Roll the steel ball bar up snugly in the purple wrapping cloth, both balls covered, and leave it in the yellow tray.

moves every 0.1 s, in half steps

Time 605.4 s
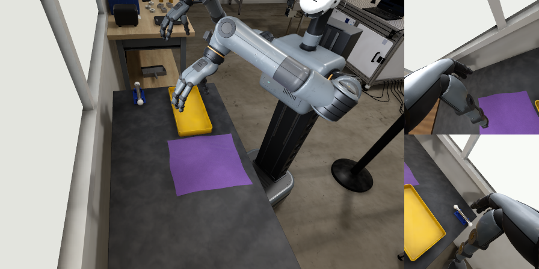C547 R477620519500600501418500443096t517487622i529606624m506607625r482607621e542633580 L498618398500600499582501557096t517513622i529394623m506393625r482393621e595594372

hold
L501500502
L499502507505500502500
L495506516513502502500
L492508527521504505500e502510495
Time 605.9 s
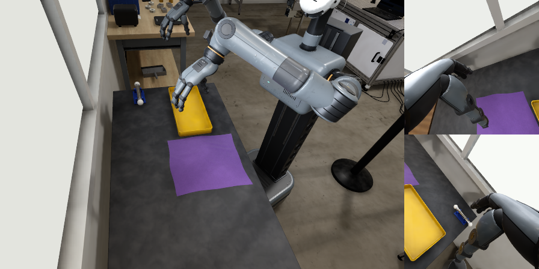C547 R477620519500600501418500443096t517487622i529606624m506607625r482607621e542633580 L498619400499600504582499557096t517513622i529394623m506393625r482393621e595595372

L489510540529504508500e503510494
L490508550537502510500e504514491
L490504562547502512500e505520488
L489496569557502513500e506526486
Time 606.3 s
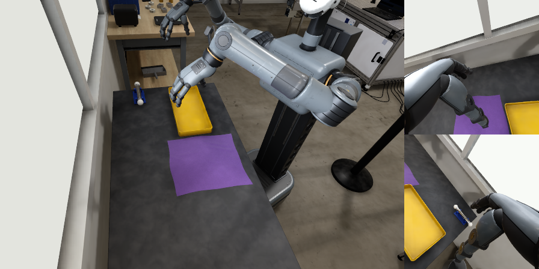C547 R477620519500600501418500443096t517487622i529606624m506607625r482607621e542633580 L495620411493595530584490553096t517513622i529394623m506393625r482393621e595597370

L489486574567498512500e505534484
L489472574576494512500e507534483
L491456570586492509500e509538482
L492438558596488506500e511538483
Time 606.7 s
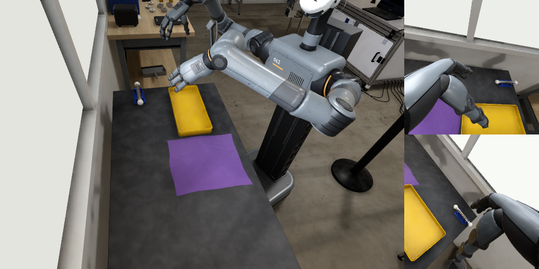C547 R477620519500600501418500443096t517487622i529606624m506607625r482607621e542633580 L492613429484565574584469545096t517513622i529394623m506393625r482393621e597604367

L488422538602482501500e514540484
L483408511611476496500e516544483
L478402480618472492500e516548483
L474404441623468485500e521552480
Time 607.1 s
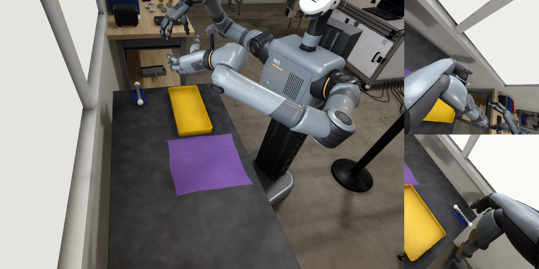C547 R477620519500600501418500443096t517487622i529606624m506607625r482607621e542633580 L488593433470495595577440521096t517513622i529394623m506393625r482393621e600613363

L469416401629466480500e522554482
L465438365632464476500e523552483
L464474336631462470500e527552486
L468506314630462468500e529550487
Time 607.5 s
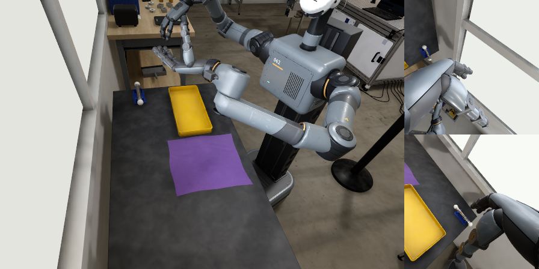C547 R477620519500600501418500443096t517487622i529606624m506607625r482607621e542633580 L480577405441432544564428474096t517513622i529394623m506393625r482393621e605623360

L479540304627462467500
L490578304624462465500
L505608319618462463500e537538489
L518638340613462461500e538538491
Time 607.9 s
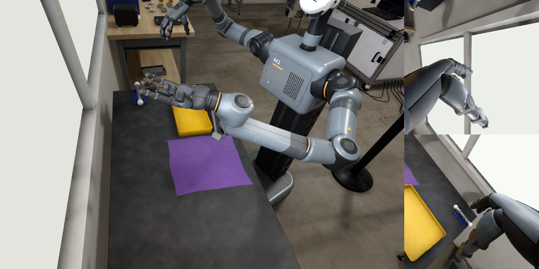C547 R477620519500600501418500443096t517487622i529606624m506607625r482607621e542633580 L477593362423447464562454436096t517513622i529394623m506393625r482393621e612632358

L529662365609464459500e537538494
L544676386606464456500e540534495
L564674403604462457500e542526494
L584660415603458460500e548518493
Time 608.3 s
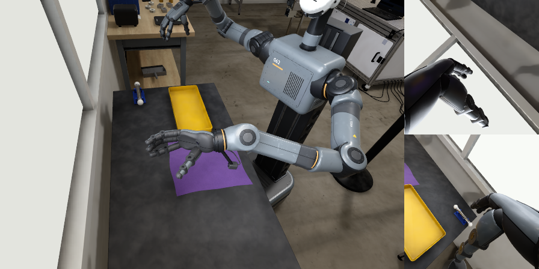C547 R477620519500600501418500443096t517487622i529606624m506607625r482607621e542633580 L487631335433516427572487431096t517513622i529394623m506393625r482393621e621639356

L604640418601452465500
L618614424598448471500
L623588433593446476500
L621564446585446481500
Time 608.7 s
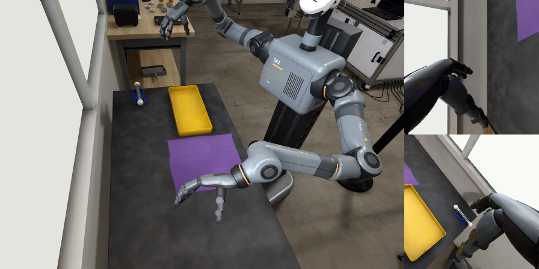C547 R477620519500600501418500443096t517487622i529606624m506607625r482607621e542633580 L513659320470577444592509463096t517513622i529394623m506393625r482393621e634641355

L610544460573448484500
L597528474562454485500
L582516484553460488500
L567510490545466490500
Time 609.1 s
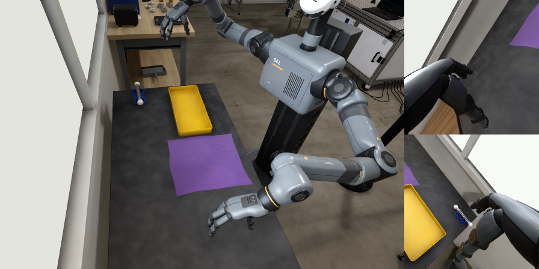C547 R477620519500600501418500443096t517487622i529606624m506607625r482607621e542633580 L535667315493598480600508502096t517513622i529394623m506393625r482393621e644639354

L554506495536474490500
L539500497526482493500
L527500500515488494500
L513500500507494496500
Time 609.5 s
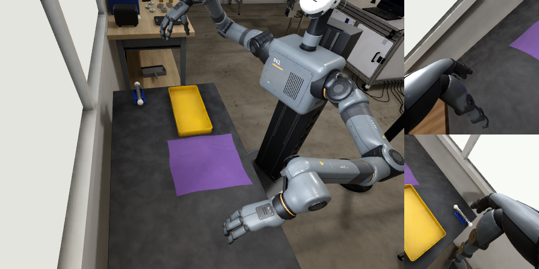C547 R477620519500600501418500443096t517487622i529606624m506607625r482607621e542633580 L544668315500600499598501519096t517513622i529394623m506393625r482393621e648637354

L503500501502498499500
hold
hold
R491508496500502500500t500501501i500499501m500498500r500498500 L500498500500500500500
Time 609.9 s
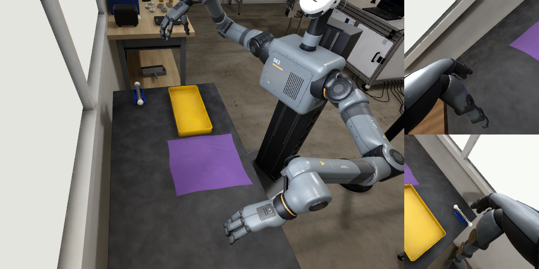C547 R477620519500600501418500443096t517487622i529606624m506607625r482607621e542633580 L545668315500600500598500520096t517513622i529394623m506393625r482393621e648637354

R479520491t500507502i499493501m500493500r501493500
R461538482500506500500t500511502i499489501m500488500r501488500 L500500500
R446552474500508500500t500514501i499486501m500488500r501489500
R434562469500510500500t500513500i499488500m500488500r501489500
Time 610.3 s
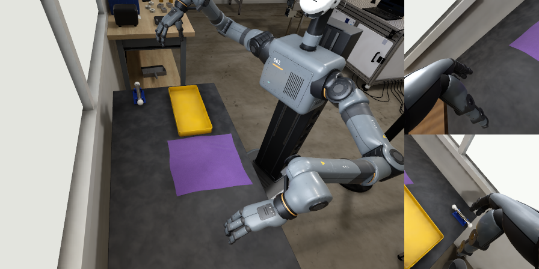C547 R470627515500600501416501446081t517498624i528594625m506596625r483596621e541631580 L545668315500600500598500520096t517513622i529394623m506393625r482393621e648637354

R431568466498510501500t500510500i499489500m500488500r501488500
R429570467498512501500t500511500i499489500m500488500r501488500
R429568467498512501500t500511500i499490500m500488500r501488500e483452489
R427568468498512501500i500497500m500499500r500495500
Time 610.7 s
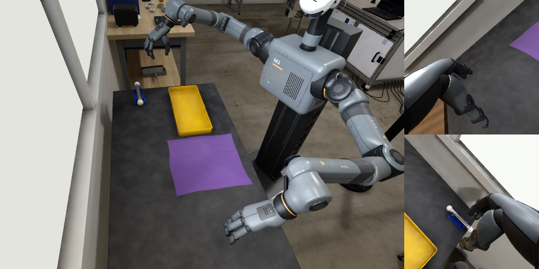C547 R454642508501600501412501453053t517512624i527580625m506581625r484581621e537624578 L545668315500600500598500520096t517513622i529394623m506393625r482393621e649637354

R431568468499510503500t500499500i500499500m500499500
R446552474499508503500t500502500i500498500m500497500r500498500
R459536483498506501500t500507499i500494499m500496499
R468526494498506501500t501521496i499488498m500493498e498394458
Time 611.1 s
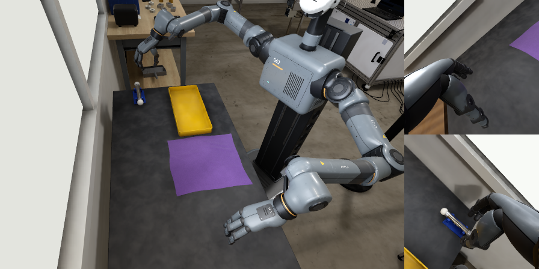C547 R443654503501600501410501457045t517516624i526577625m506578624r485578621e533608572 L545668315500600500598500520096t517513622i529394623m506393625r482393621e649637354

R469524496499508503500t500501500i500499500m500499500e502372436
R466530486499506503500i500504501e489396418
R451540476499508503500
R440554471498508501500
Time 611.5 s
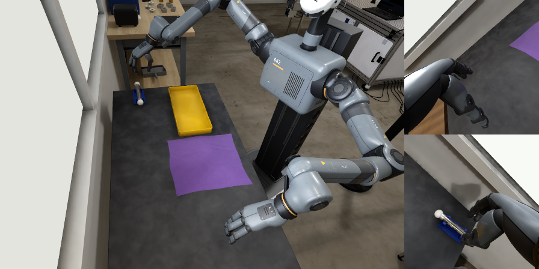C547 R435660500500600501408500462042t517518624i526576625m506577624r485577621e531586555 L545667315500600500598500520096t517513622i529394623m506393625r482393621e648637354

R441564470498508501500t500498500
R450568474498508501500
R467566484
R485562492
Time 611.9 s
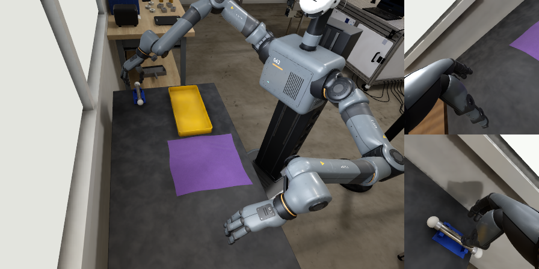C547 R425674495501600500406501466044t517517624i526577625m506577624r485577621e521588538 L545668315500600500598500520096t517513622i529394623m506393625r482393621e649637354

R495548498e485518481
R497530499e492514493
R500514500e496508500
Re498502501
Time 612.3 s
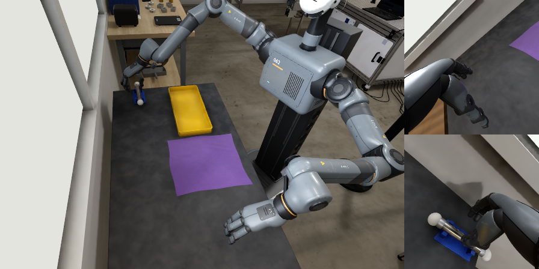C547 R424682495500600500406500466044t517517624i526577625m506577624r485577621e519591536 L545668315500600500598500520096t517513622i529394623m506393625r482393621e649637354

R500500500
hold
Rt500502500i500497500m500498500r500497500
R506506503t500505500i499494500m500495500r500495500
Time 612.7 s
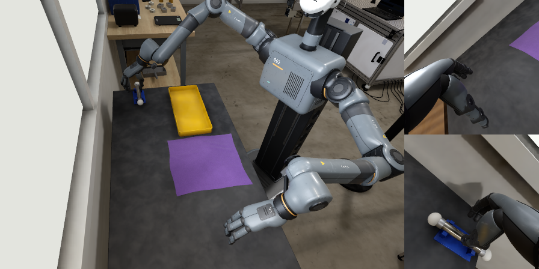C547 R424682495500600500406500466042t517517624i526576625m506576624r485576621e519591536 L545668315500600500598500520096t517513622i529394623m506393625r482393621e648637354

R513514504t500505500r500495500e503500510
R521526505t500505500i499494500m500495500r500495500e500506513
R519536506t500504500i499494500m500495500r500495500e499506507
R512534505t500504500i499494500m500495500r500495500
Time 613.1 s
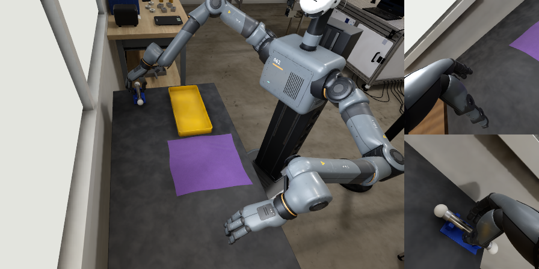C547 R428688496500600500406500466029t517523624i525568625m506569624r485569621e519592538 L545667315500600500598500520096t517513622i529394623m506393625r482393621e648637354

R506526499t500504500i499494500m500495500r500494500
R503514501t500504500i499494500m500495500r500494500
R500504500t500504500i499494500m500495500r501494500
Rt500504500i500499499m500495500r501494500
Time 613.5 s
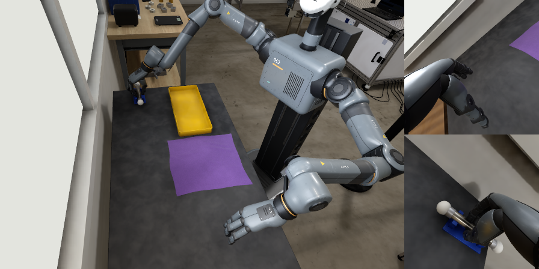C547 R428691496500600500406500466019t517527624i525563626m506563625r486562621e519592537 L545668315500600500598500520096t517513622i529394623m506393625r482393621e648637354

Rt500505500m500495500r501494500
Rt499500500m500498500r500499500
Rt501511497i499490498m500498499r500497499
Rt502524492i499484496m500494497r500495498
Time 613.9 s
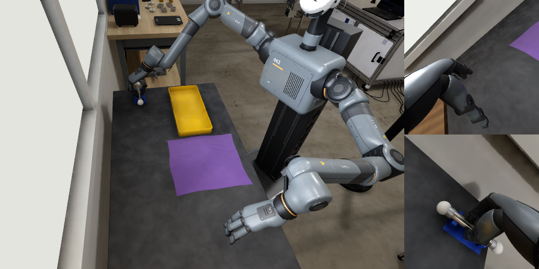C547 R428691496500600500406500466016t517529624i525562625m506562625r486560622e518592537 L545668315500600500598500520096t517513622i529394623m506393625r482393621e649637354

Rt504534486i498479493m500491496r500494498
hold
Rt504534486i498479492m500491496
Rt504533486r500494498
hold
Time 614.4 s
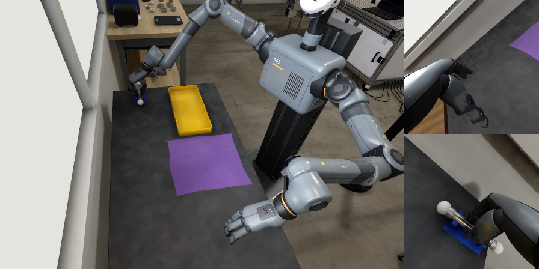C547 R428691496500600500406500466015t517530624i525561625m506561624r486560621e518592537 L545668315500600500598500520096t517513622i529394623m506393625r482393621e648637354

hold
Re501494488
Re500490478
Re500488475 Lm500501500r500501500
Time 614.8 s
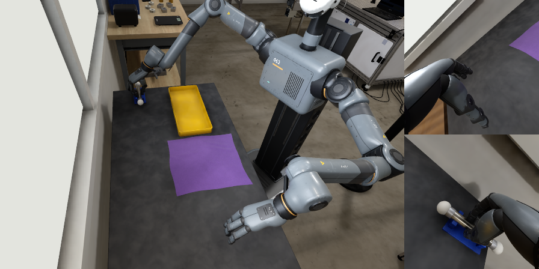C547 R428691496500600499406500466014t517530624i525561625m506561624r486560621e519591535 L545668315500600500598500520096t517513622i529394623m506393625r482393621e648637354

R498492501 Lt500495502i499506501m500506500r501506500
R498480501 Lt500489502i499511501m500512500r501512500
R506464503 Li499511501m500512500r501512500
R520450508500496500500 Lt500489500i499512500m500512500r501512500
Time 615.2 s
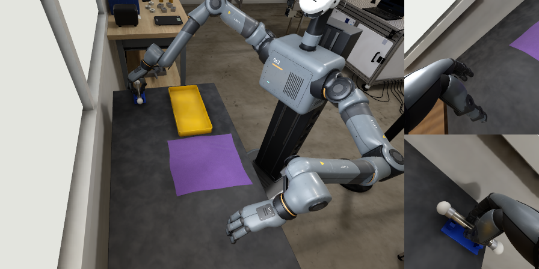C547 R428687496500600499406500466015t517530624i525561625m506561624r486560621e520589535 L544668315500600500598500520083t517504624i528404625m506404625r483404621e648637354

R542452516503492501500e533470550 Lt500490500i499512500m500512500r501512500
R569466525502490499500 Lt500490500i499511500m500512500r501512500
R584482531500488500500 Lt500490500i500504500m500505500r500505500
R585496528499488498500e548504592 Lt500496500i500504500m500504500r500504500
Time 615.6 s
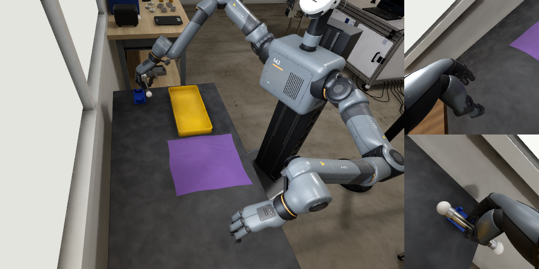C547 R440680501499600500408499460015t517530624i525561625m506561624r486560621e529585551 L545668315500600500598500520058t517492624i527417625m506417625r484417621e648637354

R583502524499488498500e546490557 Lt500497500
R585502521499486498500e550466526 Lt499500500i500501500m500501500
R594498516499486498500e558462520 Lt500492500i500504500m500503500
R589496489499490498500 Lt500498500i500501500m500501500
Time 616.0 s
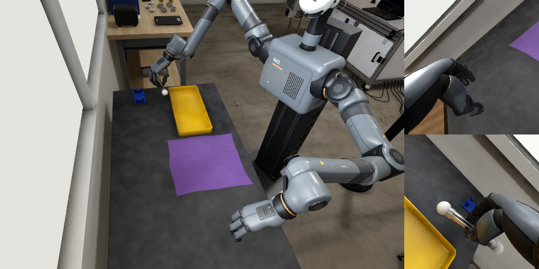C547 R458680505500600500413500451015t517530624i525561625m506561624r486560621e540581561 L545668315500600500598500520053t517488624i527419625m506418625r484419621e648637354

R575498458 Lt500495500i500504500m500502500
R560502428 Lt500502500i500499500m500499500
R549502404502500499500
R542500399502502499500 Lm500499500
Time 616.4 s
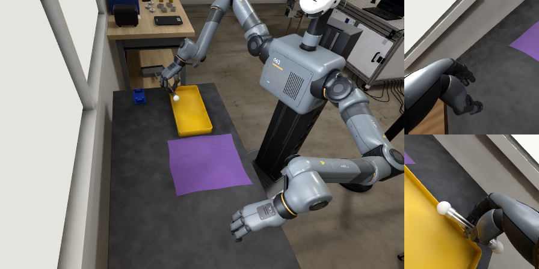C547 R471680491500600500414500450015t517530624i525561625m506561624r486560621e540586566 L545667315500600500598500520050t517486624i527420625m506419625r484419621e648637354

R540498404
R539496407e440674527 Li500499500
R538496408500502500500t505533486i498478491m500492497e436684499
R539496403500502500500e437660456
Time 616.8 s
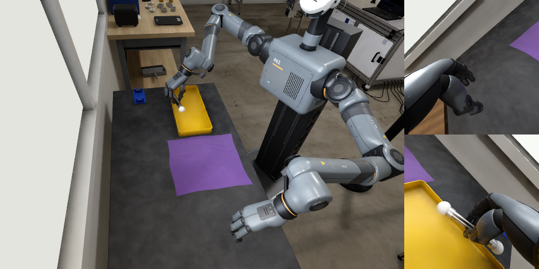C547 R479680471500600500412500452015t517530624i525561625m506561624r486560621e528618570 L545667315500600500598500520052t517487624i527419625m506419625r484419621e649637354

R544496394e437626427
R545496393500502500500e441596409
R545498393e447578395
R545496395500502500500e455560388
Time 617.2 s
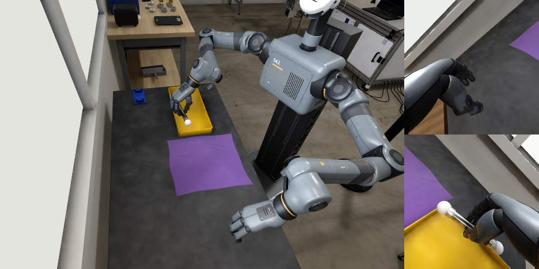C547 R488679449500600500411500454015t517530624i525561625m506561625r486559621e515641551 L545668315500600500598500520052t517487624i527419625m506419625r484419621e648637354

R546496397500502500500e464548383
R546496397500504500500e470528382
R545496395e477512383
R543496396499502503500e487508385
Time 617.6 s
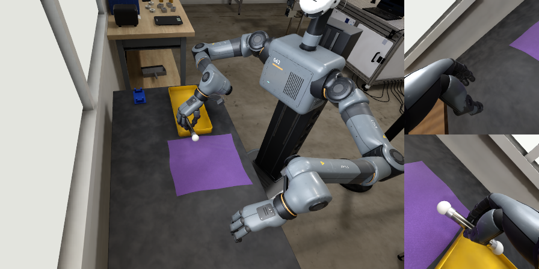C547 R497679426501600500410501456014t517530624i525561625m506561625r486559621e508648526 L545668315500600500598500520052t517487624i527419625m506419625r484419621e649637354

R543496396499502503500e496508385
R544496398498504501500e506506386
R543496396e514500389
R543496396498502501500e522494391
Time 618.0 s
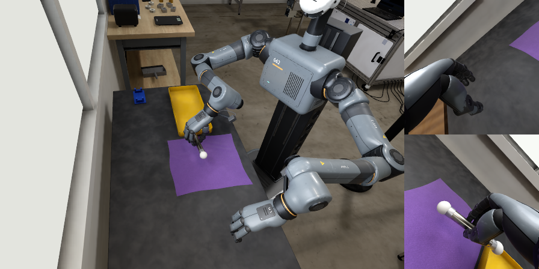C547 R506679403500600500409500458014t517530624i525561625m506561625r486559621e509649501 L545668315500600500598500520052t517487624i527419625m506419625r484419621e648637354

R544496398498502501500e528490395
R542496399498502501500e536484396
R539496403500504500500e542482404
R535496416e541482420
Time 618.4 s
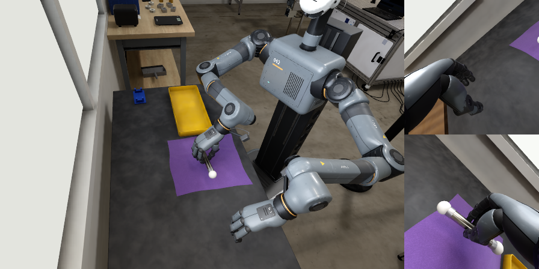C547 R515679382500600501408500460014t517530624i525561625m506561625r486559621e516646479 L545668315500600500598500520052t517487624i527419625m506419625r484419621e648637354

R527496439497502499500e534488444
R515496463e520490469
R504496487
hold
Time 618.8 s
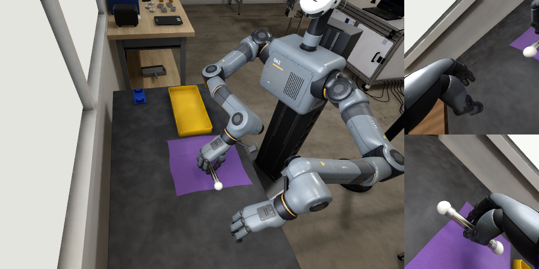C547 R519678372500600500408500461014t517530624i525561625m506561625r486559621e521643470 L545668315500600500598500520052t517487624i527419625m506419625r484419621e649637354

hold
hold
B497500497
B486500484
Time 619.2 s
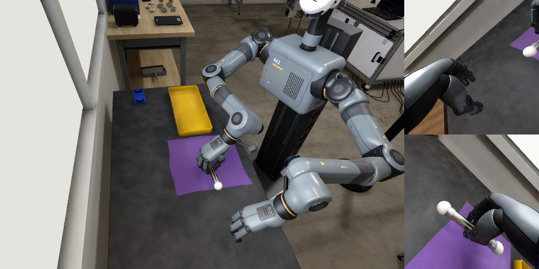C547 R519679372500600500408500461014t517530624i525561625m506561625r486559621e521644471 L545668315500600500598500520052t517487624i527419625m506419625r484419621e649637354

B472501467
R503492510 L502492508 B464502455
Rt504533486i498477490r500495498 B467501459
B480501477
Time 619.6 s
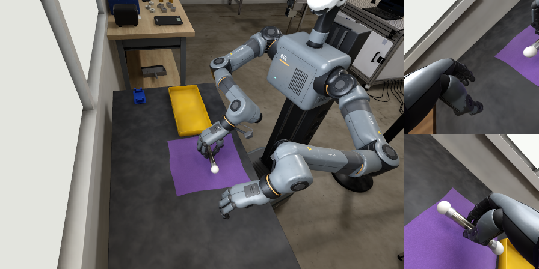C547 R519678393500600499404500471014t517530624i525561625m506561625r486559621e531644490 L538667333500600500600500509052t517487624i527419625m506419625r484419621e645637359

R498504492 L499508494
R496508484 L497514486
L497508490
hold
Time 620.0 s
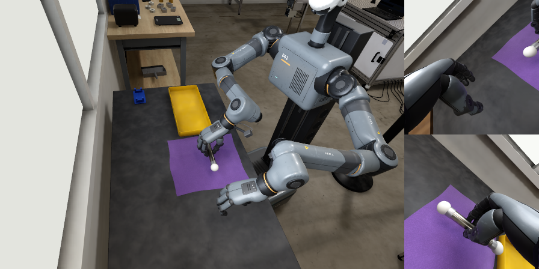C547 R519679393501600500404501472014t517530624i525561625m506560625r486559621e533644491 L537669332500600500600499508052t517487624i527419625m506419625r484419621e645637360

hold
hold
hold
hold
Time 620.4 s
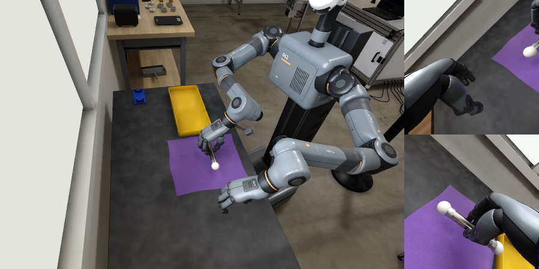C547 R519679394500600500404500472014t517530624i525561625m506560625r486559621e533644491 L538668334500600500600500508052t517487624i527419625m506419625r484419621e645637360

hold
R502498504
R504506507
R504520507
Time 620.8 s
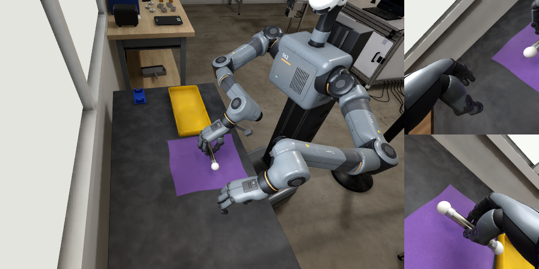C547 R519679394500600500404500472014t517530624i525561625m506560625r486559621e533644492 L538668334500600500600500508052t517487624i527419625m506419625r484419621e645637360

R504540507
R504554507
R503556505
R501546502
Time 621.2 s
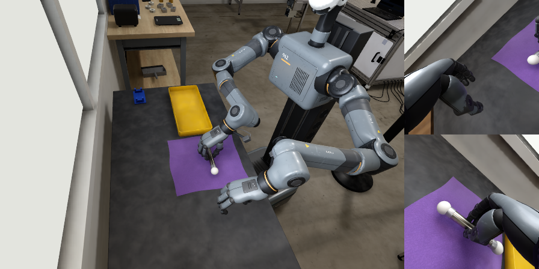C547 R520690395500600500404500472014t517530624i525561625m506560625r486559621e534649493 L537668334500600500600500508052t517487624i527419625m506419625r484419621e645637360

R500530500
R500514500
hold
hold
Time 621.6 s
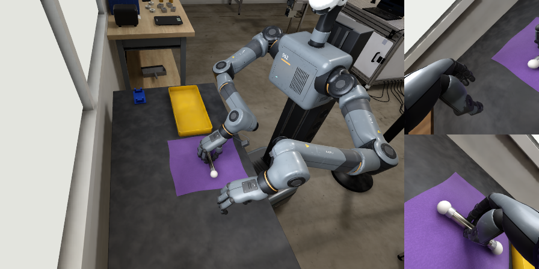C547 R520694395500600500404500472014t517530624i525561625m506560625r486559621e535651494 L537668333500600500600500508052t517487624i527419625m506419625r484419621e645637360

R501500502t502525491i499482493m500494498r500497499 L504504512
R500498500t501509498i500494498m500498499r500499500 L507510526
Rt500499500i500501500m500501500r500501500 L512516541
R501494502t500499500i500501500m500501500r500501500 L515522551
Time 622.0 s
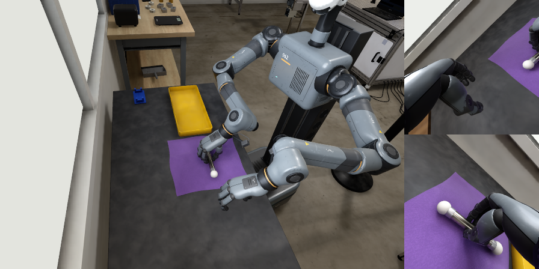C547 R520694395500600500404500472017t517528624i525562625m506561625r486560622e535651494 L539670338500600500600500508052t517487624i527419625m506419625r484419621e648637360

R501482502t500499500i500502500m500502500r500502500 L518526556
R501466502t500499500i500502500m500503500r500503500e493484499 L517524559
R506452511t500496500i501506500m500506500r499507500e487478505 L517524559
R513446525t500491500i501511500m500510500r499512499 L516526557
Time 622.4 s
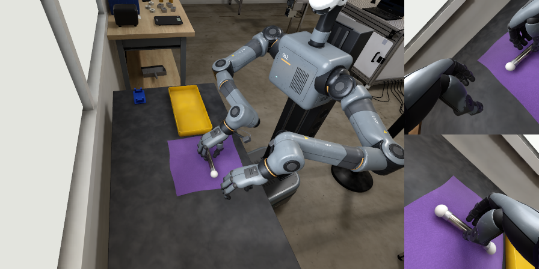C547 R520688396500600500404500472022t517526624i525565625m506565625r486563622e533648494 L543675350500600500600500508052t517487624i527419625m506419625r484419621e655638361

R528462549500498500500t500487499i501514499m500514499r499511500 L516526557
R541486574500496500500t500489499i501513499m500513499r499513500 L516524557500502500500
R546500589502494499500t500493500m500509500r499510500 L517524559
R549504594502494499500 L517526559
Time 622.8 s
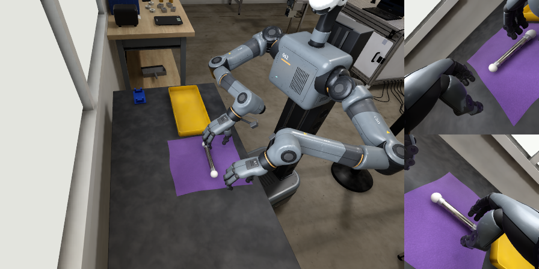C547 R528683410500600499405500469050t517513623i527580625m506580624r485579621e530651505 L546681363500600499600500507052t517487624i527419625m506419625r484419621e660639362

R550508591502494499500i500501500e490522571 L516526557
R544516581502494499500e493518565 L515528555
R531534556e500518547 L514534549
R517552532 L511544537
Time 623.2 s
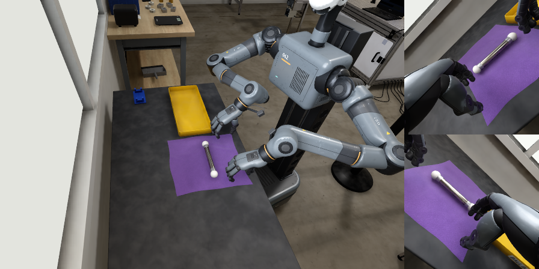C547 R537686426499600499406499466052t517512624i527581625m506581625r484582621e528656519 L550687374500600499600500507052t517487624i527419625m506419625r484419621e664642364

R506552511 L506552520
R501546502 L501556506
R502532499 L500542500
R500518500 L500522500
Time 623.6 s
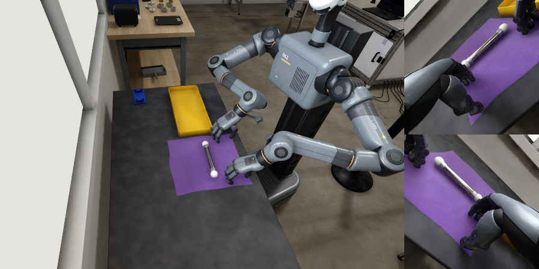C547 R537695427500600500406500466053t517512624i527581625m506581625r484582621e530659521 L550697377500600500600500507052t517488624i527419625m506419625r484419621e664647365

L503514501
hold
L499514498502500499500
Lt501501500
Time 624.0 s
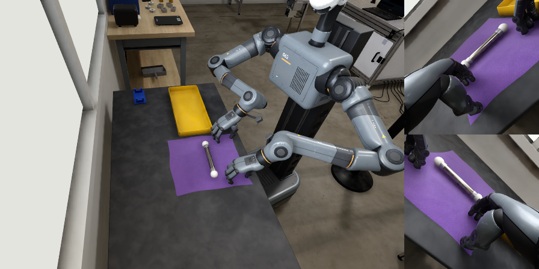C547 R538695428500600499406500466052t517513624i527581625m506581625r484582621e530659521 L551697377500600499600500507052t516487624i527419625m506419625r484419621e664647365

hold
R500508500 L501512497
R497498499 Lt502500500
R495488498
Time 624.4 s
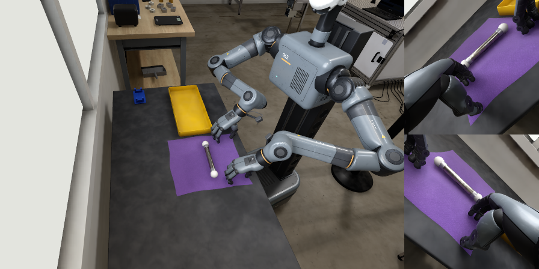C547 R537695428500600500406500466052t517512624i527581625m506581625r484582621e530659521 L550697377501600500600499507052t516488623i527419625m506419625r484419621e663647365

R489490497
R487502496
R489512497
R495516498
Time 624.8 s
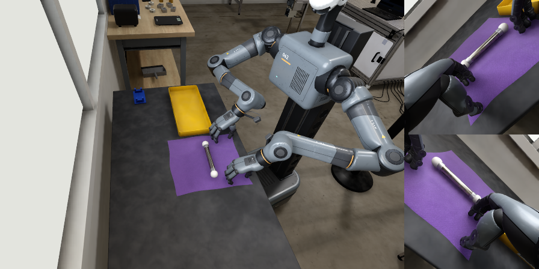C547 R535695427500600500406500466053t517512624i527581625m506581625r484582621e530659521 L550697377501600499600499507052t517488623i527419625m506419625r484419621e664647365

R497512499
hold
R500510500
Rt500501500
Rt500503500i500497500m500497500r500497500 Lt501497501i500503500m500503500r500503500
R497508499t500505500i500495500m500495500r500495500 L497508499t500495501i500505500m500505500r500505500
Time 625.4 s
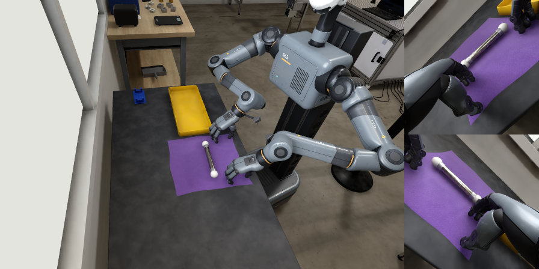C547 R535695427500600499406500466051t517512624i527580625m506580625r484580621e530659522 L551697377501600499600499507050t516487623i527420625m506420625r484420621e664647365

R493506499 L495504498t500495500m500505500
R490504498i500495500m500495500r500495500 L492504497i500505500m500505500r500505500
R490504498t500505500i500495500m500495500r500495500 L491502496t501495500i499505500m500505500r500505500
R492504497i500495500m500495500r500495500 L494502497t500496500i499505500m500505500r500505500
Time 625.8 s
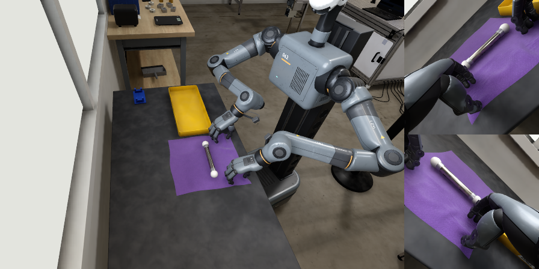C547 R534695427500600500406500466041t516516624i526574625m506574624r485574621e530659522 L549697377501600500600499507040t517483624i526427625m506427625r485426621e663648365

R493502499t500505500i500495500m500495500r500495500e496492500 L494502497t500496500i499506500m500505500r500505500
R493502499t500505500i500495500m500495500r500495500 L492502497t500495500i499506500m500505500r500505500
R492504497t500505500i500495500m500495500r500495500 L492502497i499506500m500505500r500505500
R492504497t500505500i500495500m500495500r500495500 L492502497t500495500i499506500m500505500r500505500
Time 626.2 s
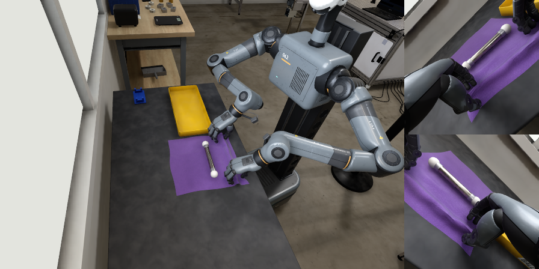C547 R532695426500600500406500466031t516520624i525568625m506568625r486568621e529658522 L548697377500600500600500507029t516479624i525434625m506433625r486432621e661649365

R493502499t501506500i500495500m500495500r500495500 L494502497t500495500i499506500m500505500r500505500
R493502499t501506500i500495500m500495500r500495500 L494502497t500495500i499506500m500505500r500505500
R493504499t500506500i500495500m500495500r500495500 L492502497t500495500i499506500m500505500r500505500
R493502499t500506500i500495500m500495500r500495500 L493502499t500494500i499506500m500505500r500505500
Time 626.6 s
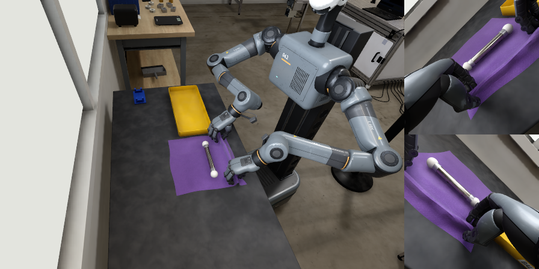C547 R531695426500600500406500466019t517526624i525562625m506562625r486562621e529658522 L546697376500600500600500507018t516474624i525441625m506439625r486439621e660649365

R493502499t500506500i500495500m500495500r500495500 L493502499t500494500i499507500m500505500r500505500
R492502497t500506500i500495500m500495500r500494500 L492502497t501494500i499507500m500505500r500506500
R492502497t500506500i500495500m500495500r500494500 L492500497t501494500i499507499m500505500r500506500
R492502497t500506500i499495500m500495500r501494500 L492500497t500494500i499507499m500506500r501506500
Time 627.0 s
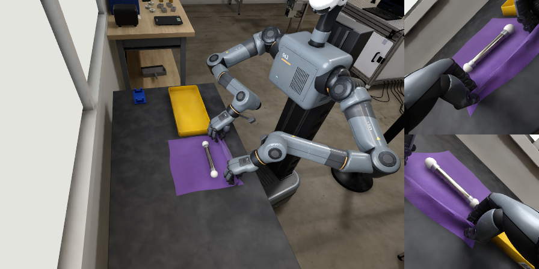C547 R530695426500600500406500466006t517533624i524556625m506556625r487555621e529657522 L545697376500600500600500507004t517467624i524449625m506445625r487445621e659650365

R493500499t500506500i499494500m500495500r501494500 Lt500494500m500506500r501506500
Rt500506500i499494500m500495500r501494500 L495498498t500494500m500506500r501506500
R497500499t500506500i499494499m500495500 Lt500493499m500505499
Rt500507500m500495500 Lt500491499
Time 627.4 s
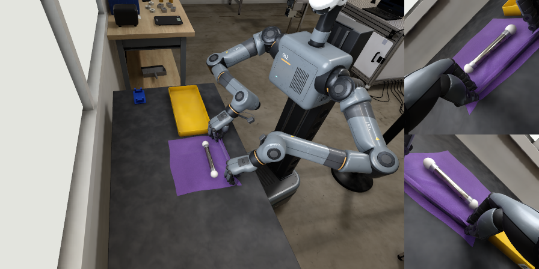C547 R529695426500600500406500466000t516537625i524551625m506551625r487549621e528657522 L544696375500600500600500507000t516465625i524451625m506451625r487452621e658650365

R499498498t500505499i500497499m500498499 L500498500t501489497i500506498
R497490499t502518494i499489496m500494497 L496488500t503477491i499513495m500506497
R493480499t504531486i499482492m500490494 L491478500t505465484i498520491m500510495
R484470495t506538481i498477489m500487493 L480470497t506463481i498521489m500511494
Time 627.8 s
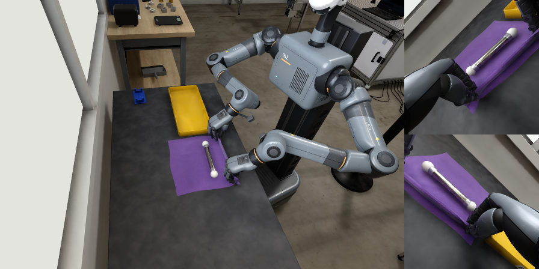C547 R528692425500600500406500466000t516538625i524550625m506551626r487548621e528656522 L543693375500600500600500507000t516463624i524451624m506452625r487452621e657649364

R476468492i498478489 L470468495t506464482
R476470492 L469472496
R479478495 L476480497
R489488497 L488488499
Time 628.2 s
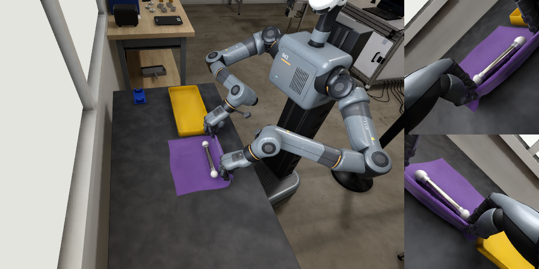C547 R523687424500600500406500466000t515539625i524550625m506551626r487548621e527654521 L537688374500600500600500507000t516462624i524450625m506452625r487452621e650649364

hold
L500500500
hold
hold
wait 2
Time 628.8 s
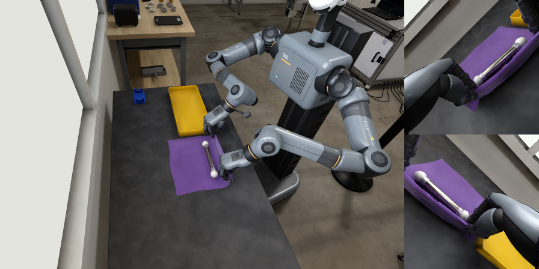C547 R523686424500600500406500466000t515539625i524550625m506551626r487548621e527653521 L537688374500600500600500507000t516462624i524450625m506452625r487452621e650649364

hold
hold
hold
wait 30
R487496498 L490496498
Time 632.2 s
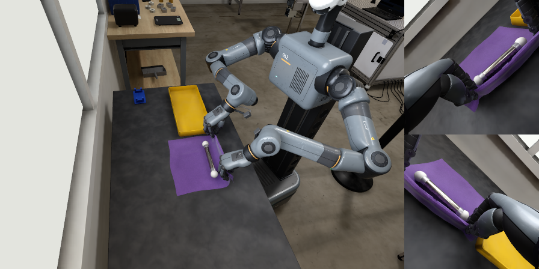C547 R523686424500600500406500466000t515539625i524550625m506551626r487548621e527653521 L537688374500600500600500507000t516462624i524450625m506452625r487452621e650649364

R475494495 L475494495
R457492491e491482500 L457492491
R444494488 L444494488
R442502488 L442502488
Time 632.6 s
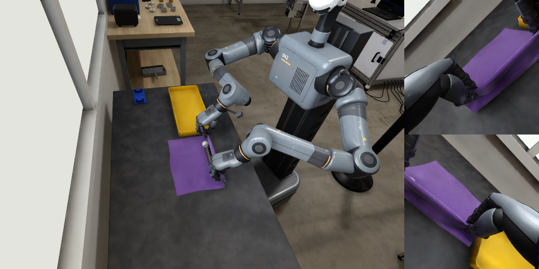C547 R513685422500600500406500466000t515539625i524550625m506551626r487548621e525650520 L527687372500600500600500507000t516462624i524450625m506452625r487452621e641650364

R447514489 L449514488
R461524491 L461526491
R474530493 L474530493
R485528497 L485528497
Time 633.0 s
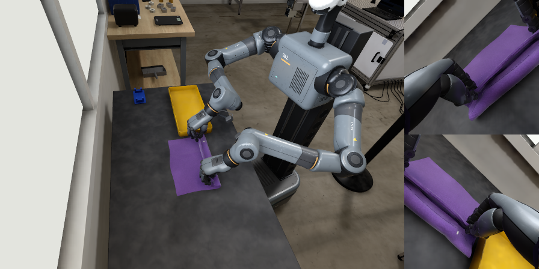C547 R505691420500600500406500466000t515539625i524550625m506551626r487548621e526651520 L519692371501600500600499507000t516462624i524450625m506452625r487452621e633653366

R493520499 L492520497
R498510501
hold
L501500502
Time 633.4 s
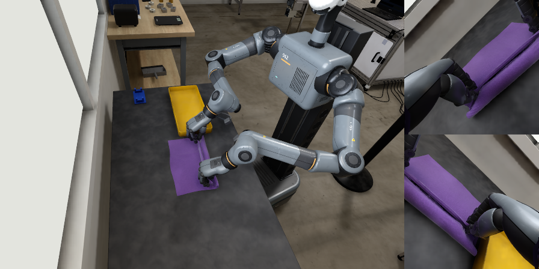C547 R505693420500600500406500466000t515539625i524550625m506551626r487548621e526652520 L519694370500600500600500507000t516462624i524450625m506452625r487452621e632654367

R500500500
hold
Rt506536482i498479490 Lt506465483i498521490m500510494
R497500499t504526488i499488494m500494495r500505500 L497500499t504475489i499512494m500503497r500495500
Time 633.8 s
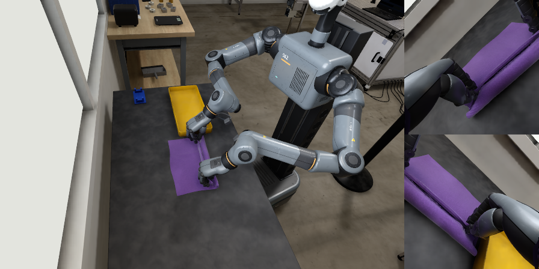C547 R505693420500600500406500466000t515539625i524550625m506551626r487548621e526652520 L519694371500600500600500507000t516463624i524450625m506452625r487452621e632654367

R494500497t502504496i501506500m500507498r499510500 L493500499t502496497i500495500m500490500r499490500
R491500496t501489499i502516500m500516499r498521502 L491500500t501510500i501485501m500484501r498479502
R489500497t501485500i502517501m500516500r499516501 L488500499501500502500t501514500i502483501m500486500r499484501
R487500498497500506500t501483501i501516500r499510499 L487500498499500507500t501515501i502484500m500487500r499490499
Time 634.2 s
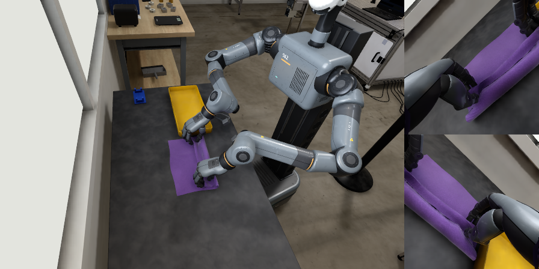C547 R503693419500600500406499466020t517529623i525565625m506566624r486567622e526652519 L516694370499600500600501507018t517471624i525435626m506437625r486433622e631654367

R481500499496500513500t500492500i501507499 L484500495499500512500t500507500i501493499m500493499
R466500495496500513500t500498500i500501499m500501500e497492504 L469500492498500514500t500502500i500498499m500496500
R451494489495500512500t500501500i500499500e495486498 L455496487498500514500i500501500
R455474492 L456480489t500499500
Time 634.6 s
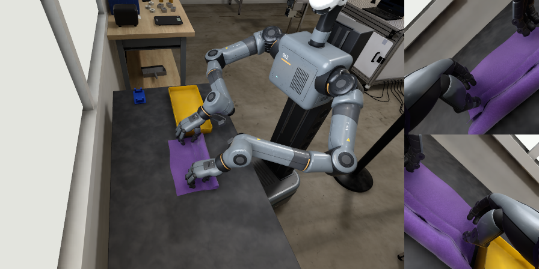C547 R494692418490599497407490466027t517525623i525568624m506569625r486568621e525650519 L509694368490599499599510507027t517475624i525432625m506431624r486432621e628656369

R470454500 L469460496
R495438521 L491446514505498504500
R516440548501500497500 L509448534509498509500
R528450576502500495500 L522468559515498512500e534508496
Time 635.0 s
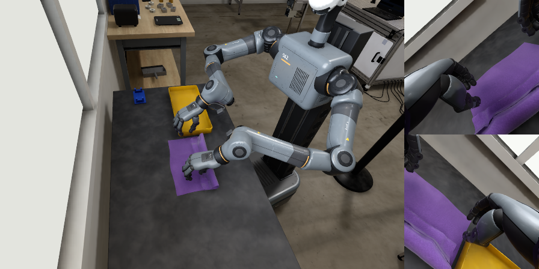C547 R494680424491600496406491466026t517525623i525568625m506569625r486568621e524646524 L507684373485599504599514509026t517474623i525432625m506431624r486432621e626654368

R533460593503500494500 L527486578522498516500
R535468601503500494500 L530500588525496518500
R538470602504500491500e506482594 L530500588524496519500
R538468602504500491500 L531500590524498519500
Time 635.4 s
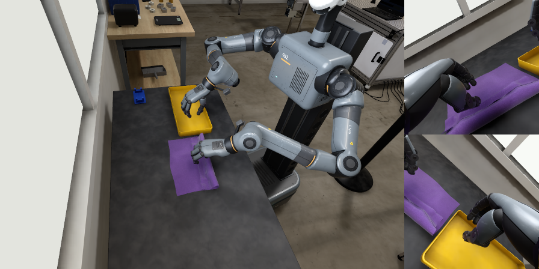C547 R502672445496600498406495465026t517525623i525568625m506568625r486568621e524644542 L513683392472594520596525515026t517474623i525432625m506431624r486432621e636662370

R536468599503500492500 L531500590524498519500
R531474581503500494500 L531502590525496518500
R522482559504500495500 L529502586525496518500
R511490530 L522502568519498515500
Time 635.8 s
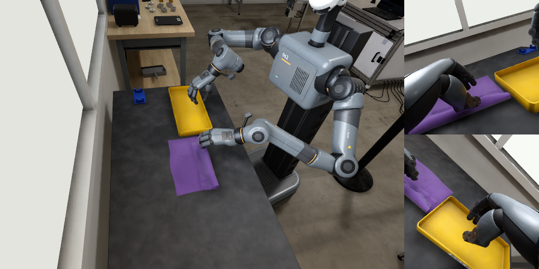C547 R508667461499600499406499465026t517525623i525568625m506568625r486568621e528639558 L519683411459584535591535523026t517474623i525432625m506431624r486432621e644674379

L516502548515498510500
L509502525
hold
hold
L500500500t507494501i501492500m500491500r499492500
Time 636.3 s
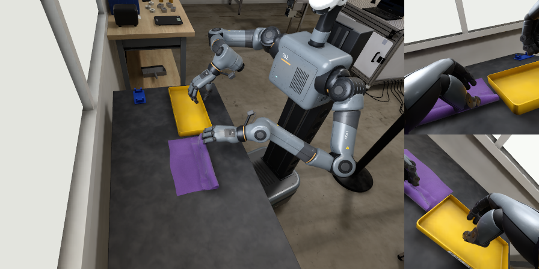C547 R508667461500600500406500465026t517525623i525568625m506568625r486568621e528639559 L520683416456581538590537525026t517474623i525432625m506431624r486432621e647679384

Lt514489500i501486501m500489501r499487502
Lt514490500i501486501m500486503r499486502
Lt513494499i501486500m500486502r499486501
Lt512498499i501486499m500486501r499486500
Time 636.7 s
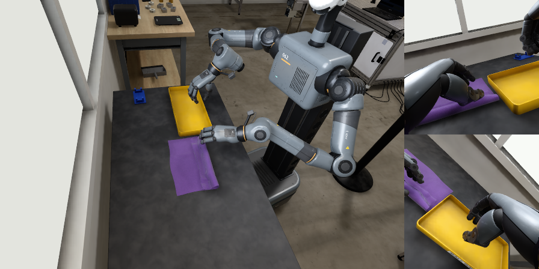C547 R508667461500600500406500465026t517525623i525568625m506568625r486568621e528639559 L520683416456581538590537525031t532464624i527417626m506416627r484417623e647679384

Lt512500498i501486498m500485500r499486499
Lt512500498i501486498m500485499r499486498
Lt512500498i501486497m500485499r499486497
Lt512499497i501486496m500485497r499486497
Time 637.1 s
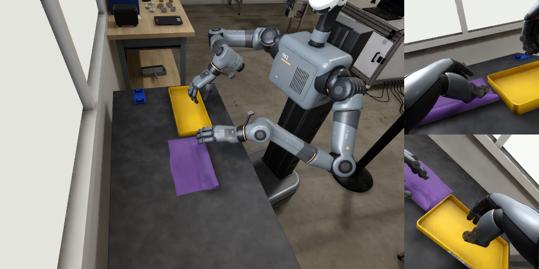C547 R508667461500600500406500465026t517525623i525568625m506568625r486568621e528639559 L520683416456581538590537525050t547464622i529398624m506397626r483399621e647679384

Lt512499496i501486495m500485496r499486496
Lt511499496i501487495m500485496r499486495
Lt511499496i501487494m500486495r499487494
L500502500t511498495i501490494m500486494r499487493
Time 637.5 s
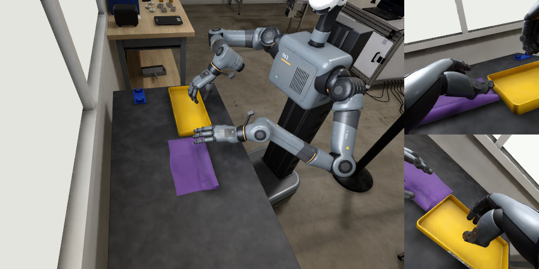C547 R508667461500600500406500465026t517525623i525568625m506568625r486568621e528639559 L520683416456581538590537525067t562463617i530381617m506379622r481381615e647679384

L500508500t511498494m500486493r499487492
L501516502t510498494i501494496m500487492r499488492
L499524503t510497493i501492493m500487491r499488491
L499530503t509497493i501493494m500490493r499491493
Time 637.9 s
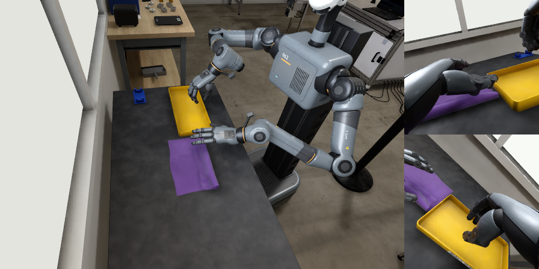C547 R508667461500600500406500465026t517525623i525568625m506568625r486568621e528639559 L520686416456581538590537525077t575460610i532371611m506362612r479366606e648680385

L501534502t509497493i501495496m500493495r499493494
L501532502t509497493i501495496m500495497r499495495
L501532502500498500500t508496492i501495496m500496497r500496496
L499532503t508496491i501495495m500496497r500497497
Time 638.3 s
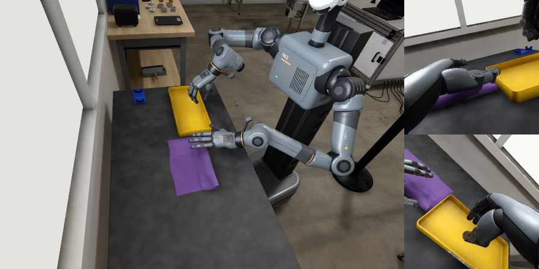C547 R508667461500600500406500465026t517525623i525568625m506568625r486568621e528639559 L520693417456581538589537525080t587456600i532366607m506353607r478358598e650682388

L499532503t507496491i501495495m500496497
L501532502t507496491m500497497
L501536502t507496491i501495495m500497497
L500540500t506495491i501496495
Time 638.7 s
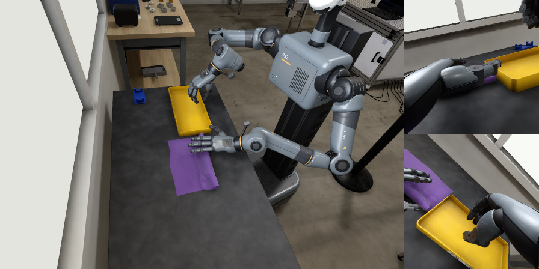C547 R508667461500600500406500465026t517525623i525568625m506568625r486568621e528639559 L520700417456581538589537525079t596451589i533362602m506349603r478356597e651684391

L496540500t506495490i501496495
L489536497t505495490i501496495m500499499
L471524492t505495490
L453514488t504495490
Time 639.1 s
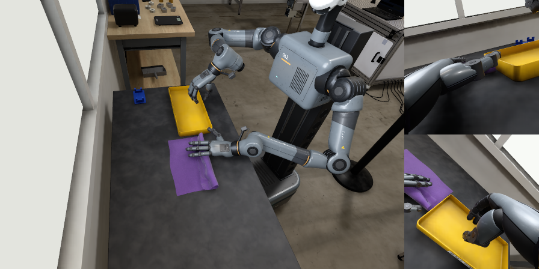C547 R508667461499600500406499465026t517525623i525568625m506568625r486568621e528639559 L517706417455581537589538525075t603445577i533360600m506347601r478355596e649686392

L438512485t503495490i501496495r500501502
R497502499 L434510485t503495489i501496495r500502503
L434510485t502495491i501496495r500503504
L434512485504498500500r500501501
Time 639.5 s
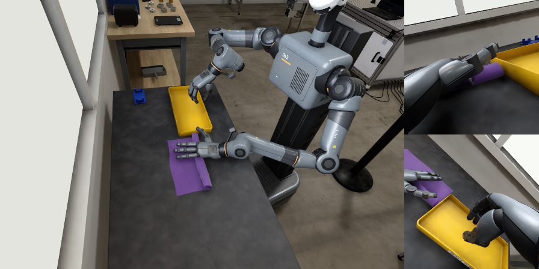C547 R508667461499600500406499465026t517525623i525568625m506568625r486568621e528639559 L504706413455582536589538524070t607439564i533356596m506347601r478357599e636684391

L433514483r500499499
L431512484
L433512483
L434508485r500499499
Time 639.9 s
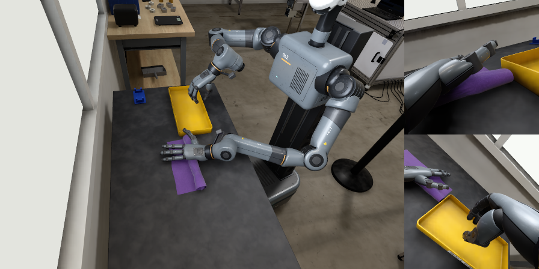C547 R508667461499600500406499465026t517525623i525568625m506568625r486568621e528639559 L490707410456582537589537525069t607437561i534355594m506347601r478356597e622680392

L444496488
L460484492r500499498
L492468497r500499498e493486486
L522458504r500498497e524498481
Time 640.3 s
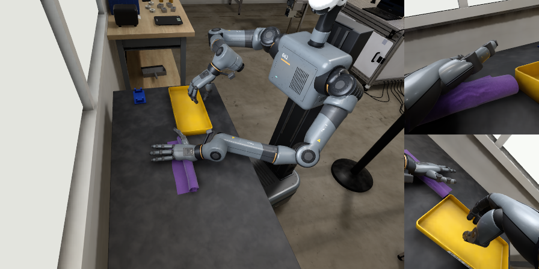C547 R508667461500600500406500465026t517525623i525568625m506569625r486568621e528639559 L481704409456581537589537526069t607437561i534355594m506347601r478356598e614676391

L560466511r500496495
L582478518
L583488520
L565490516r500500499
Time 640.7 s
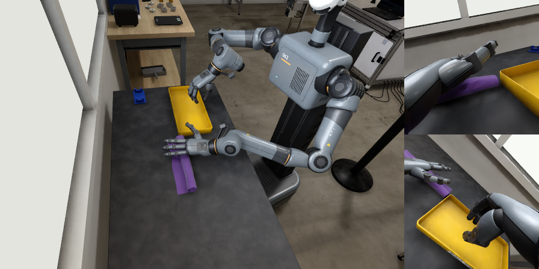C547 R508667461500600500406500465026t517525623i525568625m506568625r486568621e528639559 L496699412455581537589538526069t607437561i534355594m506347601r478353594e628680389

L536496508r500501501
Lr500502502
Lr500502503
hold
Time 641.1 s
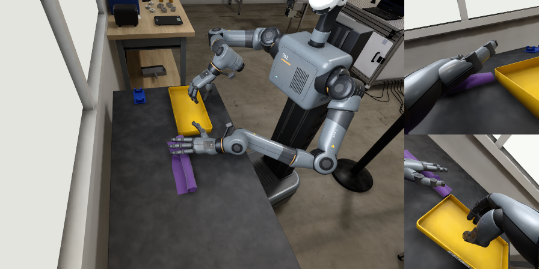C547 R508667461500600500406500465026t517525623i525568625m506568625r486568621e528639559 L501698413455581538589537526069t607437561i534355594m506347601r478354595e632681388

Rt500497500i500503500m500503500r500503500 L500502500
Rt500491500i501509500m500509500r499509500 L496512500
R500502500t500486500i501514500m500514500r499512500 L490524498r500500499
Rt500487500i501512500m500512500r499513500 L492534497
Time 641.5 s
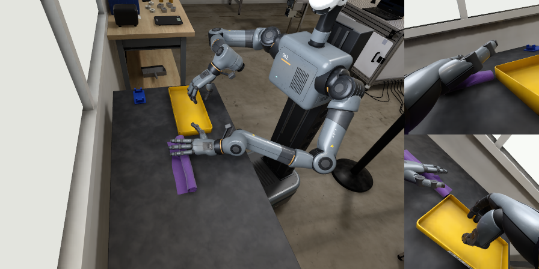C547 R508667461499600500406500465042t517518623i526576625m506577625r485576621e528639559 L500701412455581538589537526069t607437561i534355594m506347601r478356597e631681389

R500504500 L495538498r500500499
Ri500503500m500503500 L485532497
R500502500 L469520492r500500501
R500504500 L451516489
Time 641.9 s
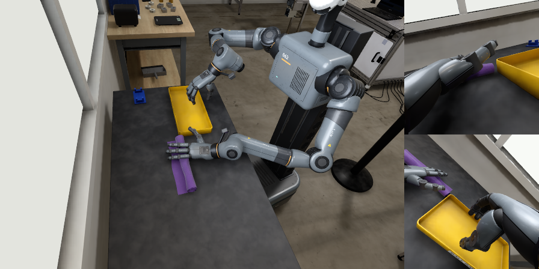C547 R508668461499600500406499465057t517510623i527583625m506584625r484584621e528639559 L496706411454581537589538526069t607437561i534355594m506347601r478354595e628682391

L441514486
R497504499 L435512484r500502502
L436512486r500499499
R499504498 L436512486r500500499
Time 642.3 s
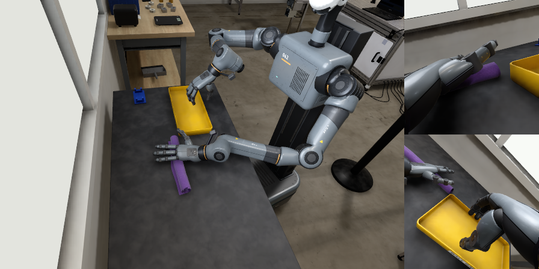C547 R508668461499600500406499465058t517510623i527584625m506584625r484584621e528639559 L483706408455581536589538525069t607437561i534355594m506347601r478356597e615677391

R497504499 L436512486r500501500
R497504499 L443504487r500501501
R496504497 L457490491
R494504480499502498500 L478468493
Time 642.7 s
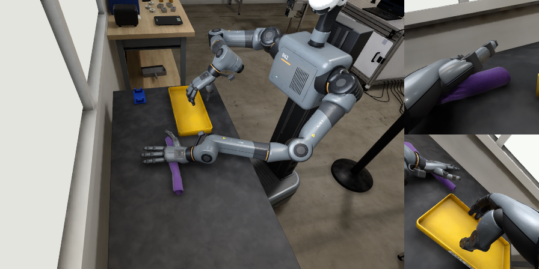C547 R508669461500600500406500465058t517510623i527584625m506584625r484584621e529640559 L471706406456582537589537525069t607437561i534355594m506347601r478356597e604670393

R488504459 L496448488
R477508431498502501500 L519448463
R471512409498504501500 L538460435
R470514399497504499500e479506405 L549468416
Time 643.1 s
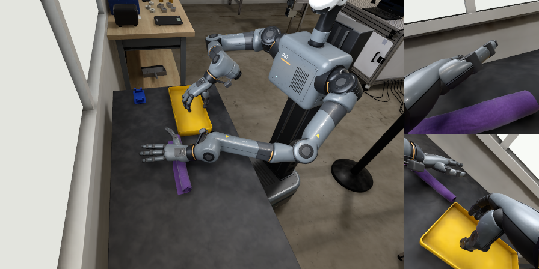C547 R503671448500600499405500468058t517509623i527584625m506584625r484584621e524643545 L474696398455581537589537526069t607437561i534355594m506347601r478356597e607666386

R469514397496504500500 L552470410
R466512400496506500500 L551470412
R467512402496506502500 L551470412e548452445
R467512402496504502500 L550470411500500500500e547450451
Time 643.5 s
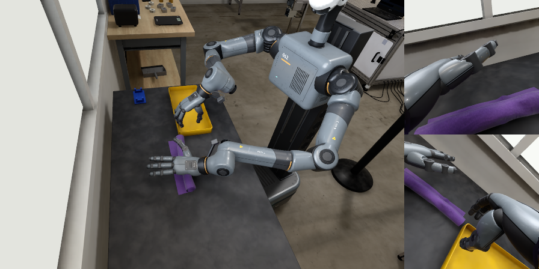C547 R496674426501600498404500471058t517509623i527584625m506584625r484584621e522643525 L485690379455581538589537526069t607437561i534355594m506347601r478356597e618658374

R466514400496504500500 L551470408
R465514399494506501500 L552472410
R465512399494506501500 L552472410
R465510399 L554474409
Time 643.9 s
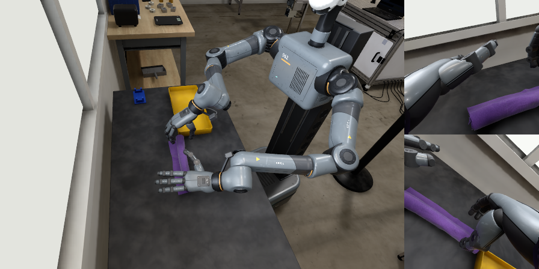C547 R489677405502600495403501475058t517509623i527584625m506584625r484584621e526641503 L496684359455581538589537526069t607437561i534355594m506347601r478356597e627650366

R468510404496504502500 L551474412
R473510422496504502500 L544476425499500498500
R480506445496504502500 L533482442
R489502474496502502500 L518490470
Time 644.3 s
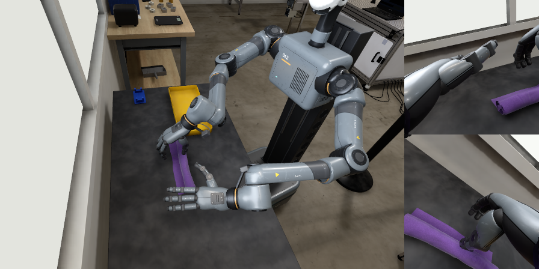C547 R483680388502600495403501477058t517509623i527584625m506584625r484584621e536636484 L506679343455581538589537526069t607437561i534355594m506347601r478356597e631648364

hold
R496500502
hold
hold
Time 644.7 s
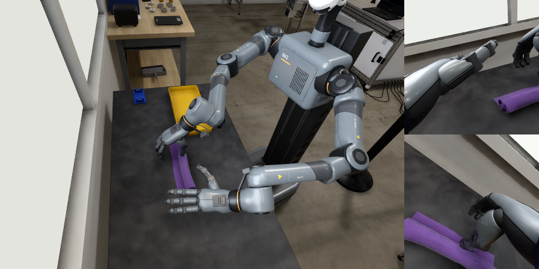C547 R483680387501600493403500477058t517509623i527584625m506584625r484584621e537636482 L506679342456581538589537526069t607437561i534355594m506347601r478356597e631648364

hold
hold
R500496527e475502534 L495502530
R502490555502498499500 L491508561
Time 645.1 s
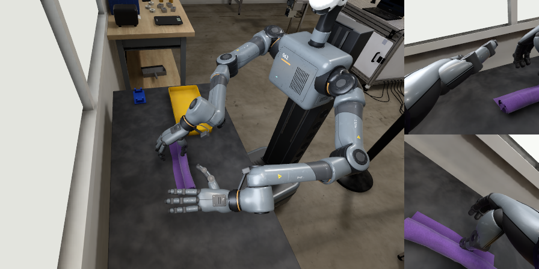C547 R483680388501600493403500477058t517509623i527584625m506584625r484584621e535636485 L506679344455581538589537526069t607437561i534355594m506347601r478356597e632648364

R501486583502494499500 L487514592
R500484599503494501500 L485516609e516500496
R499482606503494501500 L484518617
R501480606504494500500e468506607 L484518617
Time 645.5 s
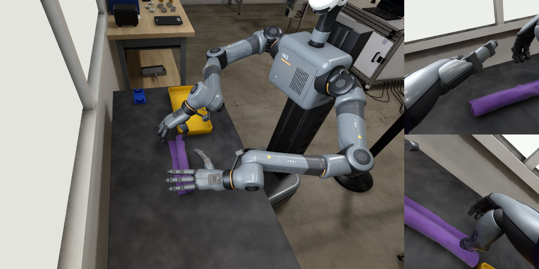C547 R483676408500600494404499473058t517509623i527584625m506584625r484584621e525640506 L503683365456582537589537526069t607437561i534355594m506347601r478356597e635648364

R501480606504492500500e476500605 L484518617
R501482606504492498500e485498605 L485518614
R500482608504494498500 L484518612501500502500
R500480608504494500500 L483518610
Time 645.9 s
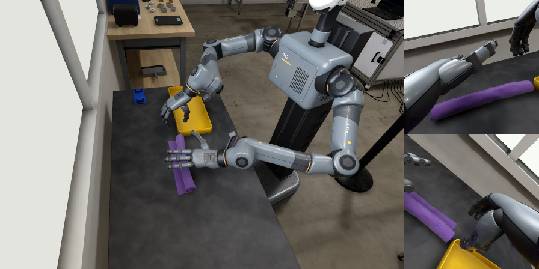C547 R483672430500600496405499469058t517509623i527584625m506584625r484584621e522640529 L500686390455581537589537526069t607437561i534355594m506347601r478356597e633662371

R501480606504494500500 L483522610
R501482601504494500500 L485526600500500500500
R501484588504494498500 L491546568
R499486568504496498500 L495564534
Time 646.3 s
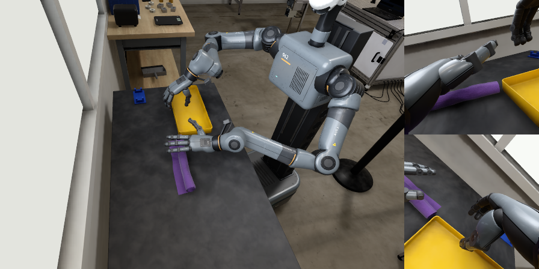C547 R483668452500600499407499464058t517509623i527584625m506584625r484584621e524638549 L497693410455581537589537527069t607437561i534355594m506347601r478356597e628675383

R501492536 L499566512
R501498511 L498558501
L494548497
L487536496
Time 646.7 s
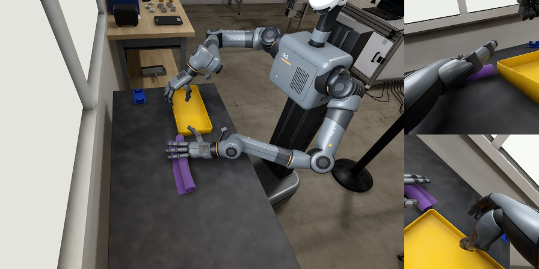C547 R483667456500600500407500464058t517509623i527584625m506584625r484584621e525637553 L496705412455581537589537526069t607437561i534355594m506347601r478356597e628679388

L469520493
L456516489
L447516485
L444514484
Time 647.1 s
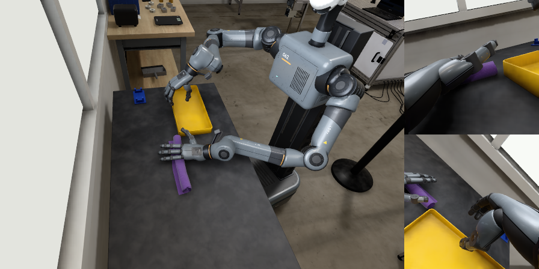C547 R484667456500600500407500464058t517509623i527584625m506584625r484584621e525637553 L488707410454581536589539525069t607437561i534355594m506347601r478355596e620677389

R497502499500498500500 L445514486r500501501
L446514488
R497502499500500500500 L445518486
R496502497 L445518486
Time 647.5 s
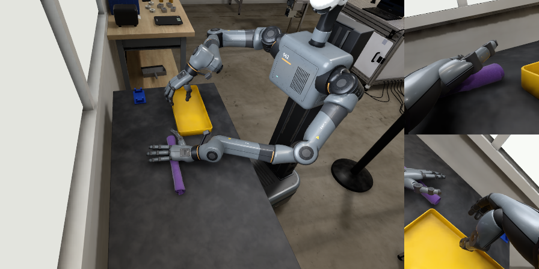C547 R484667457500600500407500463058t517509623i527584625m506584625r484584621e526637553 L476707407455582535589538525069t607437561i534355594m506347601r478356597e608671391

L452518487
L463516490
L481514494
hold
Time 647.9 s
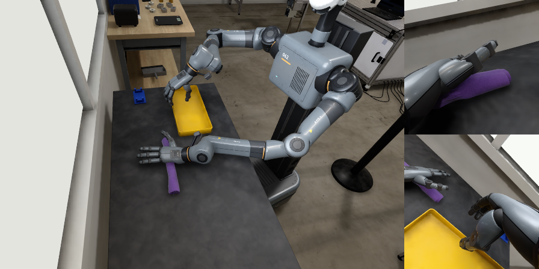C547 R483667457500600500407500463058t517509623i527584625m506584625r484584621e525637553 L468707405456582535589537525069t607437561i534355594m506347601r478356597e599665393

hold
hold
hold
R496502497
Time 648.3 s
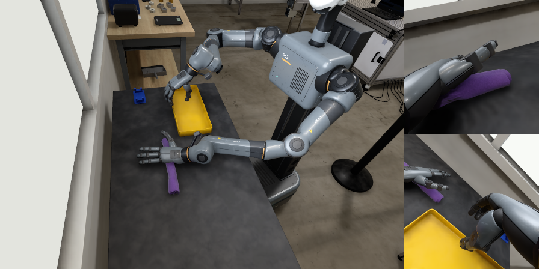C547 R483667456500600500407500463058t517509623i527584625m506584625r484584621e525637553 L468707405455582535589538525069t607437561i534355594m506347601r478356597e599665393

hold
hold
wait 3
L501508497
L501500497
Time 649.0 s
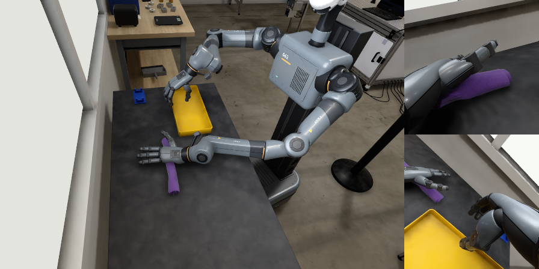C547 R483667456500600500407500463058t517509623i527584625m506584625r484584621e525637553 L468707405455582535589537525069t607437561i534355594m506347601r478356597e599665393

L500488500
L500476500505500502500
R500500500 L500466500
L502464499
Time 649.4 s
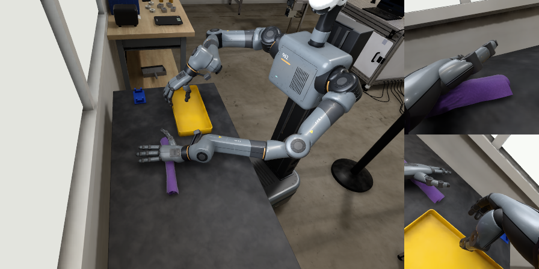C547 R483667456500600500407500463058t517509623i527584625m506584625r484584621e525637553 L468703405455581537589537526069t607437561i534355594m506347601r478356597e600664391

L502476499
hold
hold
hold
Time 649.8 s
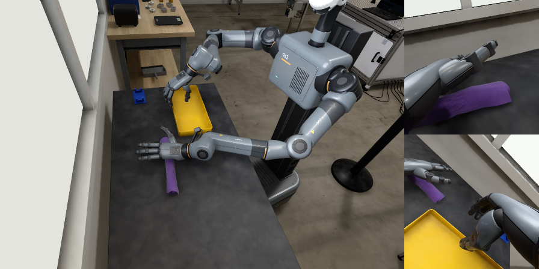C547 R483667456500600500407500463058t517509623i527584625m506584625r484584621e525637553 L468700405455581538589537527069t607437561i534355594m506347601r478356597e601664390

R500502487 L504486491
R499504469500502500500e491500473 L513472477
R499508446498504501500 L528468449e529476451
R499512428497506499500 L542472426e542464438
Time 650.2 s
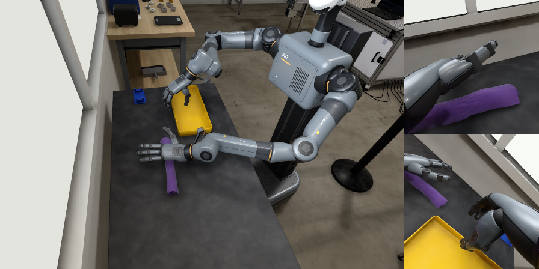C547 R482669448500600499406500465058t517509623i527584625m506584625r484584621e524638547 L472695398455581537589537527069t607437561i534355594m506347601r478356597e604662385

R499514417497506499500 L549472413
R500514414498506501500 L549474413500502500500
R499516417498506501500 L548474414
R498514418 L549474416
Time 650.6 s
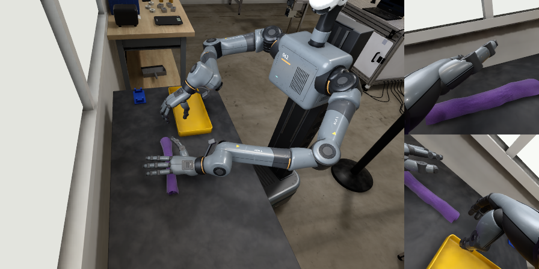C547 R482672430501600498405500469058t517509623i527584625m506584625r484584621e522640529 L483690379455581538589537526069t607437561i534355594m506347601r478356597e614652372

R498514418496504500500 L549474416
R498514415496506500500 L549474413
R497514416496506500500e514494418 L549476413
R498512418496506502500e517488416 L549476413500502500500
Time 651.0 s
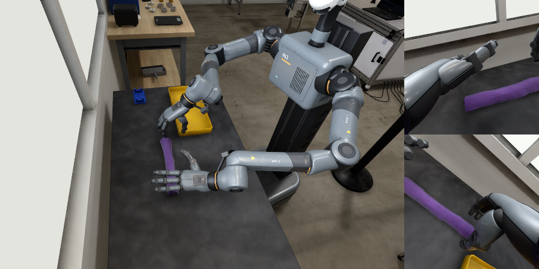C547 R481675412501600496404500473058t517509623i527584625m506584625r484584621e524640511 L493684360455581538589537526069t607437561i534355594m506347601r478356597e622644365

R498512418496506502500e524486415 L549476413
R497514416496506500500 L549476416
R498514418496506500500 L542482429499500498500
R497512420496506500500 L532484445
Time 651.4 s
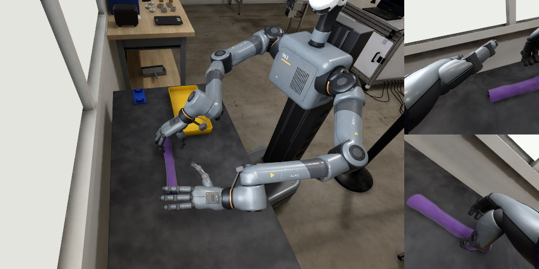C547 R481679394502600494403500477058t517509623i527584625m506584625r484584621e530637492 L502679344455581538589537525069t607437561i534355594m506347601r478356597e627643364

R498508440 L516492471
R497504461498502501500
hold
R498500496
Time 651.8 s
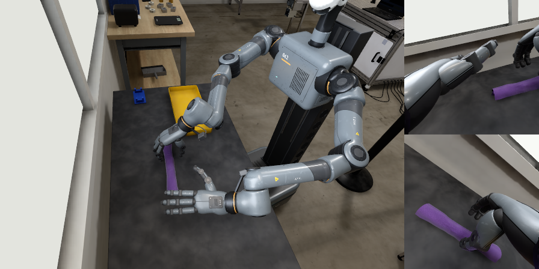C547 R481680386502600494402500479058t517509623i527584625m506584625r484584621e539634480 L504679341456581538589537525069t607437561i534355594m506347601r478356597e628643364

R498502501498500501500
hold
R500502500
R500514500500502500500
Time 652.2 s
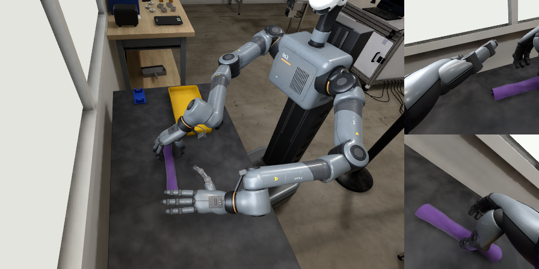C547 R481680386501600493402500479058t517509623i527584625m506584625r484584621e538635480 L504679341456581538589537525069t607437561i534355594m506347601r478356597e628643364

R499528503500504500500
R499542503
R497548504500502500500
R500548500
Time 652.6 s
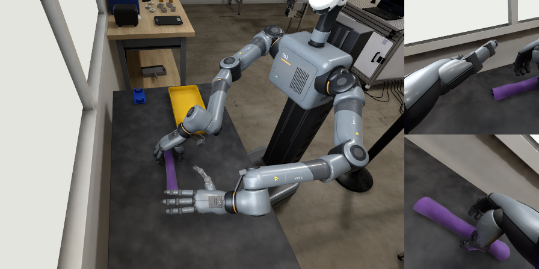C547 R480690387501600493402500481058t517509623i527584625m506584625r484584621e540638479 L503679341456581538589537525069t607437561i534355594m506347601r478356597e628643364

R500540500
R500528500
R500518500
R498508501
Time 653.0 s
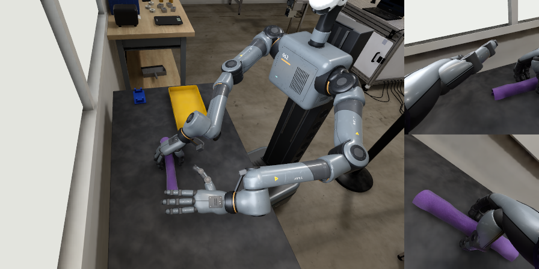C547 R480695387501600493402500481058t517509623i527584625m506584625r484584621e543640478 L504679341456581538589537525069t607437561i534355594m506347601r478356597e628643364

hold
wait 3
R501500502
R504498503
hold
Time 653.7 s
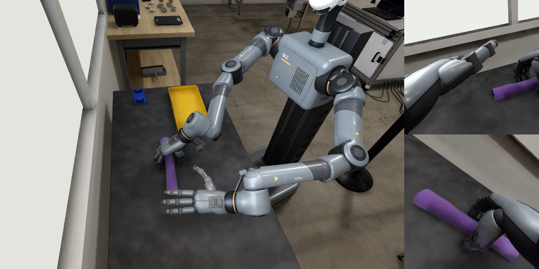C547 R481695387501600493402500481058t517509623i527584625m506584625r484584621e542641478 L504679341456581538589537525069t607437561i534355594m506347601r478356597e628643364

hold
hold
hold
Rt500506500i500495500m500495500r500495500
hold
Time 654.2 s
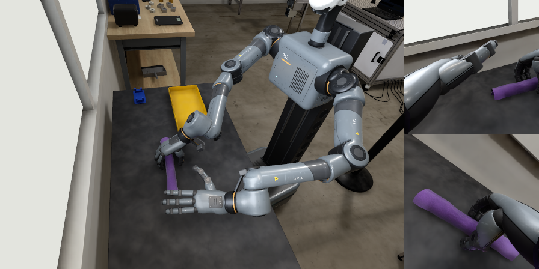C547 R481695387501600493402500481053t517512623i527581625m506582625r484582621e542641479 L504679341456581538589537525069t607437561i534355594m506347601r478356597e628643364

Rt500506500i500495500m500495500r500495500
Rt500504500i500495500m500495500r500495500
Rt500504500i500495500m500495500r500495500
Ri500495500m500495500r500495500
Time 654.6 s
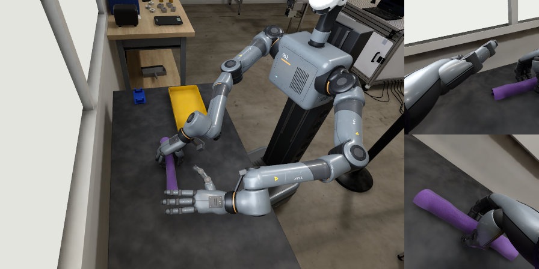C547 R481695387501600493402500481041t517517623i526575625m506575625r485576621e542641479 L504679341456581538589537525069t607437561i534355594m506347601r478356597e628643364

Rt500504500i500495500m500495500r500495500
Rt500504500i500495500m500495500r500495500
Rt500504500i500495500m500495500r500495500
Rt500504500i500495500m500494500r500495500
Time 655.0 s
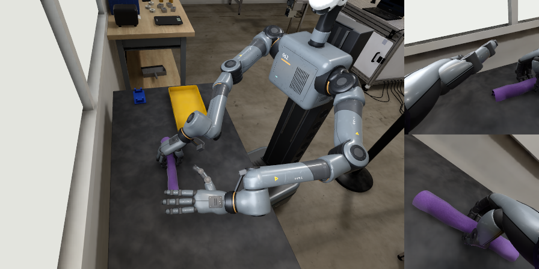C547 R481695387501600493402500481031t517522624i526569625m506570625r485570621e542641479 L503679341456581538589537525069t607437561i534355594m506347601r478356597e628643364

Rt500504500i499495500m500494500r500495500
Rt500504500i499495500m500494500r500495500
Rt500504500i499494500m500494500r500495500
Rt500504500i499494500m500494500r500495500
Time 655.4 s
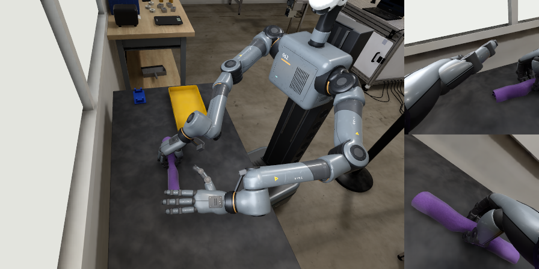C547 R481695387501600493402500481023t517525624i525564625m506564625r486564621e542641479 L503679341456581538589537525069t607437561i534355594m506347601r478356597e628643364

Rt500505500i499494500m500493499r500495500
Rt500502500i499493499m500493499r500495500
Ri499492499m500492499r500495500
Rr501494500
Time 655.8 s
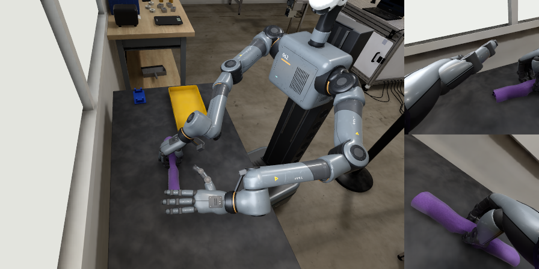C547 R481695387501600493402500481022t517521625i525560626m506559626r486559621e542641479 L504679341456581538589537525069t607437561i534355594m506347601r478356597e628643364

Ri500497499r501494500
Rt501520496i499490497m500494497r501493499
Rt503533490i499484493m500491495
Rt504543485i498479491m500489494r501493497
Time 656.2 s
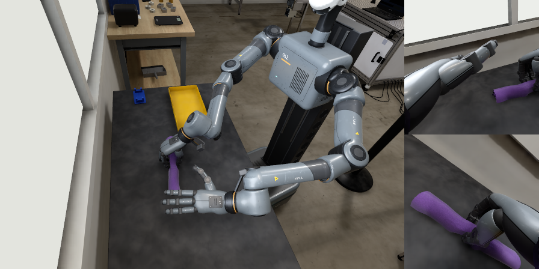C547 R481695387501600493402500481021t517521625i525558625m506557625r487556622e542641479 L504679341456581538589537525069t607437561i534355594m506347601r478356597e628643364

Rr501492497
hold
Rt504543484i498478491m500488494r501493497
hold
Rm500487494
Ri498477490
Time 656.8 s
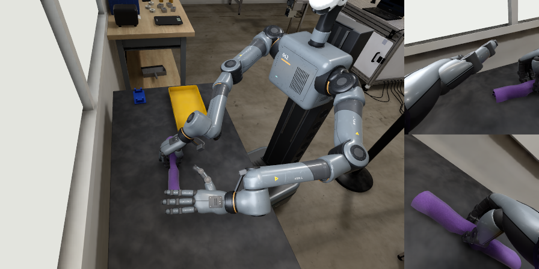C547 R481695387501600493402500481020t517521625i525558626m506557625r487556622e542641479 L504679341456581538589537525069t607437561i534355594m506347601r478356597e628643364

Rt504544484
hold
R500502500
hold
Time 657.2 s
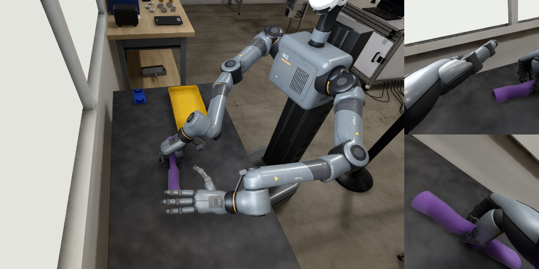C547 R481695387501600493402500481020t517521625i524558626m506557626r487556622e542641479 L504679341456581538589537525069t607437561i534355594m506347601r478356597e628643364

hold
hold
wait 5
R501490502
R501476502
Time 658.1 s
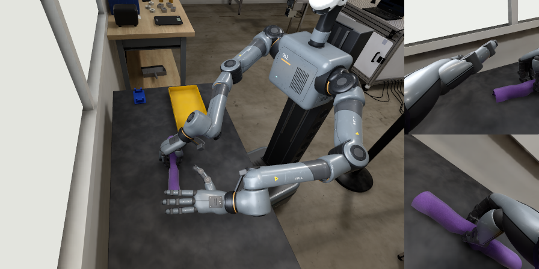C547 R481694387502600493402500481020t517521625i525559626m506557626r487556622e542641479 L503679341456581538589537525069t607437561i534355594m506347601r478356597e628643364

R500452500i498476490m500486494
R501432502e479466511 L503498501
R504424512t504544483e471470522
R505430527e465482536
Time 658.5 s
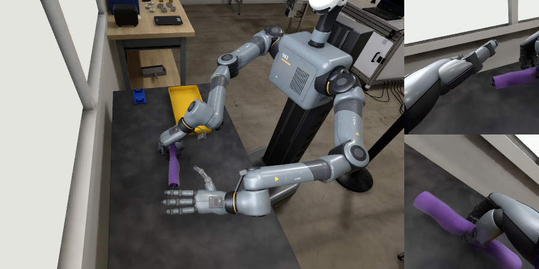C547 R481681388501600493402500481020t517521625i524559626m506557626r487556622e537636482 L504679341456581538589537525069t607437561i534355594m506347601r478356597e628643364

R507454553e453502565
R507476578502498499500e447516589
R510490596e451524605
R512494604499498498500t504545483e459526612
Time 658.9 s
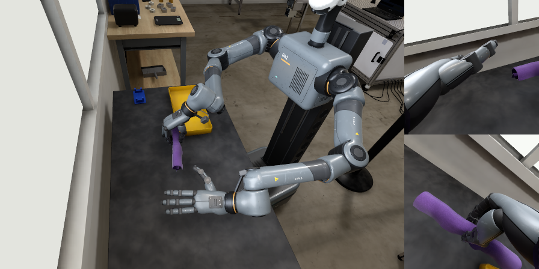C547 R483676405501600493402499480020t517521625i524559626m506557626r487556622e527639500 L504679341456581538589537525069t607437561i534355594m506347601r478356597e628643364

R514498608501498497500i498475489e471524612
R513500611502498499500e481520614
R512500609502498499500m500485493e489514609
R512500609501498497500e497510606
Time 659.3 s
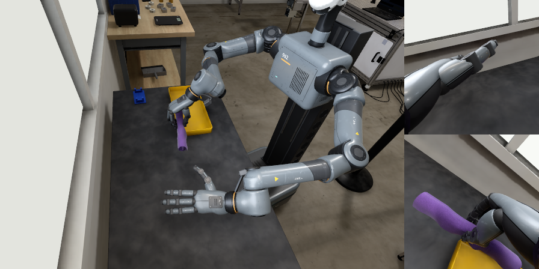C547 R485675428501600492402499479020t517521625i524558626m506557626r487556622e523643524 L504679341456581538589537525069t607437561i534355594m506347601r478356597e628643364

R512498609501498497500e504504606
R511498607502498499500
R512498609502496499500
R513500606
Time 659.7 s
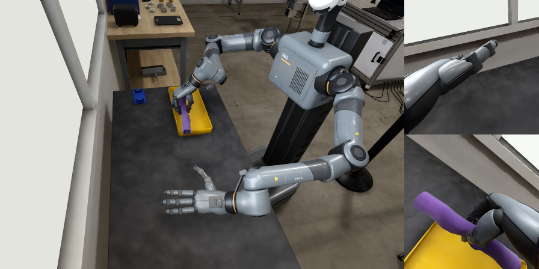C547 R488675451501600493403499477020t517521625i524558626m506557626r487556622e525644547 L504679341456581538589537525069t607437561i534355594m506347601r478356597e628643364

R512500604
R510504601501498497500
R508512579
R506522555e529480555
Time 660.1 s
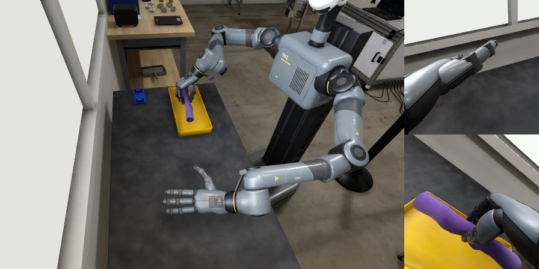C547 R490677470501600493403500476020t517521625i524558626m506557626r487556622e533640568 L504679342456581538589537525069t607437561i534355594m506347601r478356597e628643364

R503524528e516492526
R501520511e507500510
R501510502e502500504
hold
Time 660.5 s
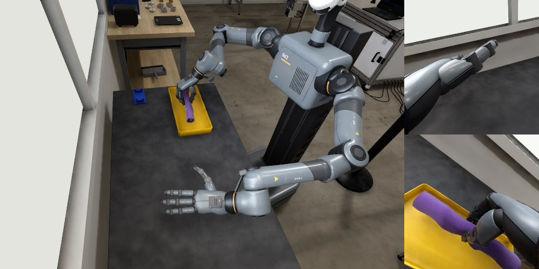C547 R490681473502600493403500476020t517521625i524558626m506557626r487556622e536639571 L504679341456581538589537525069t607437561i534355594m506347601r478356597e628643364

hold
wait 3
R499496498
hold
hold
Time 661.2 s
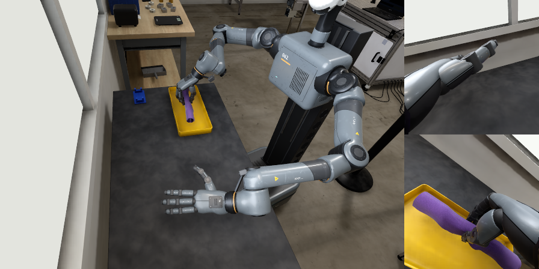C547 R490681473502600493403500476020t517521625i524558626m506557626r487556622e535639571 L504679341456581538589537525069t607437561i534355594m506347601r478356597e628643364

hold
R500508500
R499520498
R501532497500498500500
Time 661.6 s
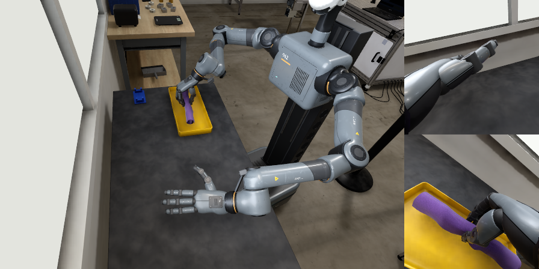C547 R490684472502600493403500476020t517521625i524558626m506557626r487556622e535640571 L504679341456581538589537525069t607437561i534355594m506347601r478356597e628643364

R501540497
R509540500
R513530502
R513520502
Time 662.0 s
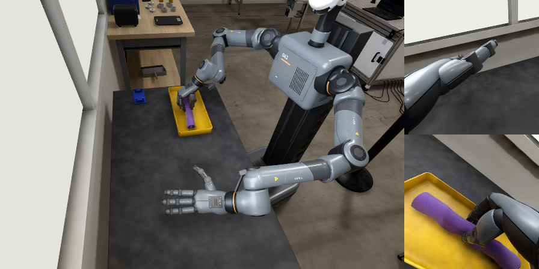C547 R492692472502600493403500475020t517521625i524558626m506557626r487556622e537643571 L504679341456581538589537525069t607437561i534355594m506347601r478356597e628643364

R510512502
hold
hold
hold
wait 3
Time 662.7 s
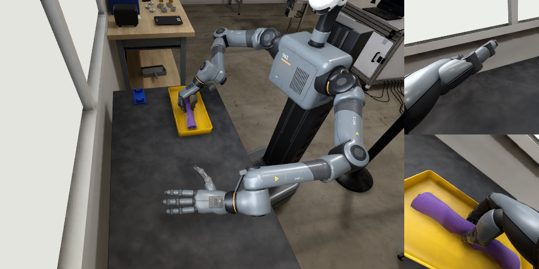C547 R492693472502600493403500475020t517521625i524558626m506557626r487556622e537644571 L504679341456581538589537525069t607437561i534355594m506347601r478356597e628643364

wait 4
R504502503t504541486i498479491m500488494r500495498
R508500503t502523495i500496498m500503498r499508500
R511500503t500497499i502519500m500521499r498523500
R508498503t500486499i502523499m500527499r497528499
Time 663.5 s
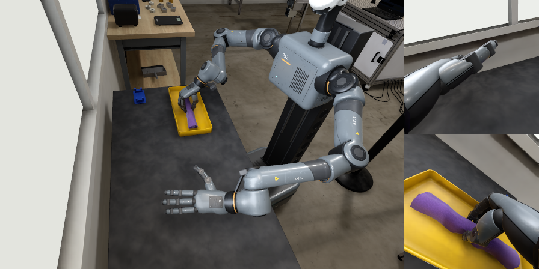C547 R494693473502600493403500475023t517525624i525564627m506564626r486565622e537644572 L504679341456581538589537525069t607437561i534355594m506347601r478356597e628643364

R508496503t500480499i502520498m500523498
R508494503t500486499i501514498
R505482502m500504499
R503464501t500499500i500503500
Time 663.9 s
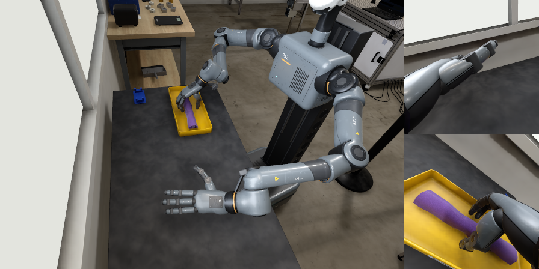C547 R495691473502600493403500475062t517507623i527586624m506587624r484586621e538643573 L504679341456581538589537525069t607437561i534355594m506347601r478356597e628643364

R500442500501500497500
R500426500501500493500e487460498
R503412501505498484500t500501500
R505408502508498476500
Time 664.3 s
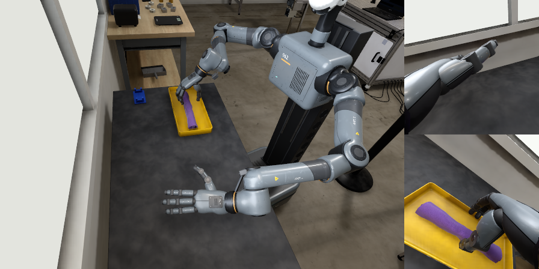C547 R496676473507600494403506475063t517507624i527586625m506587624r484586621e535636572 L504679341456581538589537525069t607437561i534355594m506347601r478356597e628643364

R505420502508498476500
R503442501506498481500
R502468499503498489500
hold
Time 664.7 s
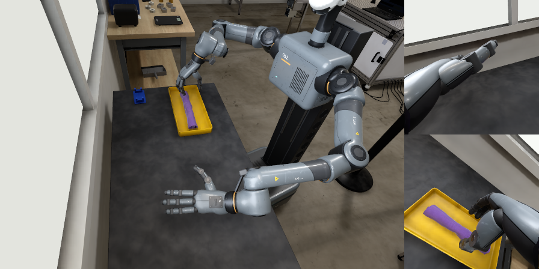C547 R497663474521598499406520474062t517507623i527586625m506587624r484586621e532631568 L504679341456581538589537525069t607437561i534355594m506347601r478356597e628643364

hold
hold
hold
hold
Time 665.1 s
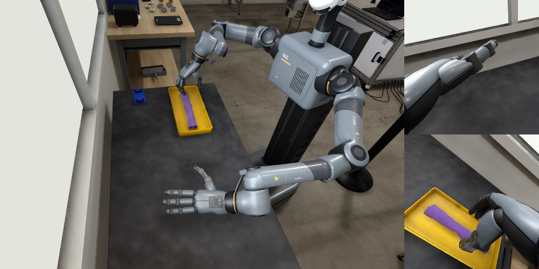C547 R497663474521598499406520474062t517507623i527586625m506587624r484586621e532631568 L504679341456581538589537525069t607437561i534355594m506347601r478356597e628643364

hold
hold
hold
hold
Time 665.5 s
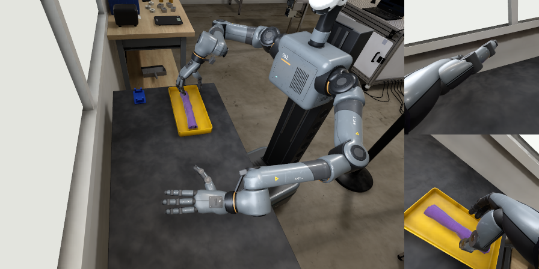C547 R497663474521598499406520474062t517507623i527586625m506587624r484586621e532631568 L504679341456581538589537525069t607437561i534355594m506347601r478356597e628643364

done
